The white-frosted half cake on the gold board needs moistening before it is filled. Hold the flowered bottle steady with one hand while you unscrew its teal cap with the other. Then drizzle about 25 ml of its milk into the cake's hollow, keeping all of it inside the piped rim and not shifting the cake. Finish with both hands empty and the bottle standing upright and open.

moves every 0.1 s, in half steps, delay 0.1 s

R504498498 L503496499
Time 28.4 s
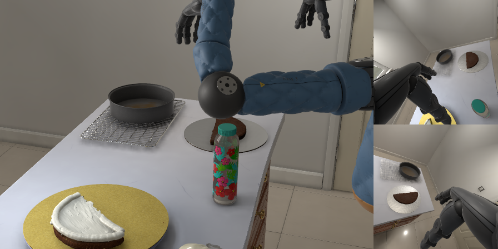C524 R590624689500600500453500588096t517487622i529606624m506607625r482607621e679585686 L509615617500600500548500412096t517513622i529394623m506393625r482393621e517615536

R504498498500504500500t500506502i499494501m500494500r501494500 L497500505501502498500
R503498499500508500500t500511502i499489501m500488500r501488500 L488508516504502493500
R503498499501518503500t500511501i499493501 L469520535508504486500
R504502498501528503500t500505500i500495500m500495500r500496500 L447534556512508477500
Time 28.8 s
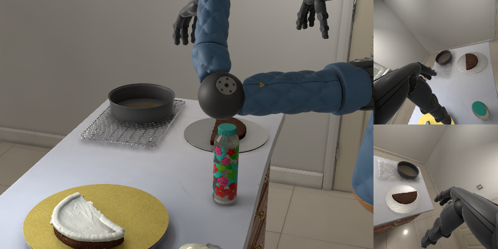C524 R590624689500600500457500590087t517495624i528597625m506599625r483598621e678585686 L506616620504600502547500411096t517513622i529394623m506393625r482393621e517616537

R500506496501534503500t500499500i500499500r500498500 L432546568514510469500
R499508494501538506500t500509501i499492500m500496500 L426554570517508466500
R500510496502538508500t500501500i500501500m500499500 L426558563519504462500
R501514494501536510500t500511501i500495501m500497500 L429560550520502460500
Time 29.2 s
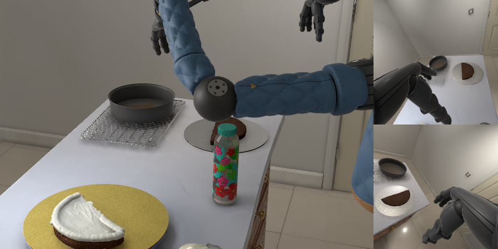C524 R589626689497600501482498598076t517501624i528592625m506594625r483595621e673584683 L491627635529595511541499409096t517513622i529394623m506393625r482393621e515621547

R501516491501534510500t500497499i500502500m500501500 L436564536521498459500
R501518491501534510500 L444570519520492456500
R499520490500536512500e476494483 L457576497520486456500
R498522492499536513500e477490481 L475578473519480458500
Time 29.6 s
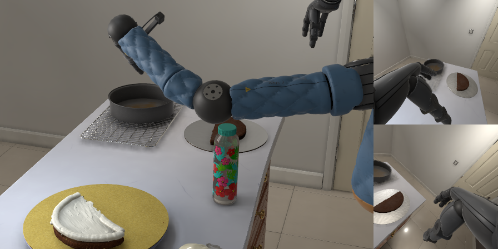C524 R588631687489599504509497600077t517501624i528593625m506594625r483595621e668585681 L478642643558578526543498410096t517513622i529394623m506393625r482393621e515628560

R499518490499534513500t500499500e477506488 L490568456517478461500
R501516491498526511500e481512493 L505552449513478471500e511530425
R500512496496522510500e485502491 L515542453511478479500e514516412
R500510496498520508500 L519538453509480482500
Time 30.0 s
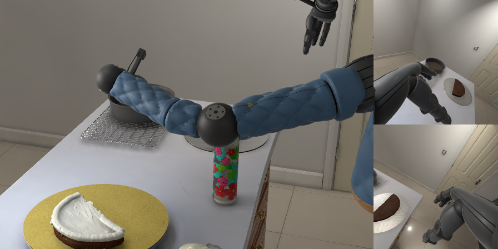C524 R587635686482598506532500595079t517499624i528594625m506595625r483595621e664585679 L476655635569557544556496417096t517513622i529394623m506393625r482393621e517637549

R501508494499516506500 L520530460508484486500
R502508497499512506500 L518524467506488490500
R501506498499510506500 L520518472505490491500
R502506497500510504500 L520516472504490493500
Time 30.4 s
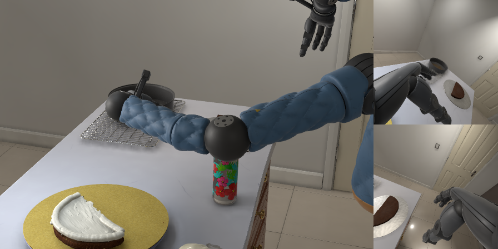C524 R586637685477597507542504590079t517499624i528594625m506595625r483595621e662585678 L479661627569547555565494424096t517513622i529394623m506393625r482393621e520637533

R502504497500510504500 L520518472504488493500
R502504497498508503500 L521518473504488493500
R502504497498508503500 L521518473504490493500e522512464
R502506497499512506500 L527522467507488493500e531540461
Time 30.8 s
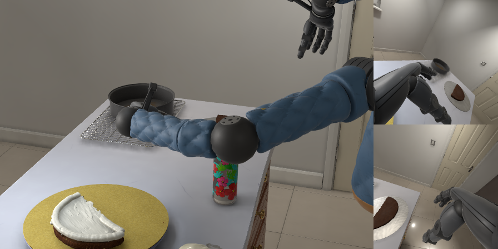C524 R586639685475597507549506587079t517499624i528594625m506595625r483595621e661587678 L483665622566542563571494430096t517513622i529394623m506393625r482393621e523633523

R501508494498516508500 L536526461510484492500e551560447
R500510493498518508500 L540528454510480492500e562566444
R501510494498518508500 L540528454510478492500e568560448
R500514496494522510500 L555538449514472492500e588562441
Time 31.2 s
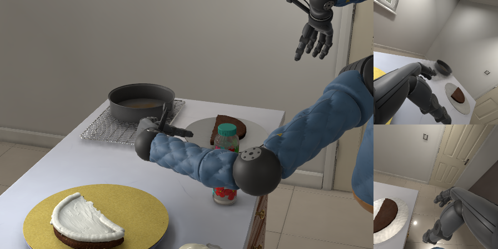C524 R585641684471595509559510580079t517499624i528594625m506595625r483595621e659589677 L489672614559533574579493440096t517513622i529394623m506393625r482393621e534644512

R499516494492530514500 L576550441520464491500
R500516493492532514500 L588556441521460492500
R501514491491532511500 L589554454522462495500
R501514494489532510500 L588552467523464498500
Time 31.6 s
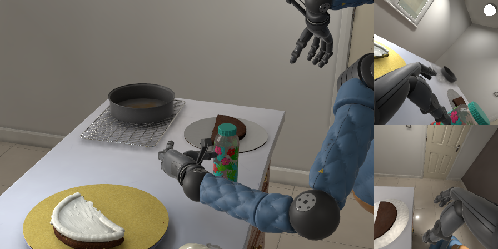C524 R584645683464593511573520565079t517499624i528594625m506595625r483595621e658592677 L504682603537519591593495463096t517513622i529394623m506393625r482393621e560659498

R499512497488532512500 L584552481522466499500
R499510497489532510500 L574546491519470500500e648566549
R500504496489528507500e491502495 L558536498515478502500e612544550
R500500496490524505500 L539524501511486502500e576530544
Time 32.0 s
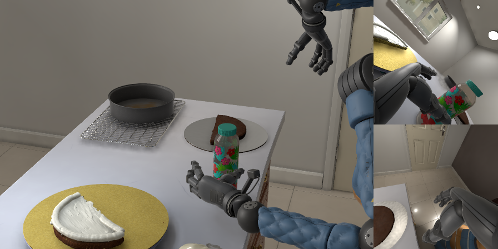C524 R583648682461591512585531543079t517499624i528594625m506595625r483595621e655596677 L520693599514504599599499486096t517513622i529394623m506393625r482393621e595677503

R501498498493516503500 L525514501507492500500
R503498499496508502500 L513506501503496499500
R503498499499504502500 L507500500
L506498499500500500500
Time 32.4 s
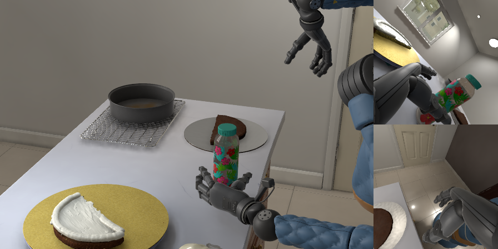C524 R583648682460591512588535533079t517499624i528594625m506595625r483595621e654596676 L524696600508500600600500492096t517513622i529394623m506393625r482393621e607681510

hold
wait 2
R506496499
R508494498 L504496498
L504494498
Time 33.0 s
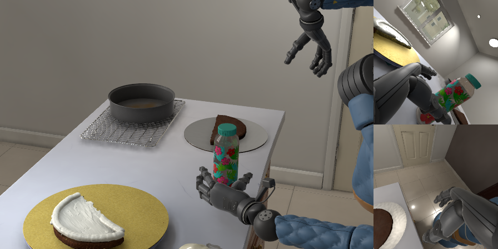C524 R583648682460591512588535532079t517499624i528594625m506595625r483595621e655596676 L524696600508500600600500492096t517513622i529394623m506393625r482393621e608681510

hold
hold
R503498499497504501500 L504500512t500499500i500501500m500501500r500501500
R503498499494510501500 L507502528t500496501i500504501m500505500r500505500
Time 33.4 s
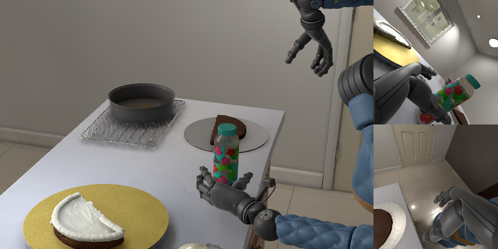C524 R583648682460591512588535532079t517499624i528594625m506595625r483595621e655596677 L524695600508500600600500492096t517513622i529394623m506393625r482393621e608681510

R503498499491520504500 L509502543i500504501
R503498499488528504500 L509502555t500493501i499508501m500505500r500505500
R506498499486532503500 L507500561t500491501m500505500r500505500
R504498498483534504500 L507500561i500505500m500505500r500505500
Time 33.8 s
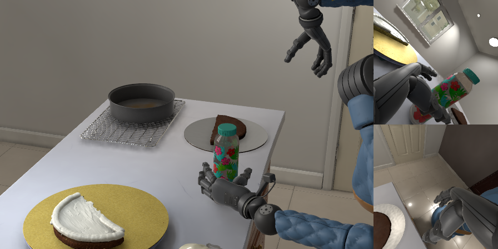C524 R583648682460591512591538517079t517499624i528594625m506595625r483595621e654597676 L525696608508500600600500492093t517508623i529399625m506398625r482398621e606684514

R503498499485536505500 L508498556t500494500i500504500m500505500r500505500
R503498499485534505500 L508496552t500495500i500504500m500505500r500505500
R504498498485534505500 L506496539t500495500i500505500m500505500r500505500
R503498499485534505500e502500501 L503498525t500494500i500504500m500505500r500505500
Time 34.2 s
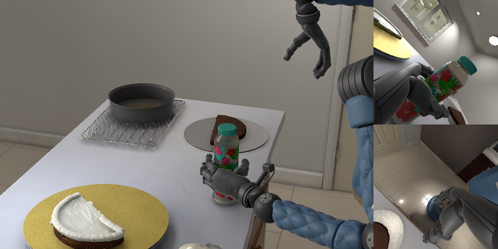C524 R583648682460591512590541488079t517499624i528594625m506595625r483595621e653600677 L526697621508500600600500492077t517499624i528406625m506404624r483404621e602688519

R503498499485534505500 L503498511t500495500i500504500m500505500r500505500
R504498500485534505500e504500505 L503496502t500495500i500504500m500505500r500505500
R504500500482534506500 Lt500496500i500504500m500505500r500505500
R503498499483534504500 Lt500496500i500504500m500505500r500505500
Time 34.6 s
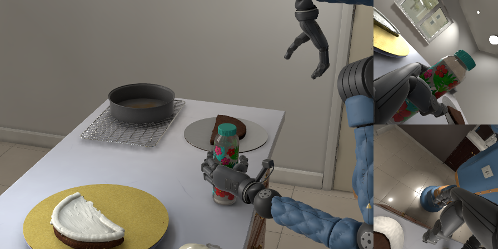C524 R583648682460591513582542461079t517499624i528594625m506595625r483595621e654600677 L527697625508500600600500492066t517493624i527411625m506410624r484411621e600688521

R504498498485534505500 Lt500496500i500505500m500505500r500505500
R504500498485534505500 Lt499496500i500505500m500505500r500505500
R503500499485534505500 Lt499496500i500505500m500505500r500505500
R503498499485534505500 Lt500496500i500505500m500505500r500505500
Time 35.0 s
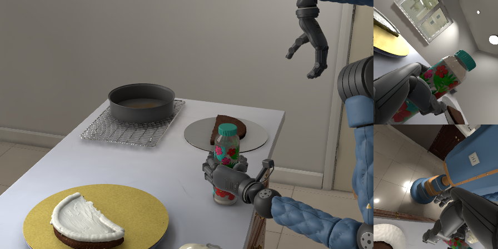C524 R583648682460591512567538436079t517499624i528594625m506595625r483595621e657602680 L527697625508500600600500492056t517489624i527417625m506416625r484417621e600688521

R504498498485534505500 Li500505500m500505500r500505500
R504498498482534506500 Lt500496500i500501500m500505500r500505500
R503498499482534506500 Lt500501500i500499500m500505500r500505500
R504500500485534505500 Lm500505500r500505500
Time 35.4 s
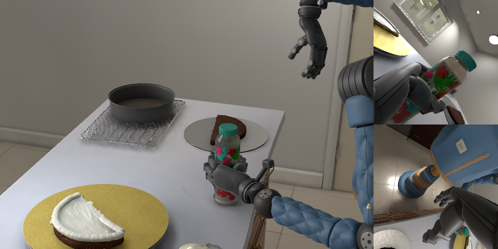C524 R583649682460591512546531417079t517499624i528594625m506595625r483595621e661605683 L527697625508500600600500492047t517485624i526421625m506422625r485423621e600688521

R504500500485534505500 Lm500505500r500505500
R504498498485534505500 Lm500505500r500505500
R504498498485534505500 Lm500505500r500505500
R503498499483534504500 Lm500505500r500505500
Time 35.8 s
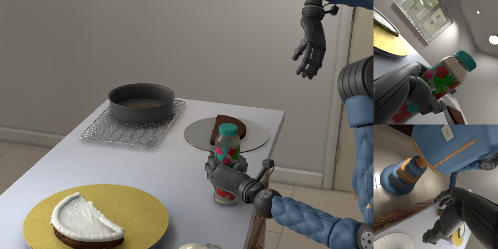C524 R583649682460591512521522405079t517499624i528594625m506595625r483595621e667608687 L527697625508500600600500492046t517487624i527420625m506428625r485429621e600688521

R503498499483534504500 Lm500505500r500499500
R503498499485534505500 Lm500505500r500499500
R504498498485534505500 Lm500505500
R504496498484534507500 L501496498m500505500
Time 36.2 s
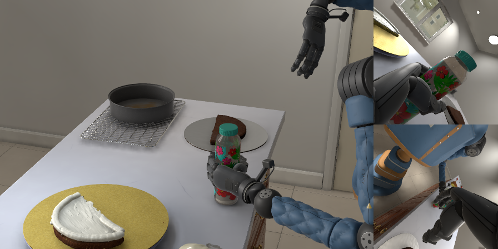C524 R583649682460591512494511401079t517499624i528594625m506595625r483595621e674610691 L527697625508500600600500492044t517487624i527420625m506434625r485430621e600688521

R503496499484534507500 L503486499t501481497i499509499m500504498r500503499
R503498499485534505500 L503470502t503463491i498519497m500508496r500505499
R504498498485534505500 L505444503t505452483i498526494m500513494r501507498
R504498498485534505500 L505422503499502502500t504459485m500514494r501507498
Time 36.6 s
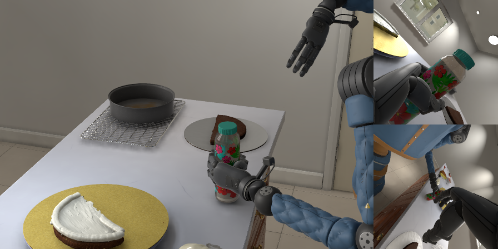C524 R583649682460591512468499405079t517499624i528594625m506595625r483595621e681612694 L527694625508500600600500492033t517480622i526425624m506436624r485430621e598688519

R503498499485534505500 L506402506500508507500i499519496m500514494r501508498
R503498499483532504500 L508392510500516512500t505463487i499517497e383440449
R503498499483532504500 L516394524499520513500
R503498499485534505500 L529404541501520514500
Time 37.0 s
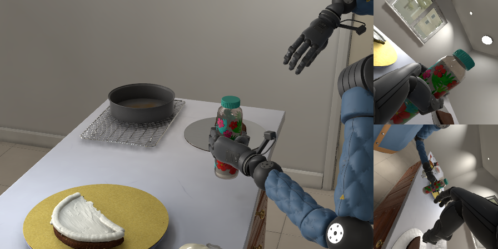C524 R583649682460591512445487417079t517499624i528594625m506595625r483595621e688613696 L528674627514501599599504486029t516478621i526428623m506437624r485432620e577677506

R503496499485536505500e526482504 L543430564501520514500
R506496499484534507500 L554458580501520514500
R506496499487530506500 L560482589501520514500
R504498498488526504500 L562498590498520515500
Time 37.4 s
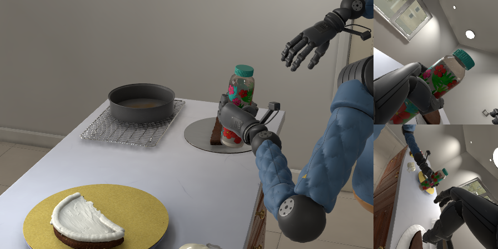C524 R583649682459591512427475437079t517499624i528594625m506595625r483595621e695610697 L537660640529503596595514471029t517478622i526428623m506437623r486432620e554669511

R502496497492518502500 L560512589498520515500
R504498498494510501500 L557526587499520513500e488538589
L554544585501520514500e510548586
R506498499500502500500 L551556581499520516500e521548581
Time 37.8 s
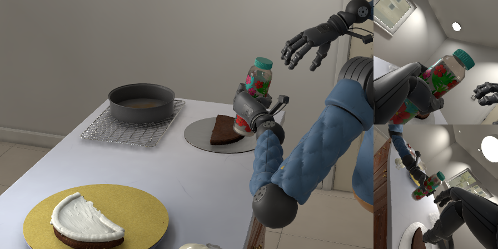C524 R583649682459591512419470450079t517499624i528594625m506595625r483595621e697606696 L550663659542507591588523458029t517478622i526428623m506437623r486432620e546675530

L547566576498520515500
L545568572499520513500
R501496498 L548564572499520513500
L552554572499520513500
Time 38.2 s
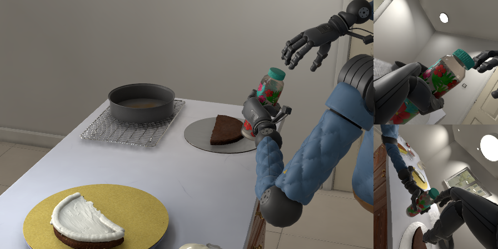C524 R583649682460591512418470451079t517499624i528594625m506595625r483595621e697606696 L560677676554512583577532445029t517478622i526428623m506437623r486432620e553685546

L550530564498516511500
L546508552499510509500
L534494533500506504500
L520490517499502502500
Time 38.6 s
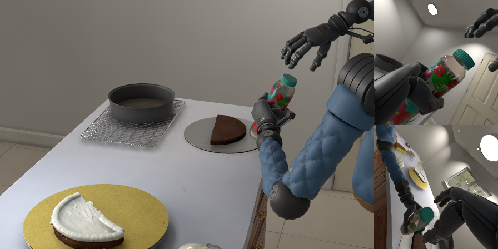C524 R583649682459591512418470451079t517499624i528594625m506595625r483595621e697606696 L571685690562517577568538437029t517478622i526428623m506437623r486432620e559689561

L509492505
hold
hold
hold
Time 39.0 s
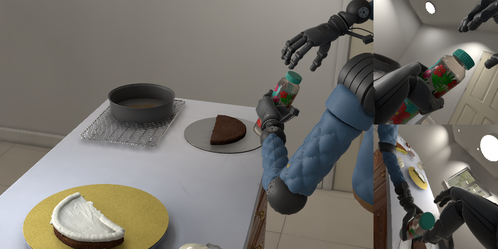C524 R583649682459591512418470450079t517499624i528594625m506595625r483595621e697606696 L573684692563518576567538436029t517478622i526428623m506437623r486432620e558688564

Lt503461486m500513494
hold
R500498496
hold
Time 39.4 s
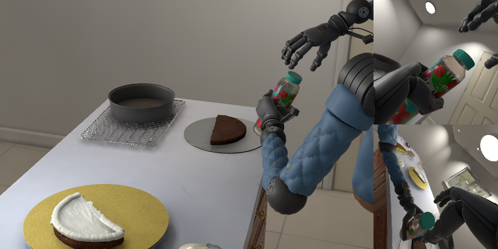C524 R583649682459591512418470450079t517499624i528594625m506595625r483595621e697606696 L573684692563518576567538436029t516478621i526428623m506438623r486432620e558688564

hold
hold
R496510500501500498500t500505500i500496500m500495500r500495500
R487524502500502496500
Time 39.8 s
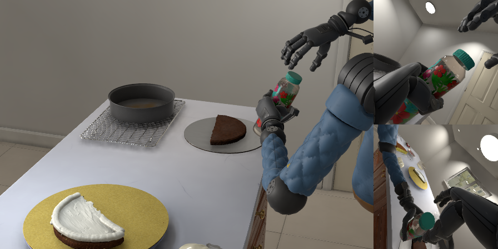C524 R583649682459591512418470451079t517499624i528594625m506595625r483595621e697606696 L573684692563518576567538436029t516478621i526428623m506438623r486432620e558688564

R482534503t500505500i500496500m500495500r500495500
R481538505501500498500t500505500i500496500m500495500r500495500
R487532502501500498500t500505500i500496500m500495500r500495500
R493520500i500496500m500495500r500495500
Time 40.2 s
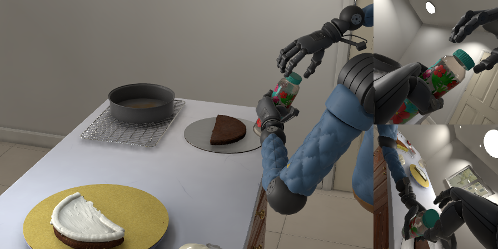C524 R579656683462592512417472451068t517505624i527589625m506589625r484589621e692609696 L573684692563518576567538436029t516478621i526428623m506438623r486432620e558688564

R498508499t500504500i500496500m500495500r500495500
Rt500504500i500496500m500495500r500495500
Rt500504500i500496500m500495500r500495500
Rt500504500i500495500m500495500r500495500
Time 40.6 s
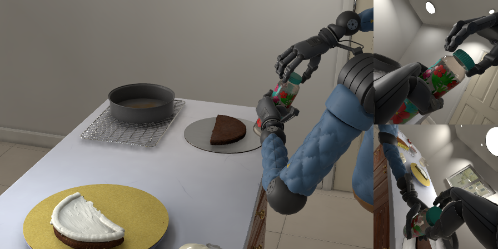C524 R578660683462592513417473451057t517510624i527584625m506582625r484582621e690611696 L573684692563518576567538436029t516478621i526428623m506438623r486432620e558688564

Rt500504500i500495500m500495500r500495500 Lt505462487i499516497r500508498
Rt500504500i500495500m500495500r500495500
Rt500504500i500495500m500495500r500495500
Rt500504500i499495500m500495500r500495500
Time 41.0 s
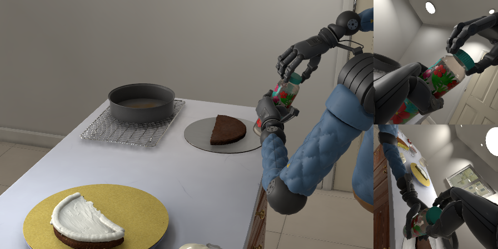C524 R578659683462592513417473451047t517514624i526578625m506576625r485577621e690611696 L573684692563518576567538436029t517478622i526428623m506438623r486432620e558688564

Rt500499500i499494500m500495500r500495500
Ri499494500m500500499r500495500
Rt500509499i500496499m500497499r500496500
Rt502529494i499488497m500493498
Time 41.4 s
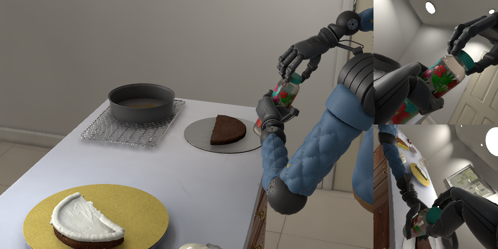C524 R578659683462592513417473451043t517513624i526573625m506573625r485570621e691611696 L573684692563518576567538436029t517478622i526428623m506438623r486432620e558688564

Rt504544485i498479493m500488496
Rt505547482i498474491m500485495
Rt505546482i498472491m500483495r500498500
Rm500482494
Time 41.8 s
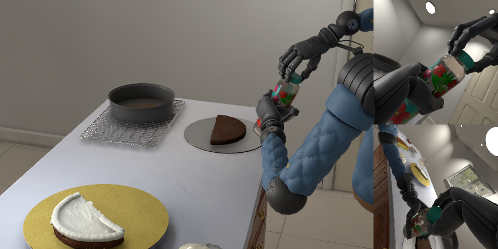C524 R578659683462592513417473451038t517519623i526573625m506574625r486568621e691611696 L573684692562518576567538436029t517478622i526429623m506438623r486432620e558688564

hold
hold
R501498498503494499500
R501498498506486499500
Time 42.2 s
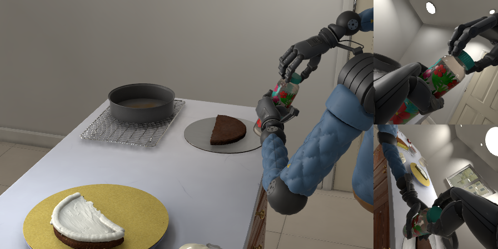C524 R578659683462592513417473451038t516519623i526573625m506574625r486566621e691610696 L573684692562518576567538436029t517478622i526428623m506438623r486432620e558688564

R502498497507484497500
R502498497507484497500
R502498497506484499500
R502498497506484499500
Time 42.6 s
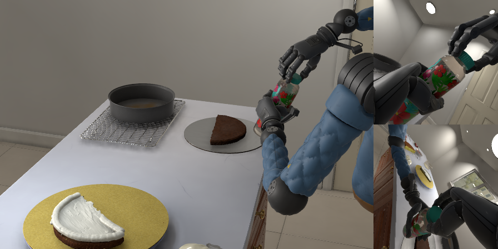C524 R578659683463592513422476442038t518519623i526573625m506573625r486566621e689614696 L573684692562517576567538437029t517479622i526429623m506438623r486432620e559689564

R502498497508484498500
R502498497508484498500
R503498495507482497500
R503498495507482497500
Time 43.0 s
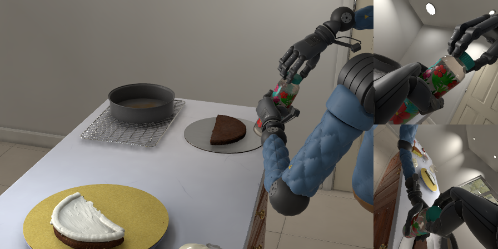C524 R578659683462592513428480433037t521519623i526573625m506572624r486566621e688616696 L573684692562517577568539437029t517479622i526429622m506438623r486432620e560689564

R502498497507482497500 Lt503462487i499515498
R502498497508482498500t497545482i498471490m500485495
R503500495508482498500
R503498495508482498500
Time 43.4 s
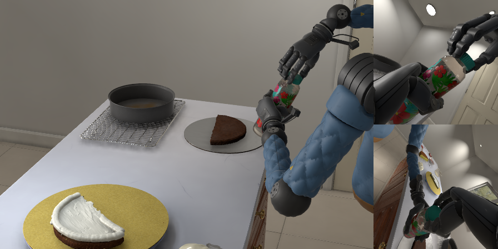C524 R578659683462592512436484425037t524519623i526573625m506571624r486566621e685617695 L573684692561517577568539438029t516479622i526429623m506438623r486432620e560689564

R503498495508480498500t494545481m500486495
R504498498508480498500
R505500496509478496500t491545481
R503500495510476495500
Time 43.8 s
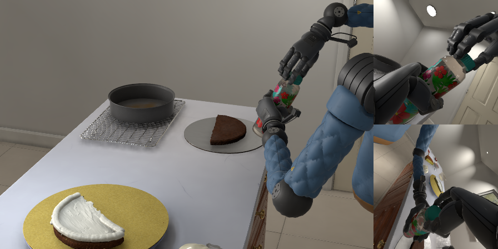C524 R578659683461591512444487418036t526519623i526573625m506570624r486566621e683618694 L573683692560516578569539439028t516478621i526429623m506438623r486433620e561690563

R502498497513472494500
R504498498515470495500t489545481 L503498499t506462487i500514498m500509497r500507498
R504500498516466493500
R504500498516460493500
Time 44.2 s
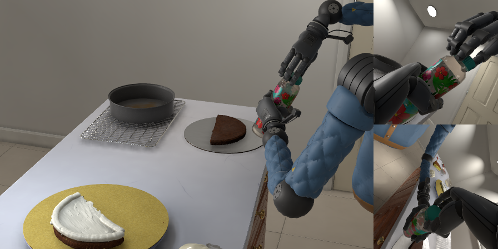C524 R577659683462591512457494410036t526519623i526574625m506570624r486566621e679618693 L573684692560516578569539439027t515478621i526430623m506440622r486434619e562690564

R504498498518458494500t488545481
R504498498518462494500
R501496498512478496500t500543483i498472491m500482494 Li500515497
R498494499507492500500t511541484i498474491m500479493
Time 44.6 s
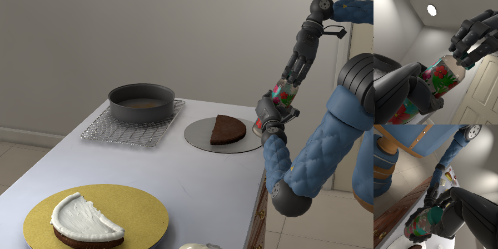C524 R578660683462592511482505402037t505521622i526572624m506576625r486566621e672616690 L572683692561516577568538438027t517478622i526429623m506441622r486435619e560689564

Rt515541485i498475492
Rt516542485
R497494501504498500500t516543485
R498494499511478497500
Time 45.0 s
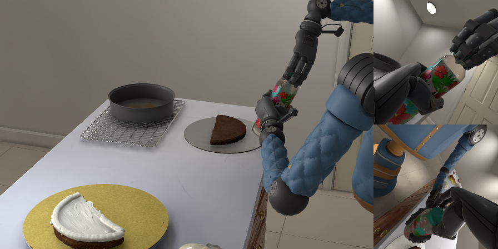C524 R578660683462592511487507401037t504520622i526571624m506575624r486566621e670616690 L573683692563516576567537436027t517478622i526430623m506441622r486435619e559689564

R500494500522452495500t515544484m500480494
R498496499533428492500
R499496497540412489500
R499496497541406487500
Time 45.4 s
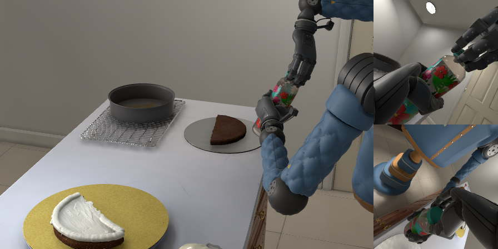C524 R578660683462592512521521404038t512519623i526572625m506573624r486566621e660613684 L573684692563517576567538436027t517479622i526430623m506441622r486435619e559689564

R501496498541406487500t509546482i498473491m500483494
R502496497541404487500
R502496497541404487500
R504496498541404487500
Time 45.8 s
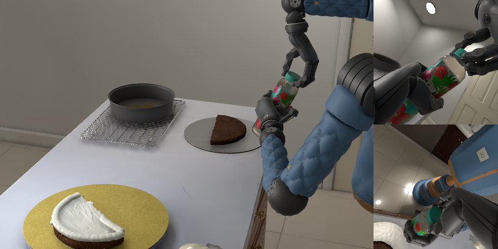C524 R578659683463592512579538451038t513519623i526572625m506573624r486566621e648607673 L573684692563517576567538436027t516479622i526430623m506441622r486435619e559689564

R504496498541404487500t509545482e501482498
R503498499541402487500e512496512
R501498498540402489500e520502522 Lt505461486i500513497m500507497r500506498
R503498499540404489500e529506529
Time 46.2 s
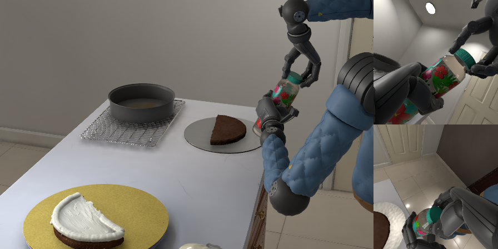C524 R578659683463592512590533528038t515519623i526573625m506573624r486566621e648603673 L573684692563517576567538436027t516479622i526430623m506441622r486435619e560689564

R504496498541404487500e535518535
R504498498541404487500e541522540 Li500512498r500506498
R504498498541404487500e550508540
R503498499541404487500e554496538
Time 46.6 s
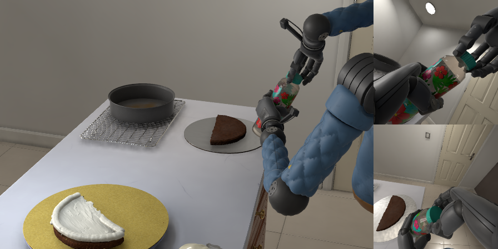C524 R578659683463592513548508587038t516519623i526573625m506573624r486566621e656606680 L573684692563517576567538436026t516478621i526431622m506441622r486435619e559689564

R503498499539404486500
R504498498539404486500e571480537
R504498498538404488500t508545482i498472490 Li500513498r500505498
R504498498538404488500
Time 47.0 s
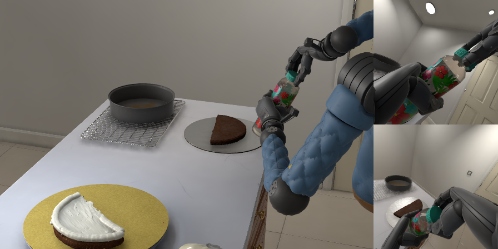C524 R578659683463592513477477595038t516519623i526573625m506573624r486566621e670603688 L573684692563517576567538436026t516478621i526430622m506441622r486435619e559689564

R504496498541404487500
R502498497541404487500
R502498497538404488500
R504498498536408487500e527466498
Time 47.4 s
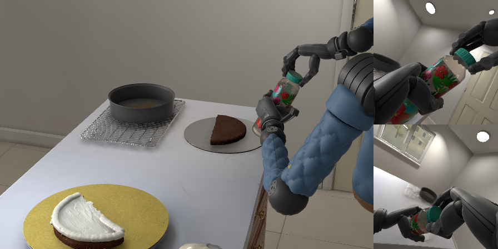C524 R578659683463592514420461545038t517519623i526573625m506573624r486566621e685598693 L573684692563517576567538436026t516478621i526430623m506441622r486435619e559689564

R502500497533414488500e501454487
R500500496532418489500
R499496494531422491500
R499494494532420489500
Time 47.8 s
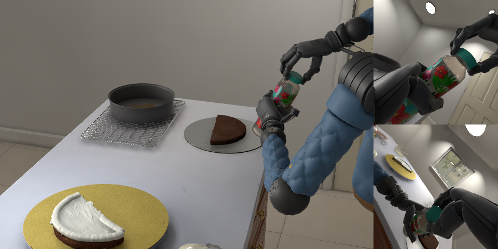C524 R578659683462592513409466476037t518519623i526573625m506572624r486566621e686587690 L573684692563517576567538436026t516478621i526430623m506441622r486435619e560689564

R500496496536414487500
R502498497537414485500
R504498498529432487500
R505496496519454493500
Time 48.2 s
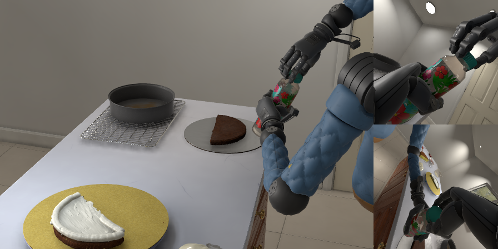C524 R578658683461591513435483426037t518518623i526573625m506572624r486566621e671578679 L573684692563517576567538436026t516478621i526430623m506441622r486435618e559688564

R506490494509478496500
R506486494503494499500
R505490496 Lt506462487i500514498m500507498r500505499
Li500514498r499505499
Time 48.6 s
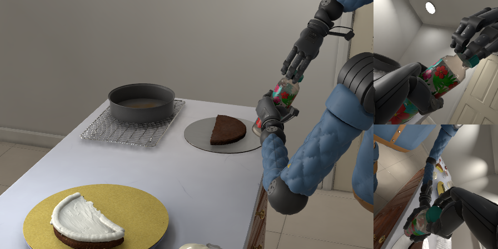C524 R579657683462592513459496409037t518518623i526573625m506572624r486566621e667578677 L573684692563518576567538436026t516478621i526430623m506441622r486435618e559688564

Li500514498r499505499
Li500515497r499505499
R504494498 Li500515497r499505499
R508486495t504545482 Li500515497r499505499
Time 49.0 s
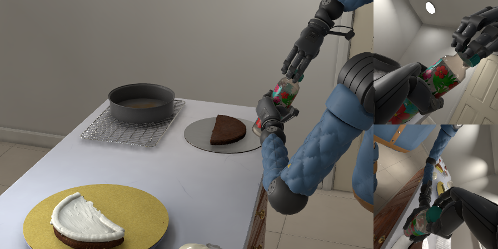C524 R579657683462592512459495409037t518518623i526573625m506572624r486566621e667578677 L573684692563518576567538436027t517478622i526429623m506440622r486435619e559688564

R512478496 L502498497i500514497r499505499
R515472495 L499504494497498501500i500514497r499505499
R514472497 L493510489494496499500i500513498r499505499
L485516479490494494500i500513498r499505499
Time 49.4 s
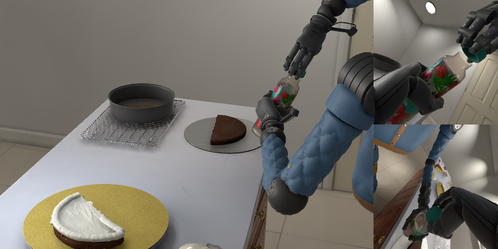C524 R581653682462592513459495409037t516519623i526573625m506573624r486566621e669575676 L573685692562518576567538436026t517478622i526430622m506440622r486435619e558688563

R504494498 L479518469486492492500i500513498r499505498
L479508454481486488500i500514498r499505498
L477496441479480485500i500514498r499505499e422444454
L470494430477476484500i500514497r499504499e439450446
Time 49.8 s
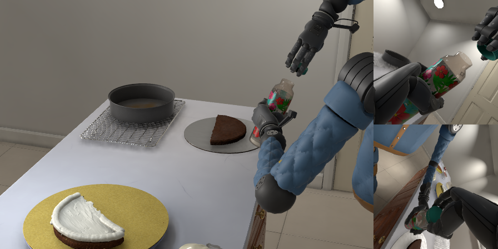C524 R581651682462592512459495409037t516519623i526573625m506573624r486566621e670574676 L568688685558522578574526438027t517478622i526430623m506440622r486436619e548682557

L467492423478474482500i500514497r499504499e459456442
L459488421484470481500i500514497r499505499e472462438
L452488421489468479500i500513498r499505499
L445488421494468480500i500513498r499505499
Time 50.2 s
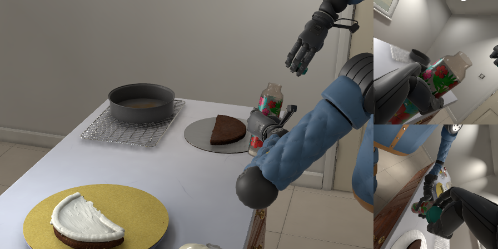C524 R581651682462592512459495409037t516519623i526573625m506573624r486566621e670574676 L560687669545527585588506452026t517478622i526430622m506440622r486435619e538672544

R503498499500502500500 L440486423498466480500i500513498r499505499
R500500496502506501500 L434486424504466479500i500513498r499505498
R495502492501510503500 L430488426508466479500i500514498r499505498
R485510486500520504500 L426488429513466480500i500514498r499505499
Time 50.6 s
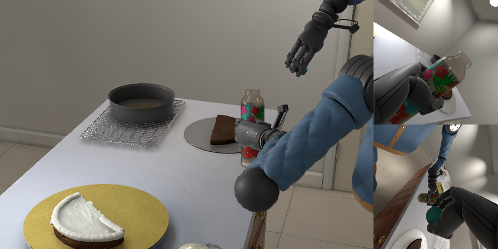C524 R581652682462592513457496410037t516519623i526573625m506573624r486566621e670573676 L545685653526524593596490475027t517478622i526430622m506440622r486435619e536664529

R477522481499530506500 L424490432515468479500i500514497r499504499e514476447
R464536475498538508500 L424490437516470477500i500514497r499504499
R456548473493544507500t507545482m500483494 L423492438519470477500i500514497r499505499
R452560475490548505500 L422494440521472478500i500513498r499505499
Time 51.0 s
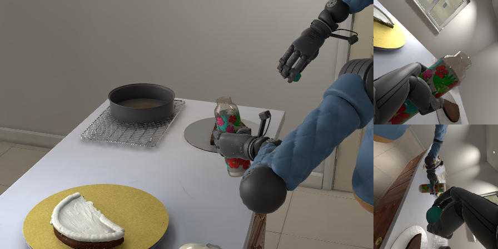C524 R575657678462590520439493421037t516519623i526573625m506573624r486566621e669574675 L528683638507512599597475496026t517478622i526430622m506440622r486435619e538658517

R450566474486550503500 L424496441523474479500i500513498r499505499
R451570477483550501500 L422496443524474477500i500513498r499505499
R453572481481548500500 L423496446525476475500i500513498r499505499
R457572483480546497500e454578498 L425498449525478475500i500513498r499505498
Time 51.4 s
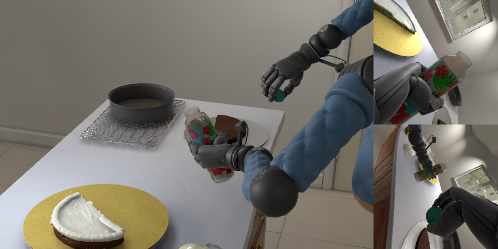C524 R564671674469592524415485450037t517519623i526573625m506573624r486566621e660585676 L510682626488496599590457509026t517478622i526430622m506440622r486435619e542655509

R462572486480546495500e458582495 L427500450525480475500i500514498r499505498
R465572488481546493500e465590495 L427500450525480475500i500514498r499505499
R469572490479546492500e469594490 L427502450525482475500i500514498r499504499e511508497
R474570493479546489500e468592483 L428504453526482474500i500514497r499504499e517518499
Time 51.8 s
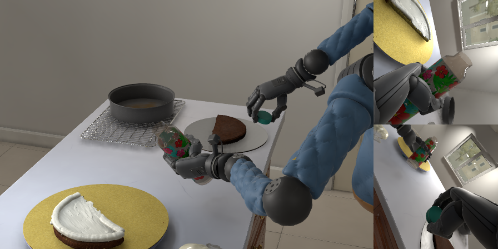C524 R555688670481596519403484484037t517519623i526573625m506573624r486566621e651602675 L492682615470482594578438512027t517478622i526429623m506440622r486435619e548657505

R477568495479544489500e473594476 L430506454526484474500i500515497r499505499e517522503
R482568496480544487500e474596470 L432508454526486474500i500514497r499505499e501504503
R485566498481540486500e476594462 L434510455526486474500i501513498r499505499e482484503
R490560496487526490500e484588462 L439510458525488475500i501513498r499505499e476480504
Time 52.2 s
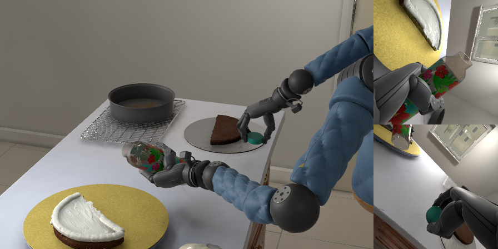C524 R550704669495600506402494520037t517519623i526573625m506573624r486566621e645622671 L475684605455472585562422507026t517478622i526430622m506440622r486435619e551659504

R497554498495512497500e493576465 L444510461524490477500i501513498r499505499e478486505
R500542500e498558473 L452512463520490479500t504462486i501513498r499505499e481488507
R500530500e498542477 L457510467519492481500i501513498r499505498e484490507
R503520499e497530482 L462512470518494483500i501513498r499505498e488496509
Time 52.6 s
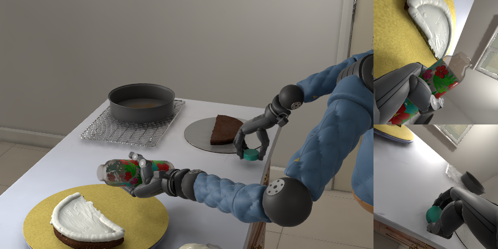C524 R548717668500600500406500533037t517519623i526573625m506573624r486566621e643638664 L461687596443467575547412497026t517478621i526430622m506440622r486435619e548656505

R503514499e498522485 L467512473515494483500t505462487i501514498r499505498
R503506499e497516489 L474510477511496486500i501514498r499505499
R504502498e498512492 L479508480510496487500i501514498r499505499
Re499506494 L484506483509496489500i501514498r499504499
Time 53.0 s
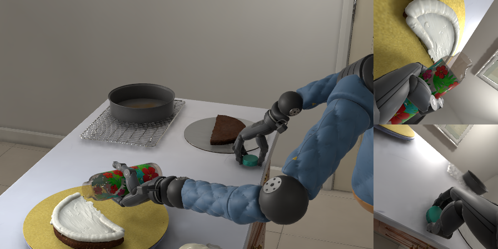C524 R547721668500600500405500533037t517519623i526573625m506573624r486566621e643643661 L453690590436466569537408488027t516478621i526429623m506440622r486435618e546657506

L490504486507498493500i501514498r499505499
L496502491t506457483i498522494m500512496r500502501
L499500494501500498500
hold
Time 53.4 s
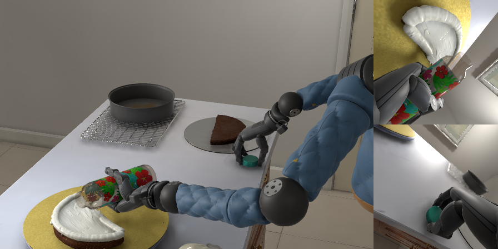C524 R547721668500600500405500533037t517519623i526573625m506572624r486566621e644644661 L450692587433466566531406484026t516478621i526429623m506440622r486435619e547658507

Lr500504499
hold
hold
hold
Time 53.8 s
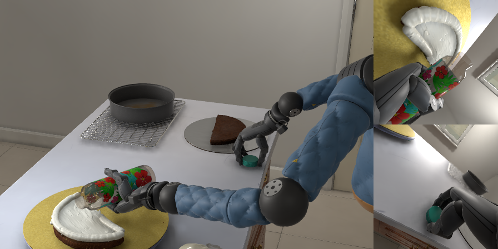C524 R547721668500600500405500533037t517519623i526573625m506573624r486566621e644644661 L449693587433466566531406484025t516478621i526431622m506441623r486434620e547658508

hold
R506496499 L504494500
R507496500
L503494499
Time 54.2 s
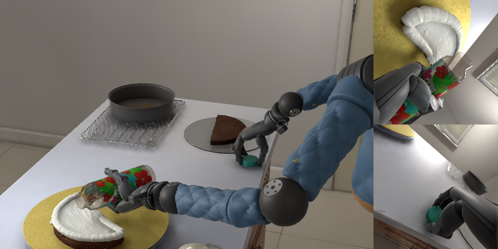C524 R548721668500600500405500533037t517519623i526573625m506573624r486566621e644644661 L449692587433466566531406484025t516478621i526431622m506441623r486434620e547658507

hold
hold
hold
Rt508545482
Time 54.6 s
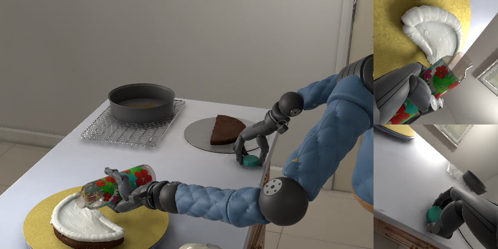C524 R548721669500600500405500533037t517519623i526573625m506573624r486566621e644644662 L449692587433466566531406484025t516478621i526431622m506441623r486434620e546658507

hold
hold
hold
hold
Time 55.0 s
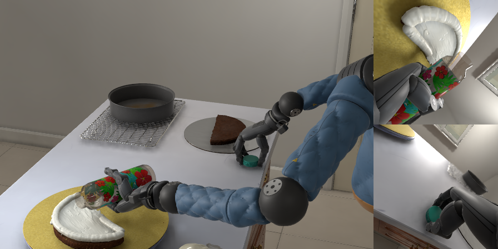C524 R548721668500600500405500533037t519518623i526573625m506572624r486566621e644644662 L449692587433466566531406484025t516478621i526431622m506441623r486434620e546658507

hold
hold
Rt504545482
hold
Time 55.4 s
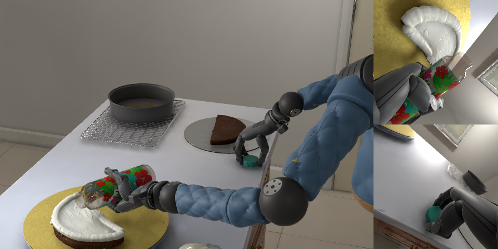C524 R548721668500600500405500533037t519518623i526573625m506572624r486566621e644644662 L449692587433466566531406484025t516478621i526431622m506441623r486434620e546658507

hold
hold
hold
hold
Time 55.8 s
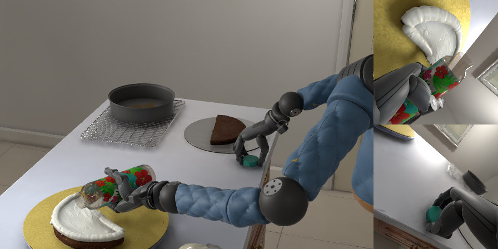C524 R548721668500600500405500533037t518518623i526573625m506572624r486566621e644644662 L449692587433466566531406484025t516478621i526431622m506441623r486434620e546658507

hold
hold
hold
hold
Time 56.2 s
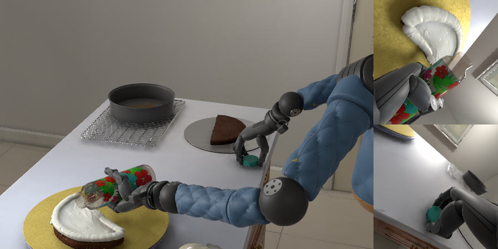C524 R548721668500600500405500533037t518518623i526573625m506572624r486566621e644644662 L449692587433466566531406484025t516478621i526431622m506441623r486434620e546658507

hold
hold
hold
hold
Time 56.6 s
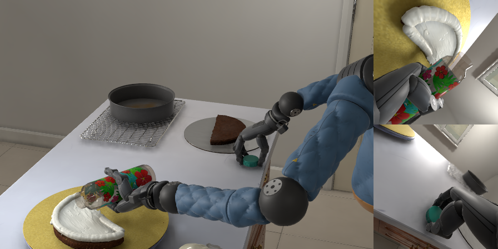C524 R548721668500600500405500533037t518518623i526573625m506572624r486566621e644644662 L449692587433466566531406484025t516478621i526431622m506441623r486434620e546658507

hold
hold
hold
hold
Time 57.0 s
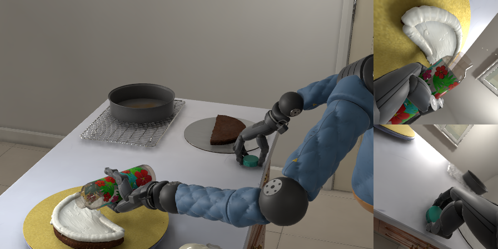C524 R548721668500600500405500533037t518518623i526573625m506572624r486566621e644644662 L449692587433466566531406484025t516478621i526431622m506441623r486434620e546658507

hold
hold
Rt504545482
hold
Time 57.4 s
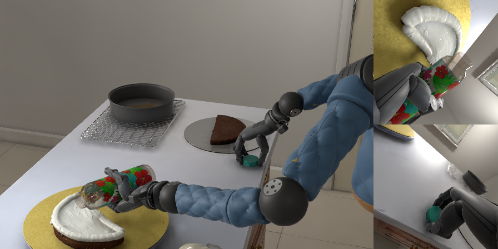C524 R548721668500600500405500533037t518518623i526573625m506572624r486566621e644644662 L449692587433466566531406484025t516478621i526431622m506441623r486434620e546658507

hold
hold
hold
hold
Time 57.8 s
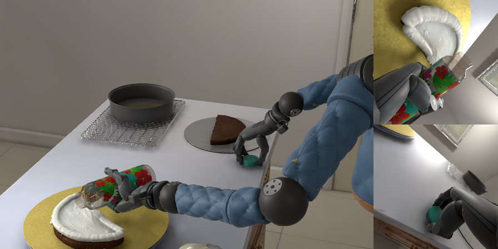C524 R548721668500600500405500533037t516519623i526573625m506573624r486566621e644644662 L449692587433466566531406484025t516478621i526431622m506441623r486434620e546658507

hold
hold
hold
hold
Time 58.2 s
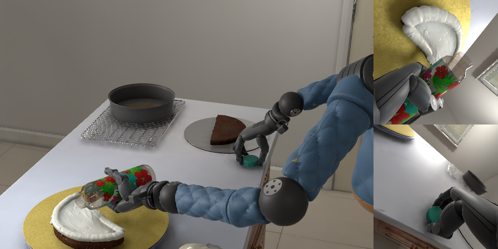C524 R548721668500600500405500533037t516519623i526573625m506573624r486566621e644644662 L449692587433466566531406484025t516478621i526431622m506441623r486434620e546658507

hold
hold
hold
hold
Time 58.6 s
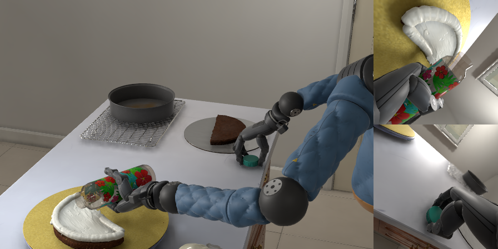C524 R548721668500600500405500533037t516519623i526573625m506573624r486566621e644644662 L449692587433466566531406484025t516478621i526431622m506441623r486434620e546658507

hold
Rt507545483
hold
hold
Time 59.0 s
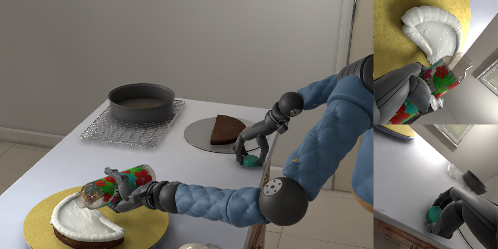C524 R548721668500600500405500533037t516519623i526573625m506573624r486566621e644644662 L449692587433466566531406484025t516478621i526431622m506441623r486434620e546658507

hold
hold
hold
hold
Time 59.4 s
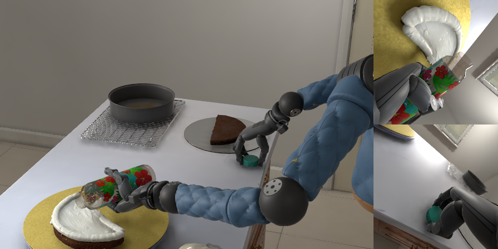C524 R548721668500600500405500533038t516519623i526573625m506573624r486566621e644644662 L449692587433466566531406484025t516478621i526431622m506441623r486434620e546658507

hold
hold
Rt508545482
hold
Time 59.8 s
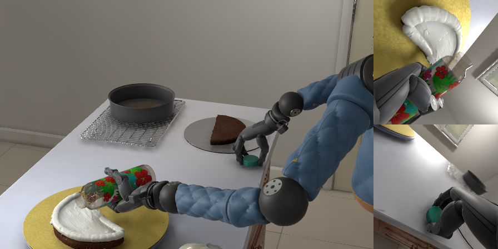C524 R548721668500600500405500533038t516519623i526573625m506573624r486566621e644644662 L449692587433466566531406484025t516478621i526431622m506441623r486434620e546658507

hold
hold
hold
hold
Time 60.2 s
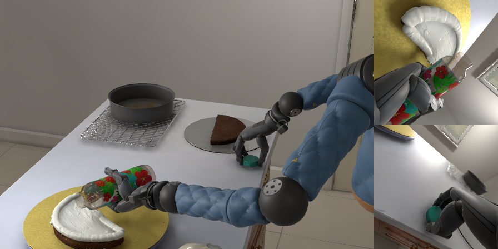C524 R548721668500600500405500533038t518518623i526573625m506572624r486566621e644644662 L449692587433466566531406484025t516478621i526431622m506441623r486434620e546658507

hold
hold
hold
hold
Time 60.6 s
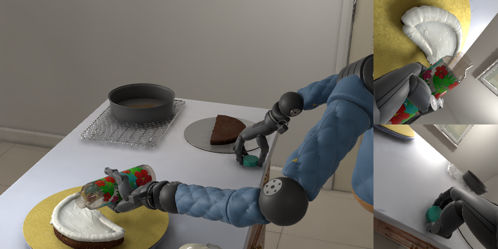C524 R548721668500600500405500533038t518518623i526573625m506572624r486566621e644644662 L449692587433466566531406484025t516478621i526431622m506441623r486434620e546658507

hold
Rt505545482
hold
hold
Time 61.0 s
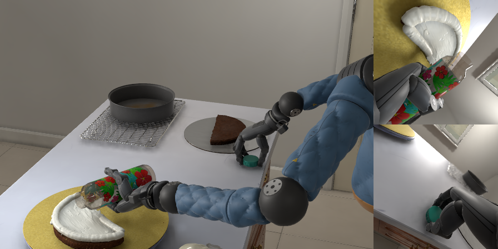C524 R548721668500600500405500533038t518518623i526573625m506572624r486566621e644644662 L449692587433466566531406484025t516478621i526431622m506441623r486434620e546658507

hold
hold
hold
hold
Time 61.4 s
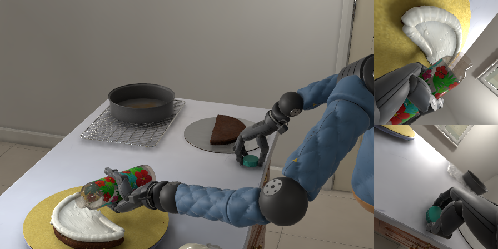C524 R548721668500600500405500533038t518518623i526573625m506572624r486566621e644644662 L449692587433466566531406484025t516478621i526431622m506441623r486434620e546658507

hold
hold
hold
hold
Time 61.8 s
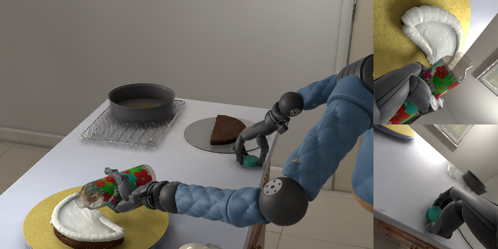C524 R548721668500600500405500533038t518518623i526573625m506572624r486566621e644644662 L449692587433466566531406484025t516478621i526431622m506441623r486434620e546658507

hold
hold
hold
hold
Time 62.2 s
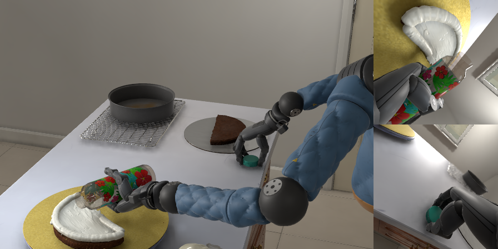C524 R548721668500600500405500533038t518518623i526573625m506572624r486566621e644644662 L449692587433466566531406484025t516478621i526431622m506441623r486434620e546658507

hold
hold
hold
hold
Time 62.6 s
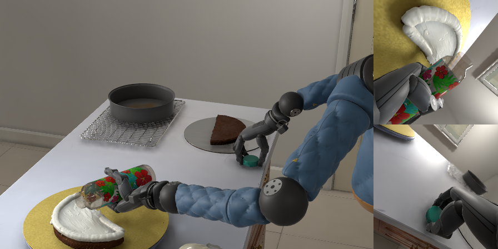C524 R548721668500600500405500533038t518518623i526573625m506572624r486566621e644644662 L449692587433466566531406484025t516478621i526431622m506441623r486434620e546658507

Rt503533490i499480494m500488496 L503496499503500499500
Rt501510499i500494499m500496499
Rt500499500i500501500m500501500r500501500
Rt500499500i500501500m500501500r500502500 L503496499501500498500
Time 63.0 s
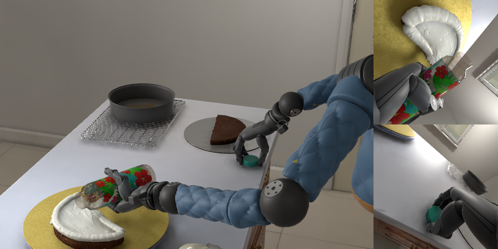C524 R548721668500600500405500533039t517518623i526573625m506573624r486566621e644644662 L449692587433466566531406483025t516478621i526431622m506441623r486434620e547659508

R503494499t500499500i500502500m500502500r500503500e500510496 L504496498502500497500
Rt500499500i500502500m500502500r500503500e501514494
Rt500494499i501506500m500506500r499508500 L501494498504500498500
R506494499t500491499i501511500m500512500r499513500 L501494498504500498500
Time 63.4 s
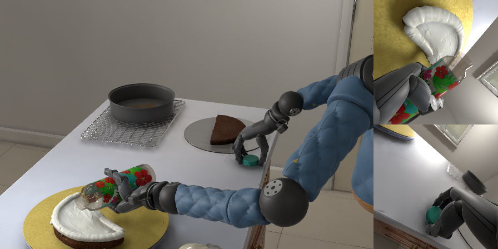C524 R548721669500600500405500533044t517515624i526576625m506575624r485569621e645645662 L449693587432466565529406482025t516478621i526431622m506441623r486434620e547658507

Rt500492500i501510500m500511500r499514500e501508498 L501496498502500497500
R504492498t500496500i500505500m500506500r499510500 L503496499502500497500
R504488498t500500501m500501500e501508498 L503494499504500498500
R504480500i500499500m500499500e503504502 L504494498504500498500
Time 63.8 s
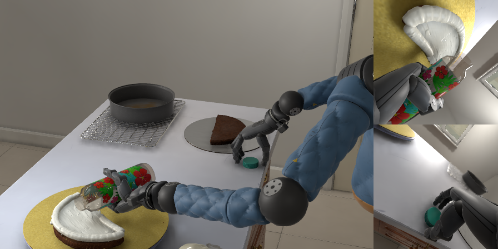C524 R548720668500600500405500533063t517507623i527586625m506586624r484583621e645646662 L449692587432466565527406480025t516478621i526431622m506441623r486434620e546658507

R506468499e506498509 L502494497504500498500
R507454500e509488520 L503496499502500497500
R520444503e520480536 L503496499502500497500
R537440509
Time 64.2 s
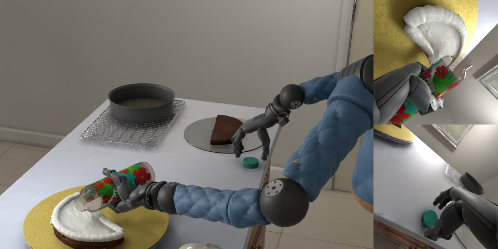C524 R548714668500600500405500533061t517508624i527585625m506585625r484585621e647646665 L449692586431466564525406477025t516478621i526431622m506441623r486434620e547658507

R552442511 L503494499503500499500
R559448511
R556454511498500499500
R549462509
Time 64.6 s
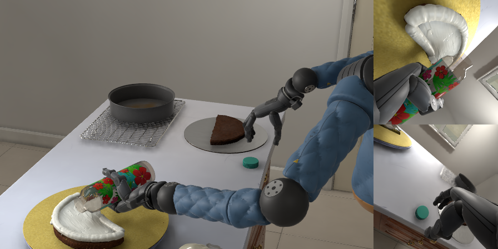C524 R558702671499600501405499533061t517508624i527585625m506585625r484585621e658640677 L449692587431466563524406476025t516478621i526431622m506441623r486434620e547659508

R536472506 L504496498501500498500
R524482503
hold
R504496500
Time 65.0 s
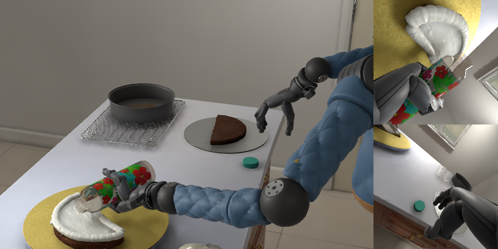C524 R565696672500600500405500533061t517508624i527585625m506585625r484585621e665637683 L449692586430466563524406475025t516478621i526431622m506441623r486434620e547658507

hold
hold
hold
hold
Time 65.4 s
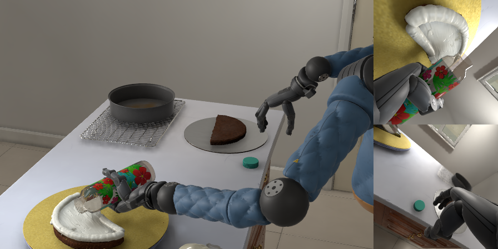C524 R566696672500600500405500533061t517508624i527585625m506585625r484585621e665637684 L449692586430466563524406475025t516478621i526431622m506441623r486434620e547658507

hold
hold
L501494498
hold
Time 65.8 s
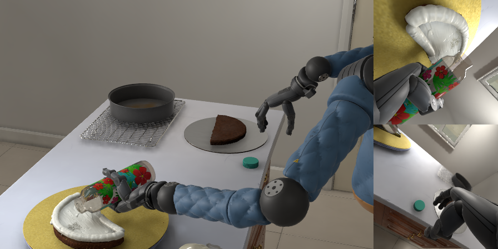C524 R566696672500600500405500533061t517508624i527585625m506585625r484585621e665637684 L449692586430466563524406475025t516478621i526431622m506441623r486434620e547658507

hold
L503496499501500498500
hold
hold
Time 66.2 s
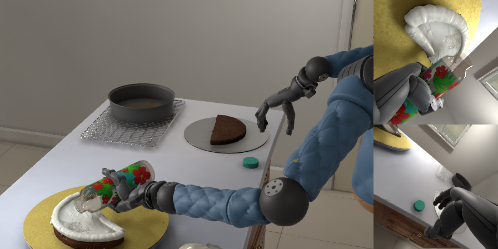C524 R566696672500600500405500533061t517508624i527585625m506585625r484585621e665637684 L449692586430466563523406475025t516478621i526431622m506441623r486434620e547658507

hold
hold
hold
hold
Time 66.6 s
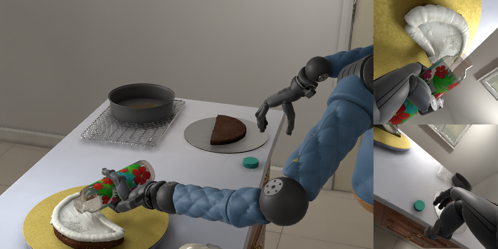C524 R566696672500600500405500533061t517508624i527585625m506585625r484585621e665637684 L449692586430466563523406475025t516478621i526431622m506441623r486434620e546658507

hold
hold
hold
hold
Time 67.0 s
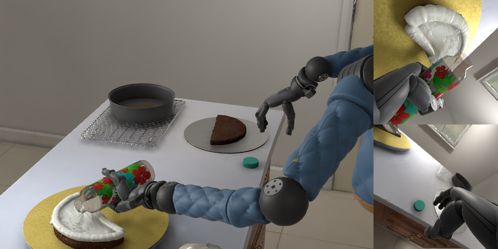C524 R566696672500600500405500533061t517508624i527585625m506585625r484585621e665637684 L449692586430466563523406475025t516478621i526431622m506441623r486434620e546658507

L503494499501500498500
hold
hold
hold
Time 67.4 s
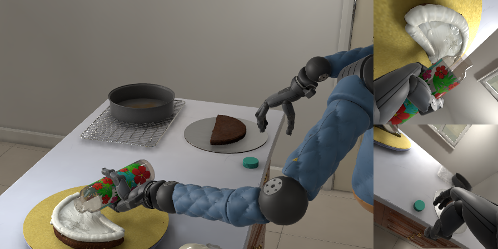C524 R566696672500600500405500533061t517508624i527585625m506585625r484585621e665637684 L449692586430466563522406474025t516478621i526431622m506441623r486434620e546657507

hold
hold
hold
hold
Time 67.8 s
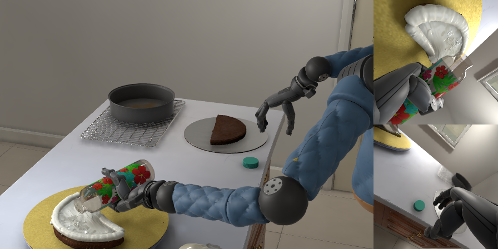C524 R566696672500600500405500533061t517508624i527585625m506585625r484585621e665637684 L449692586430466563522406474025t516478621i526431622m506441623r486434620e546657507

hold
hold
L503494499501500498500
hold
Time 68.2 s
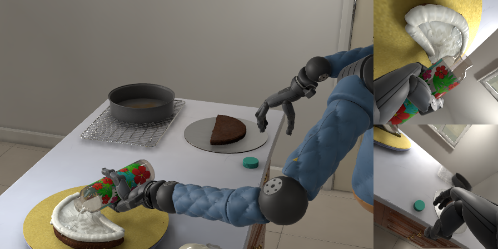C524 R566696672500600500405500533061t517508624i527585625m506585625r484585621e665637684 L449692586430466563522406474025t516478621i526431622m506441623r486434620e546657507

hold
hold
hold
hold
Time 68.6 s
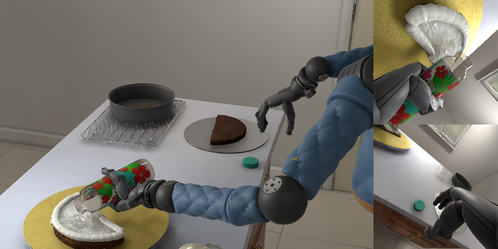C524 R566696672500600500405500533061t517508624i527585625m506585625r484585621e665637684 L448692586430467563521406474025t516478621i526431622m506441623r486434620e546657507

hold
hold
L502496497
hold
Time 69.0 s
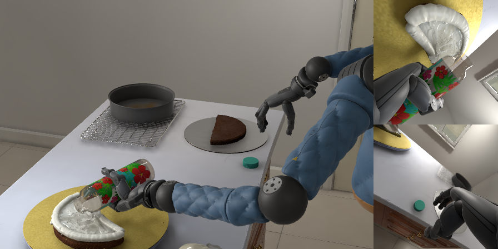C524 R566696672500600500405500533061t517508624i527585625m506585625r484585621e665637684 L448692586430467563522406474025t516478621i526431622m506441623r486434620e546657507

L503496499503500499500
hold
L503494499500500500500
hold
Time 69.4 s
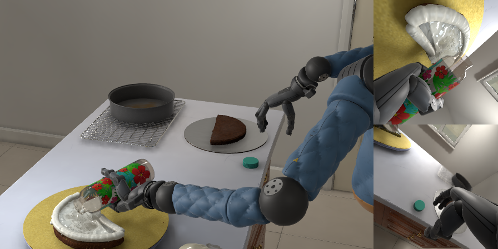C524 R566696672500600500405500533061t517508624i527585625m506585625r484585621e665637684 L448692586429466562521406473025t516478621i526431622m506441623r486434620e546658507

hold
hold
hold
hold
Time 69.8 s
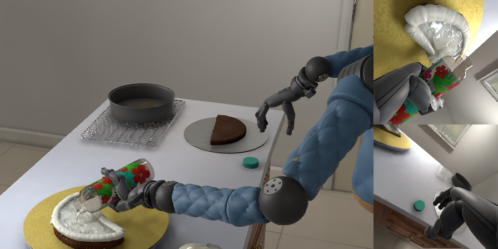C524 R566696672500600500405500533061t517508624i527585625m506585625r484585621e665637684 L448692586429466562521406473025t516478621i526431622m506441623r486434620e546657507

L503496499501500498500
hold
hold
hold
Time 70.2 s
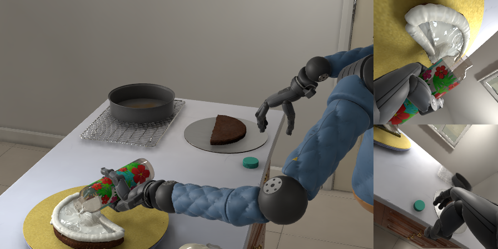C524 R566696672500600500405500533061t517508624i527585625m506585625r484585621e665637684 L448692586429466562521406473025t516478621i526431622m506441623r486434620e546657507

hold
L503494499
hold
hold
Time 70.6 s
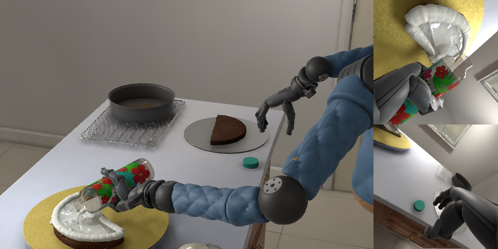C524 R566696672500600500405500533061t517508624i527585625m506585625r484585621e665637684 L448692586429466562520406473025t516478621i526431622m506441623r486434620e546657507

hold
hold
hold
hold
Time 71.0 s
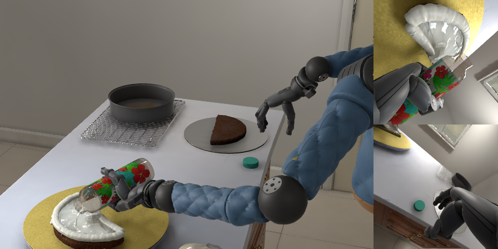C524 R566696672500600500405500533061t517508624i527585625m506585625r484585621e665637684 L448691586429466562520406473025t516478621i526431622m506441623r486434620e546657507

L503496499501500498500
hold
hold
L504494498
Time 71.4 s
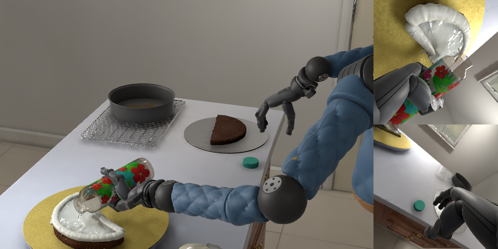C524 R566696672500600500405500533061t517508624i527585625m506585625r484585621e665637684 L448691586429467562520406472025t516478621i526431622m506441623r486434620e546657507

hold
hold
hold
hold
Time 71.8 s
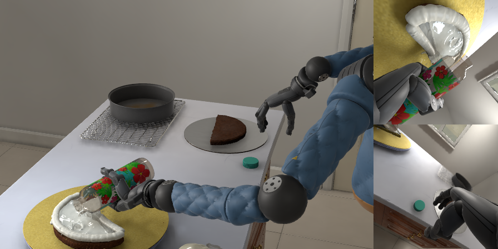C524 R566696672500600500405500533061t517508624i527585625m506585625r484585621e665637684 L448691586429467562520406472025t516478621i526431622m506441623r486434620e546656507

hold
L503496499
hold
L503498499499500502500
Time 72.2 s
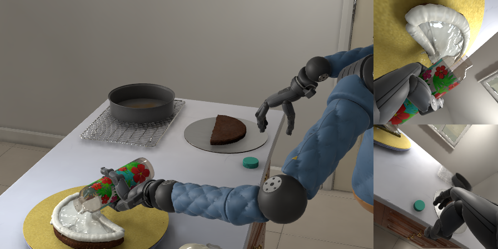C524 R566696672500600500405500533061t517508624i527585625m506585625r484585621e665637684 L448691586429467562520406472025t516478621i526431622m506441623r486434620e546656507

L503498499498500503500
L504498500495500504500
L504500500494500506500
L504498500493500507500
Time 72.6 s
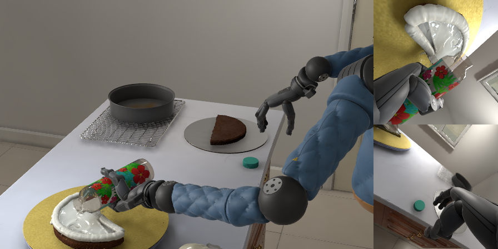C524 R566696672500600500405500533061t517508624i527585625m506585625r484585621e665637684 L448692586430466563522406474025t516478621i526431622m506441623r486434620e546657507

L504494500490500508500
L506488501490500508500e489488498
L506486501493500507500e489486498
L503486499494500506500
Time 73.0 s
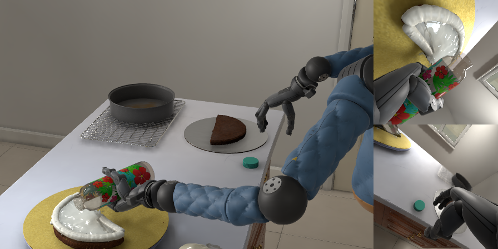C524 R566696672500600500405500533061t517508624i527585625m506585625r484585621e665637684 L449691587432466565527406480025t516478621i526431622m506441623r486434620e546657507

L503484499495500504500
L503488499495500504500
L503488499
hold
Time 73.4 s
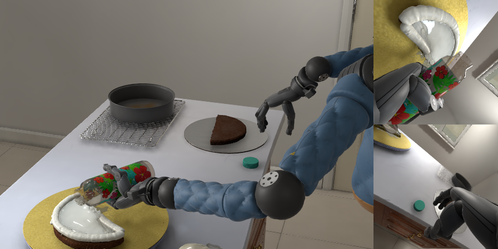C524 R566696672500600500405500533061t517508624i527585625m506585625r484585621e665637684 L449689587433466566531406483025t516478621i526431622m506441623r486434620e544653506

hold
hold
hold
hold
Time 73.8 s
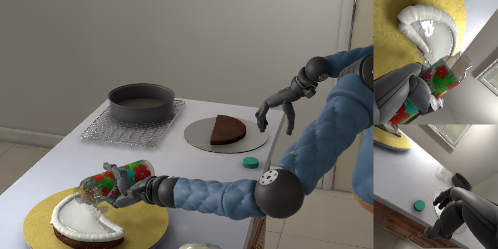C524 R566696672500600500405500533061t517508624i527585625m506585625r484585621e665637684 L449689587433466566531406484025t516478621i526431622m506441623r486434620e544653506

hold
hold
hold
hold
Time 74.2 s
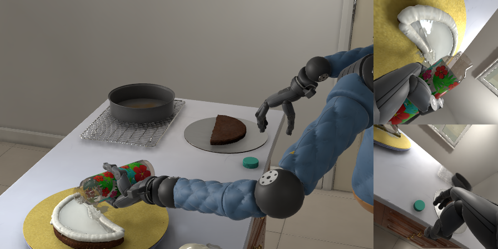C524 R566696672500600500405500533061t517508624i527585625m506585625r484585621e665637684 L449689587433466566531406484025t516478621i526431622m506441623r486434620e544653506

hold
hold
hold
hold
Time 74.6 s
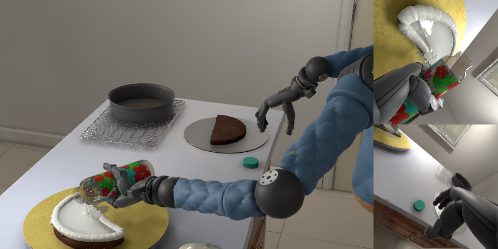C524 R566696672500600500405500533061t517508624i527585625m506585625r484585621e665637684 L449689587433466566531406484025t516478621i526431622m506441623r486434620e544653506

hold
hold
hold
hold
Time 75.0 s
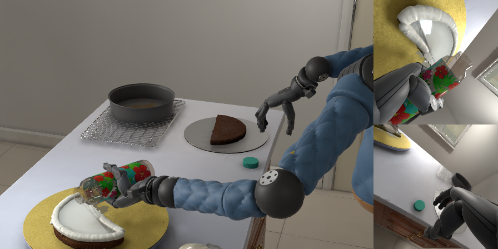C524 R566696672500600500405500533061t517508624i527585625m506585625r484585621e665637684 L449689587433466566531406484025t516478621i526431622m506441623r486434620e544653506

hold
hold
hold
hold
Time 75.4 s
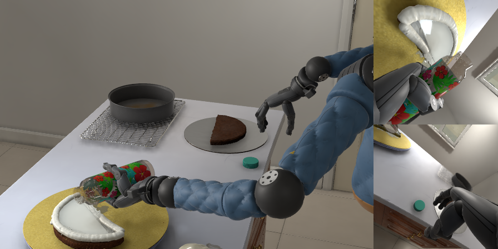C524 R566696672500600500405500533061t517508624i527585625m506585625r484585621e665637684 L449689587433466566531406484025t516478621i526431622m506441623r486434620e544653506

hold
hold
hold
hold
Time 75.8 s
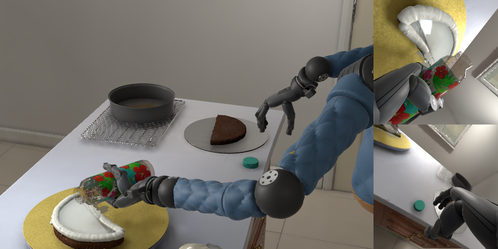C524 R566696672500600500405500533061t517508624i527585625m506585625r484585621e665637684 L449689587433466566531406484025t516478621i526431622m506441623r486434620e544653506

hold
hold
hold
hold
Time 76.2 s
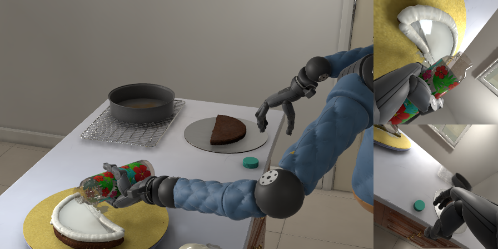C524 R566696672500600500405500533061t517508624i527585625m506585625r484585621e665637684 L449689587433466566531406484025t516478621i526431622m506441623r486434620e544653506

hold
hold
hold
hold
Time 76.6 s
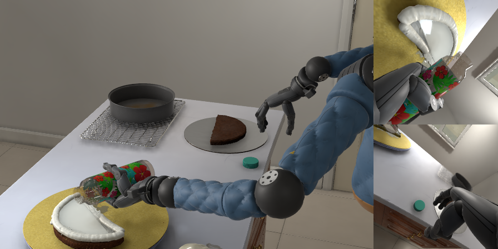C524 R566696672500600500405500533061t517508624i527585625m506585625r484585621e665637684 L449689587433466566531406484025t516478621i526431622m506441623r486434620e544653506

hold
hold
hold
hold
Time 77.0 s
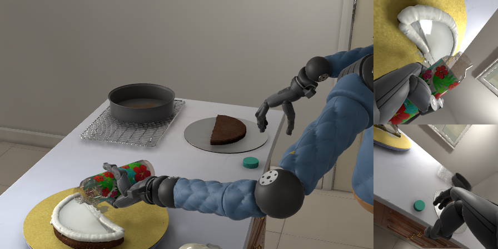C524 R566696672500600500405500533061t517508624i527585625m506585625r484585621e665637684 L449689587433466566531406484025t516478621i526431622m506441623r486434620e544653506

hold
hold
hold
hold
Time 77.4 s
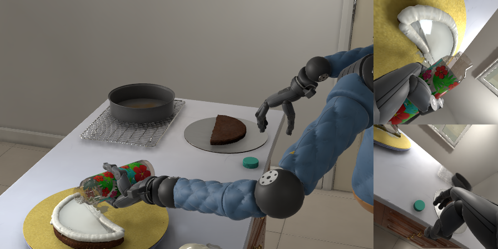C524 R566696672500600500405500533061t517508624i527585625m506585625r484585621e665637684 L449689587433466566531406484025t516478621i526431622m506441623r486434620e544653506

hold
hold
hold
hold
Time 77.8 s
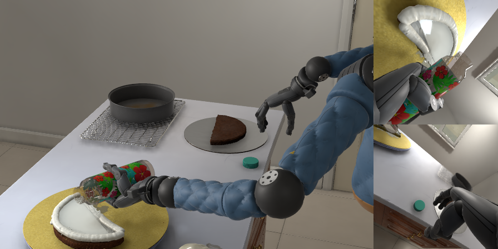C524 R566696672500600500405500533061t517508624i527585625m506585625r484585621e665637684 L449689587433466566531406484025t516478621i526431622m506441623r486434620e544653506

hold
hold
hold
hold
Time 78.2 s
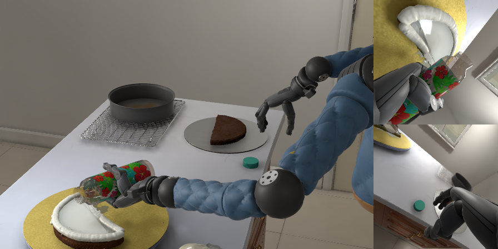C524 R566696672500600500405500533061t517508624i527585625m506585625r484585621e665637684 L449689587433466566531406484025t516478621i526431622m506441623r486434620e544653506

hold
hold
hold
hold
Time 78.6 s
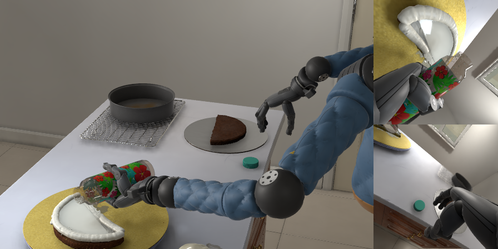C524 R566696672500600500405500533061t517508624i527585625m506585625r484585621e665637684 L449689587433466566531406484025t516478621i526431622m506441623r486434620e544653506

hold
hold
hold
hold
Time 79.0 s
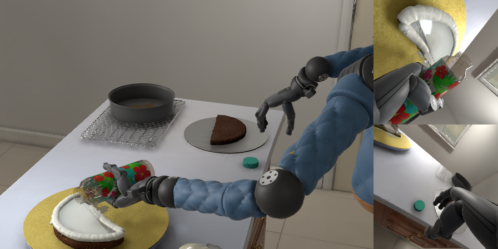C524 R566696672500600500405500533061t517508624i527585625m506585625r484585621e665637684 L449689587433466566531406484025t516478621i526431622m506441623r486434620e544653506

hold
hold
hold
hold
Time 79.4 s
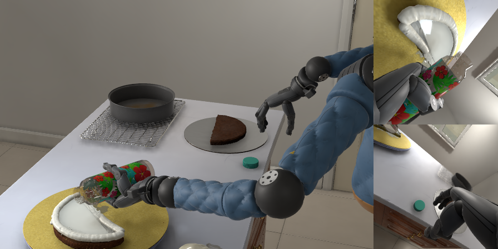C524 R566696672500600500405500533061t517508624i527585625m506585625r484585621e665637684 L449689587433466566531406484025t516478621i526431622m506441623r486434620e544653506

hold
hold
hold
hold
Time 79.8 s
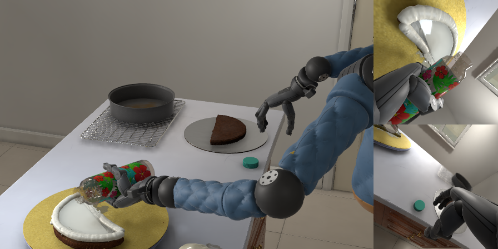C524 R566696672500600500405500533061t517508624i527585625m506585625r484585621e665637684 L449689587433466566531406484025t516478621i526431622m506441623r486434620e544653506

hold
hold
hold
hold
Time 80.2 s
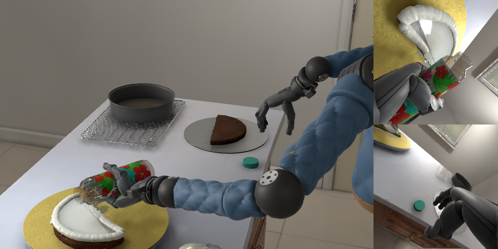C524 R566696672500600500405500533061t517508624i527585625m506585625r484585621e665637684 L449689587433466566531406484025t516478621i526431622m506441623r486434620e544653506

hold
hold
hold
hold
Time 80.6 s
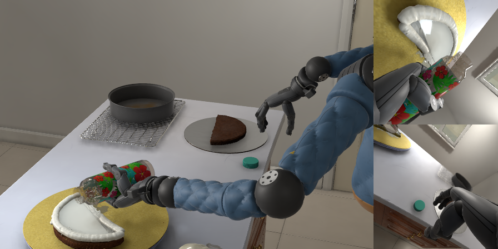C524 R566696672500600500405500533061t517508624i527585625m506585625r484585621e665637684 L449689587433466566531406484025t516478621i526431622m506441623r486434620e544653506

hold
L506492501498500503500
L508488502496500507500
L512482503492500509500
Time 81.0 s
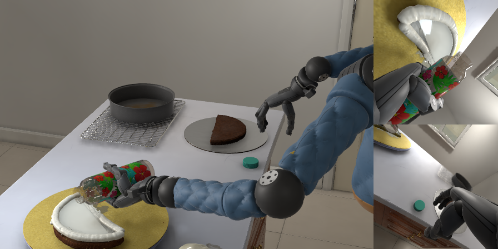C524 R566696672500600500405500533061t517508624i527585625m506585625r484585621e665637684 L449689587433466566531406484025t516478621i526431622m506441623r486434620e544653506

L517474506486502515500
L526468511480502521500
L533466515476502523500
L541468518475502525500
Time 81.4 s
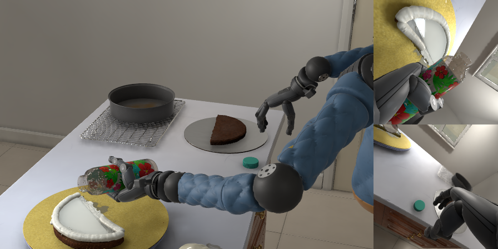C524 R566696672500600500405500533061t517508624i527585625m506585625r484585621e665637684 L452684589438466570542410493025t516478621i526431622m506441623r486434620e542647504

L546470521476502527500
L551472524476502527500
L556476527474504526500e498494499
L560480528474504526500e503506499
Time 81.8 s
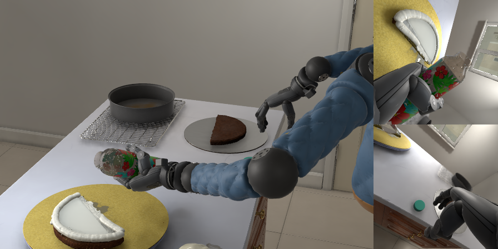C524 R566696672500600500405500533061t517508624i527585625m506585625r484585621e665637684 L462679594446468578559420509025t516478621i526431622m506441623r486434620e539639503

L562484529476502527500e504514500
L567488532476502527500e498512508
L570490536476504527500e488504516
L573494538474504526500e480500521
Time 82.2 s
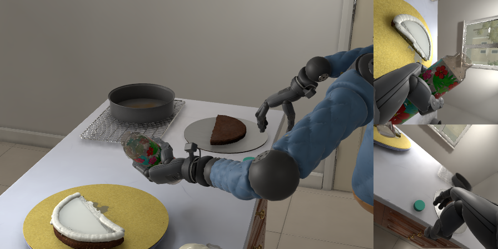C524 R566696672500600500405500533061t517508624i527585625m506585625r484585621e665637684 L476676600453473584574437522025t516478621i526431622m506441623r486434620e540641503

L576498537474502526500e480508525
L579502539476502527500
L581506540476504527500
L581512540474504526500
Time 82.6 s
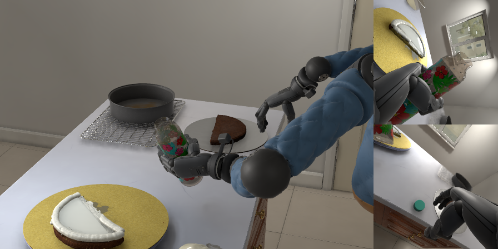C524 R566696672500600500405500533061t517508624i527585625m506585625r484585621e665637684 L492677609459481589586459530025t516478621i526431622m506441623r486434620e537644508

L579518539474504526500
L579522539474504526500
L576528537474504526500
L566536534478504524500
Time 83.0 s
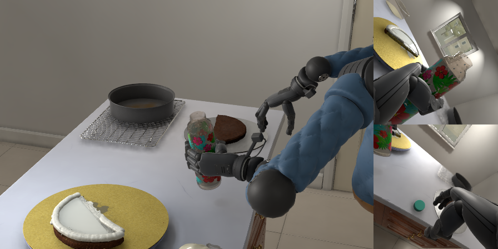C524 R566696672500600500405500533061t517508624i527585625m506585625r484585621e665637684 L509681618464491593592483534025t516478621i526431622m506441623r486434620e542659513

L556540527481504519500
L541536518489502510500
L524530510
L514524504
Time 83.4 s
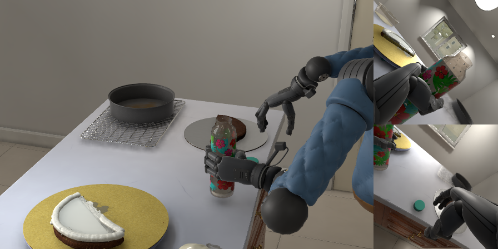C524 R566696672500600500405500533061t517508624i527585625m506585625r484585621e665637684 L521690624466499594594501534025t516478621i526431622m506441623r486434620e550670517

L508518502
L504512500
L503506499
L503500499499500502500
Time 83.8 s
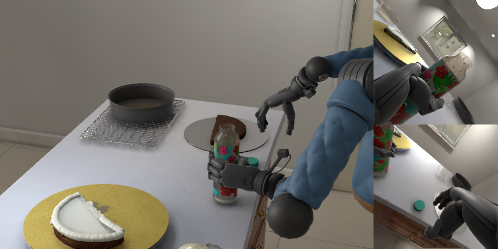C524 R566696672500600500405500533061t517508624i527585625m506585625r484585621e665637684 L523695625467499594594501533025t516478621i526431622m506441623r486434620e552673519

hold
hold
Lt504464488i499516497m500510497
Lt501486497i500506499m500504499r500501500
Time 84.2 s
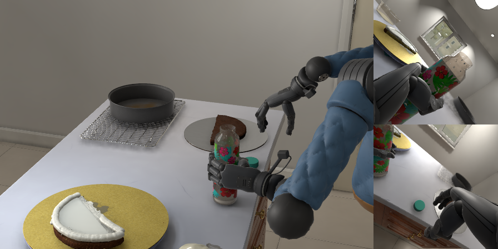C524 R566696672500600500405500533061t517508624i527585625m506585625r484585621e665637684 L523696625467499594594502533025t516478621i526431622m506441623r486434620e552674519

Lt500501500i500499500m500499500r500499500
Li500499500
L504498498t501499500i500498500m500498500r500498500
Lt501499500i500498500m500498500r500497500
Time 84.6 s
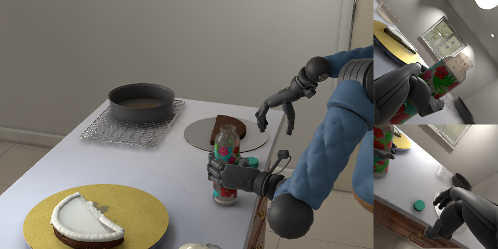C524 R566696672500600500405500533061t517508624i527585625m506585625r484585621e665637684 L523696625467499594594502534031t515482622i526430622m506440623r486434620e552674519

Lt501502500i500495501m500493500r499493500
Lt501509501i501486502m500481500r499486501
Lt501517502i502477502m500475501r499484501
Lt501521501i502475500m500474501r498481501
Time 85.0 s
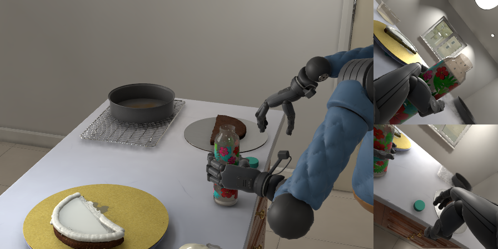C524 R566696672500600500405500533061t517508624i527585625m506585625r484585621e665637684 L523696625467499594594502533042t516485622i526423623m506431623r485426620e552674519

Lt500519500i502481500m500478501r498480500
Lt500515498i501489499m500481500r498481500
Lm500486500r499489500
Li500499499r499492500
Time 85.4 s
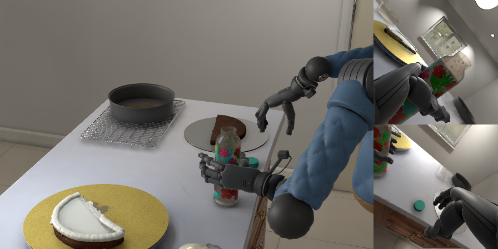C524 R566696672500600500405500533061t517508624i527585625m506585625r484585621e665637684 L523696625467499594594502534091t517507623i529396624m506404625r483405621e552674519

Li500497499
Li500495498r500497500
hold
hold
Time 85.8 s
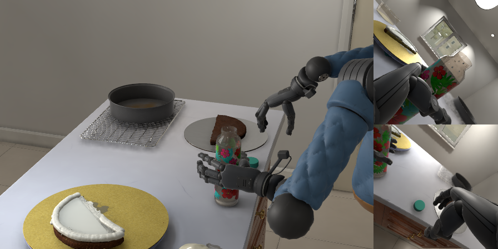C524 R566696672500600500405500533061t517508624i527585625m506585625r484585621e665637684 L523696625467499594594502533096t517513621i529395624m506393625r482393621e552674519

Li500498499
hold
Li500497499
hold
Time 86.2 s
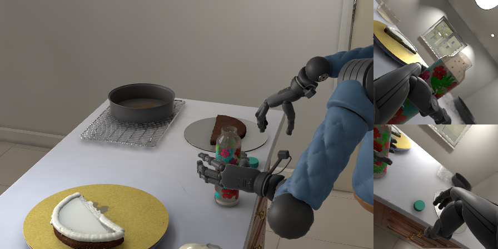C524 R566696672500600500405500533061t517508624i527585625m506585625r484585621e665637684 L523696625467499594594502533096t517513621i529396624m506393625r482393621e552674519

Li500495498
Li500499500
hold
hold
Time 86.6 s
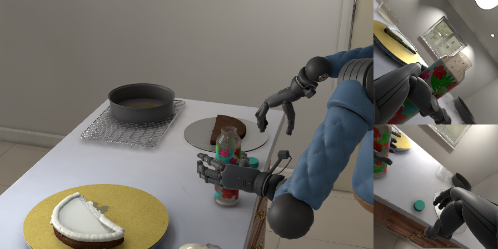C524 R566696672500600500405500533061t517508624i527585625m506585625r484585621e665637684 L523696625467499594594502533096t517513621i529393623m506393625r482393621e552674519

hold
hold
hold
L503496495
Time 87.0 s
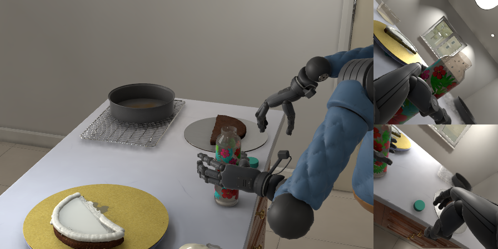C524 R566696672500600500405500533061t517508624i527585625m506585625r484585621e665637684 L523696625467499594594502533096t517513621i529394623m506393625r482393621e552674519

L505496491
L509496482e494488491
L511498474
L516498463
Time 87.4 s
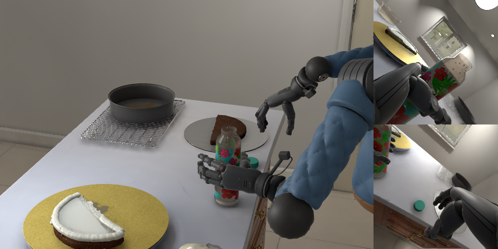C524 R566696672500600500405500533061t517508624i527585625m506585625r484585621e665637684 L523696623466499594594502534096t517513621i529394623m506393625r482393621e552672518

L518496455
L524492446
L524490438
L528486432
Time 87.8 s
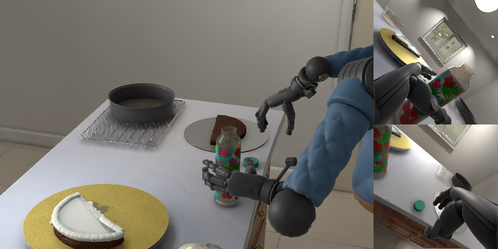C524 R566696672500600500405500533061t517508624i527585625m506585625r484585621e665637683 L527695613467499594594502533096t517513621i529394623m506393625r482393621e551667511

L527484434e489454468
L522486450e488464478
L515490467
L508492484
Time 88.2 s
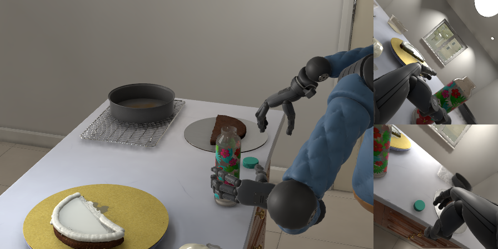C524 R566696672500600500405500533061t517508624i527585625m506585625r484585621e665637684 L532693600467499594594502533096t517513621i529394623m506393625r482393621e549657504

hold
L503498499
hold
hold
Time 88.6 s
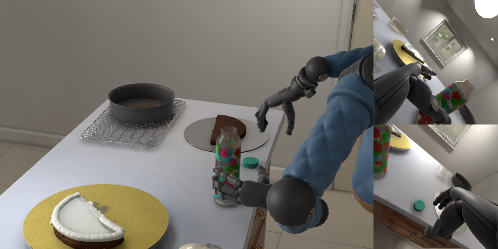C524 R566696672500600500405500533061t517508624i527585625m506585625r484585621e665637684 L532692598467499594594502533096t517513621i529394623m506393625r482393621e549656503

hold
hold
L503498499
hold
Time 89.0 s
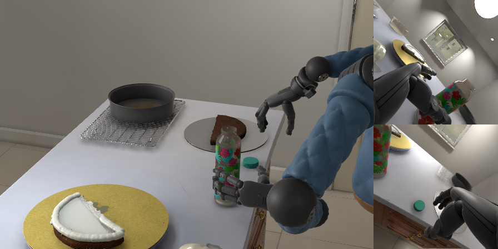C524 R566696672500600500405500533061t517508624i527585625m506585625r484585621e665637684 L532692598467499594594502533096t517513621i529394623m506393625r482393621e549656503

hold
hold
hold
hold
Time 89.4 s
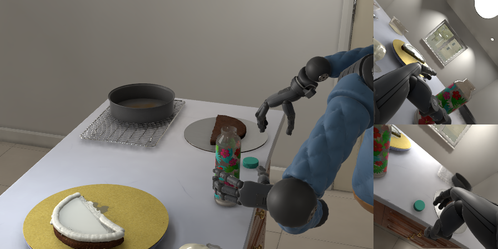C524 R566696672500600500405500533061t517508624i527585625m506585625r484585621e665637684 L532692598467499594594502533096t517513621i529394623m506393625r482393621e549656503

hold
hold
hold
hold
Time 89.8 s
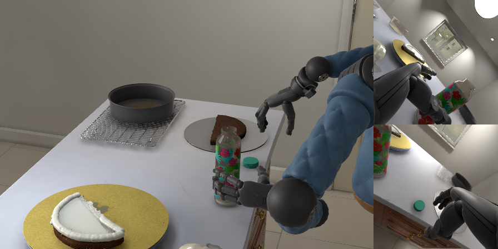C524 R566696672500600500405500533061t517508624i527585625m506585625r484585621e665637684 L532692598467499594594502533096t517513621i529394623m506393625r482393621e549656503

hold
hold
hold
hold
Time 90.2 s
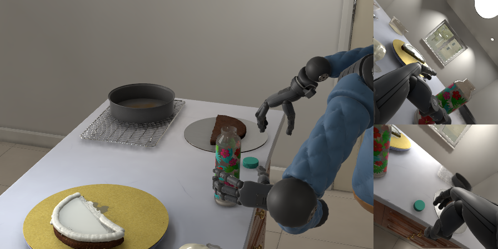C524 R566696672500600500405500533061t517508624i527585625m506585625r484585621e665637684 L532692598467499594594502533096t517513621i529394623m506393625r482393621e549656503

hold
hold
hold
hold
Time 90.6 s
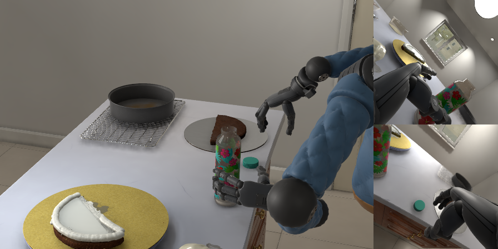C524 R566696672500600500405500533061t517508624i527585625m506585625r484585621e665637684 L532692598467499594594502533096t517513621i529394623m506393625r482393621e549656503

done
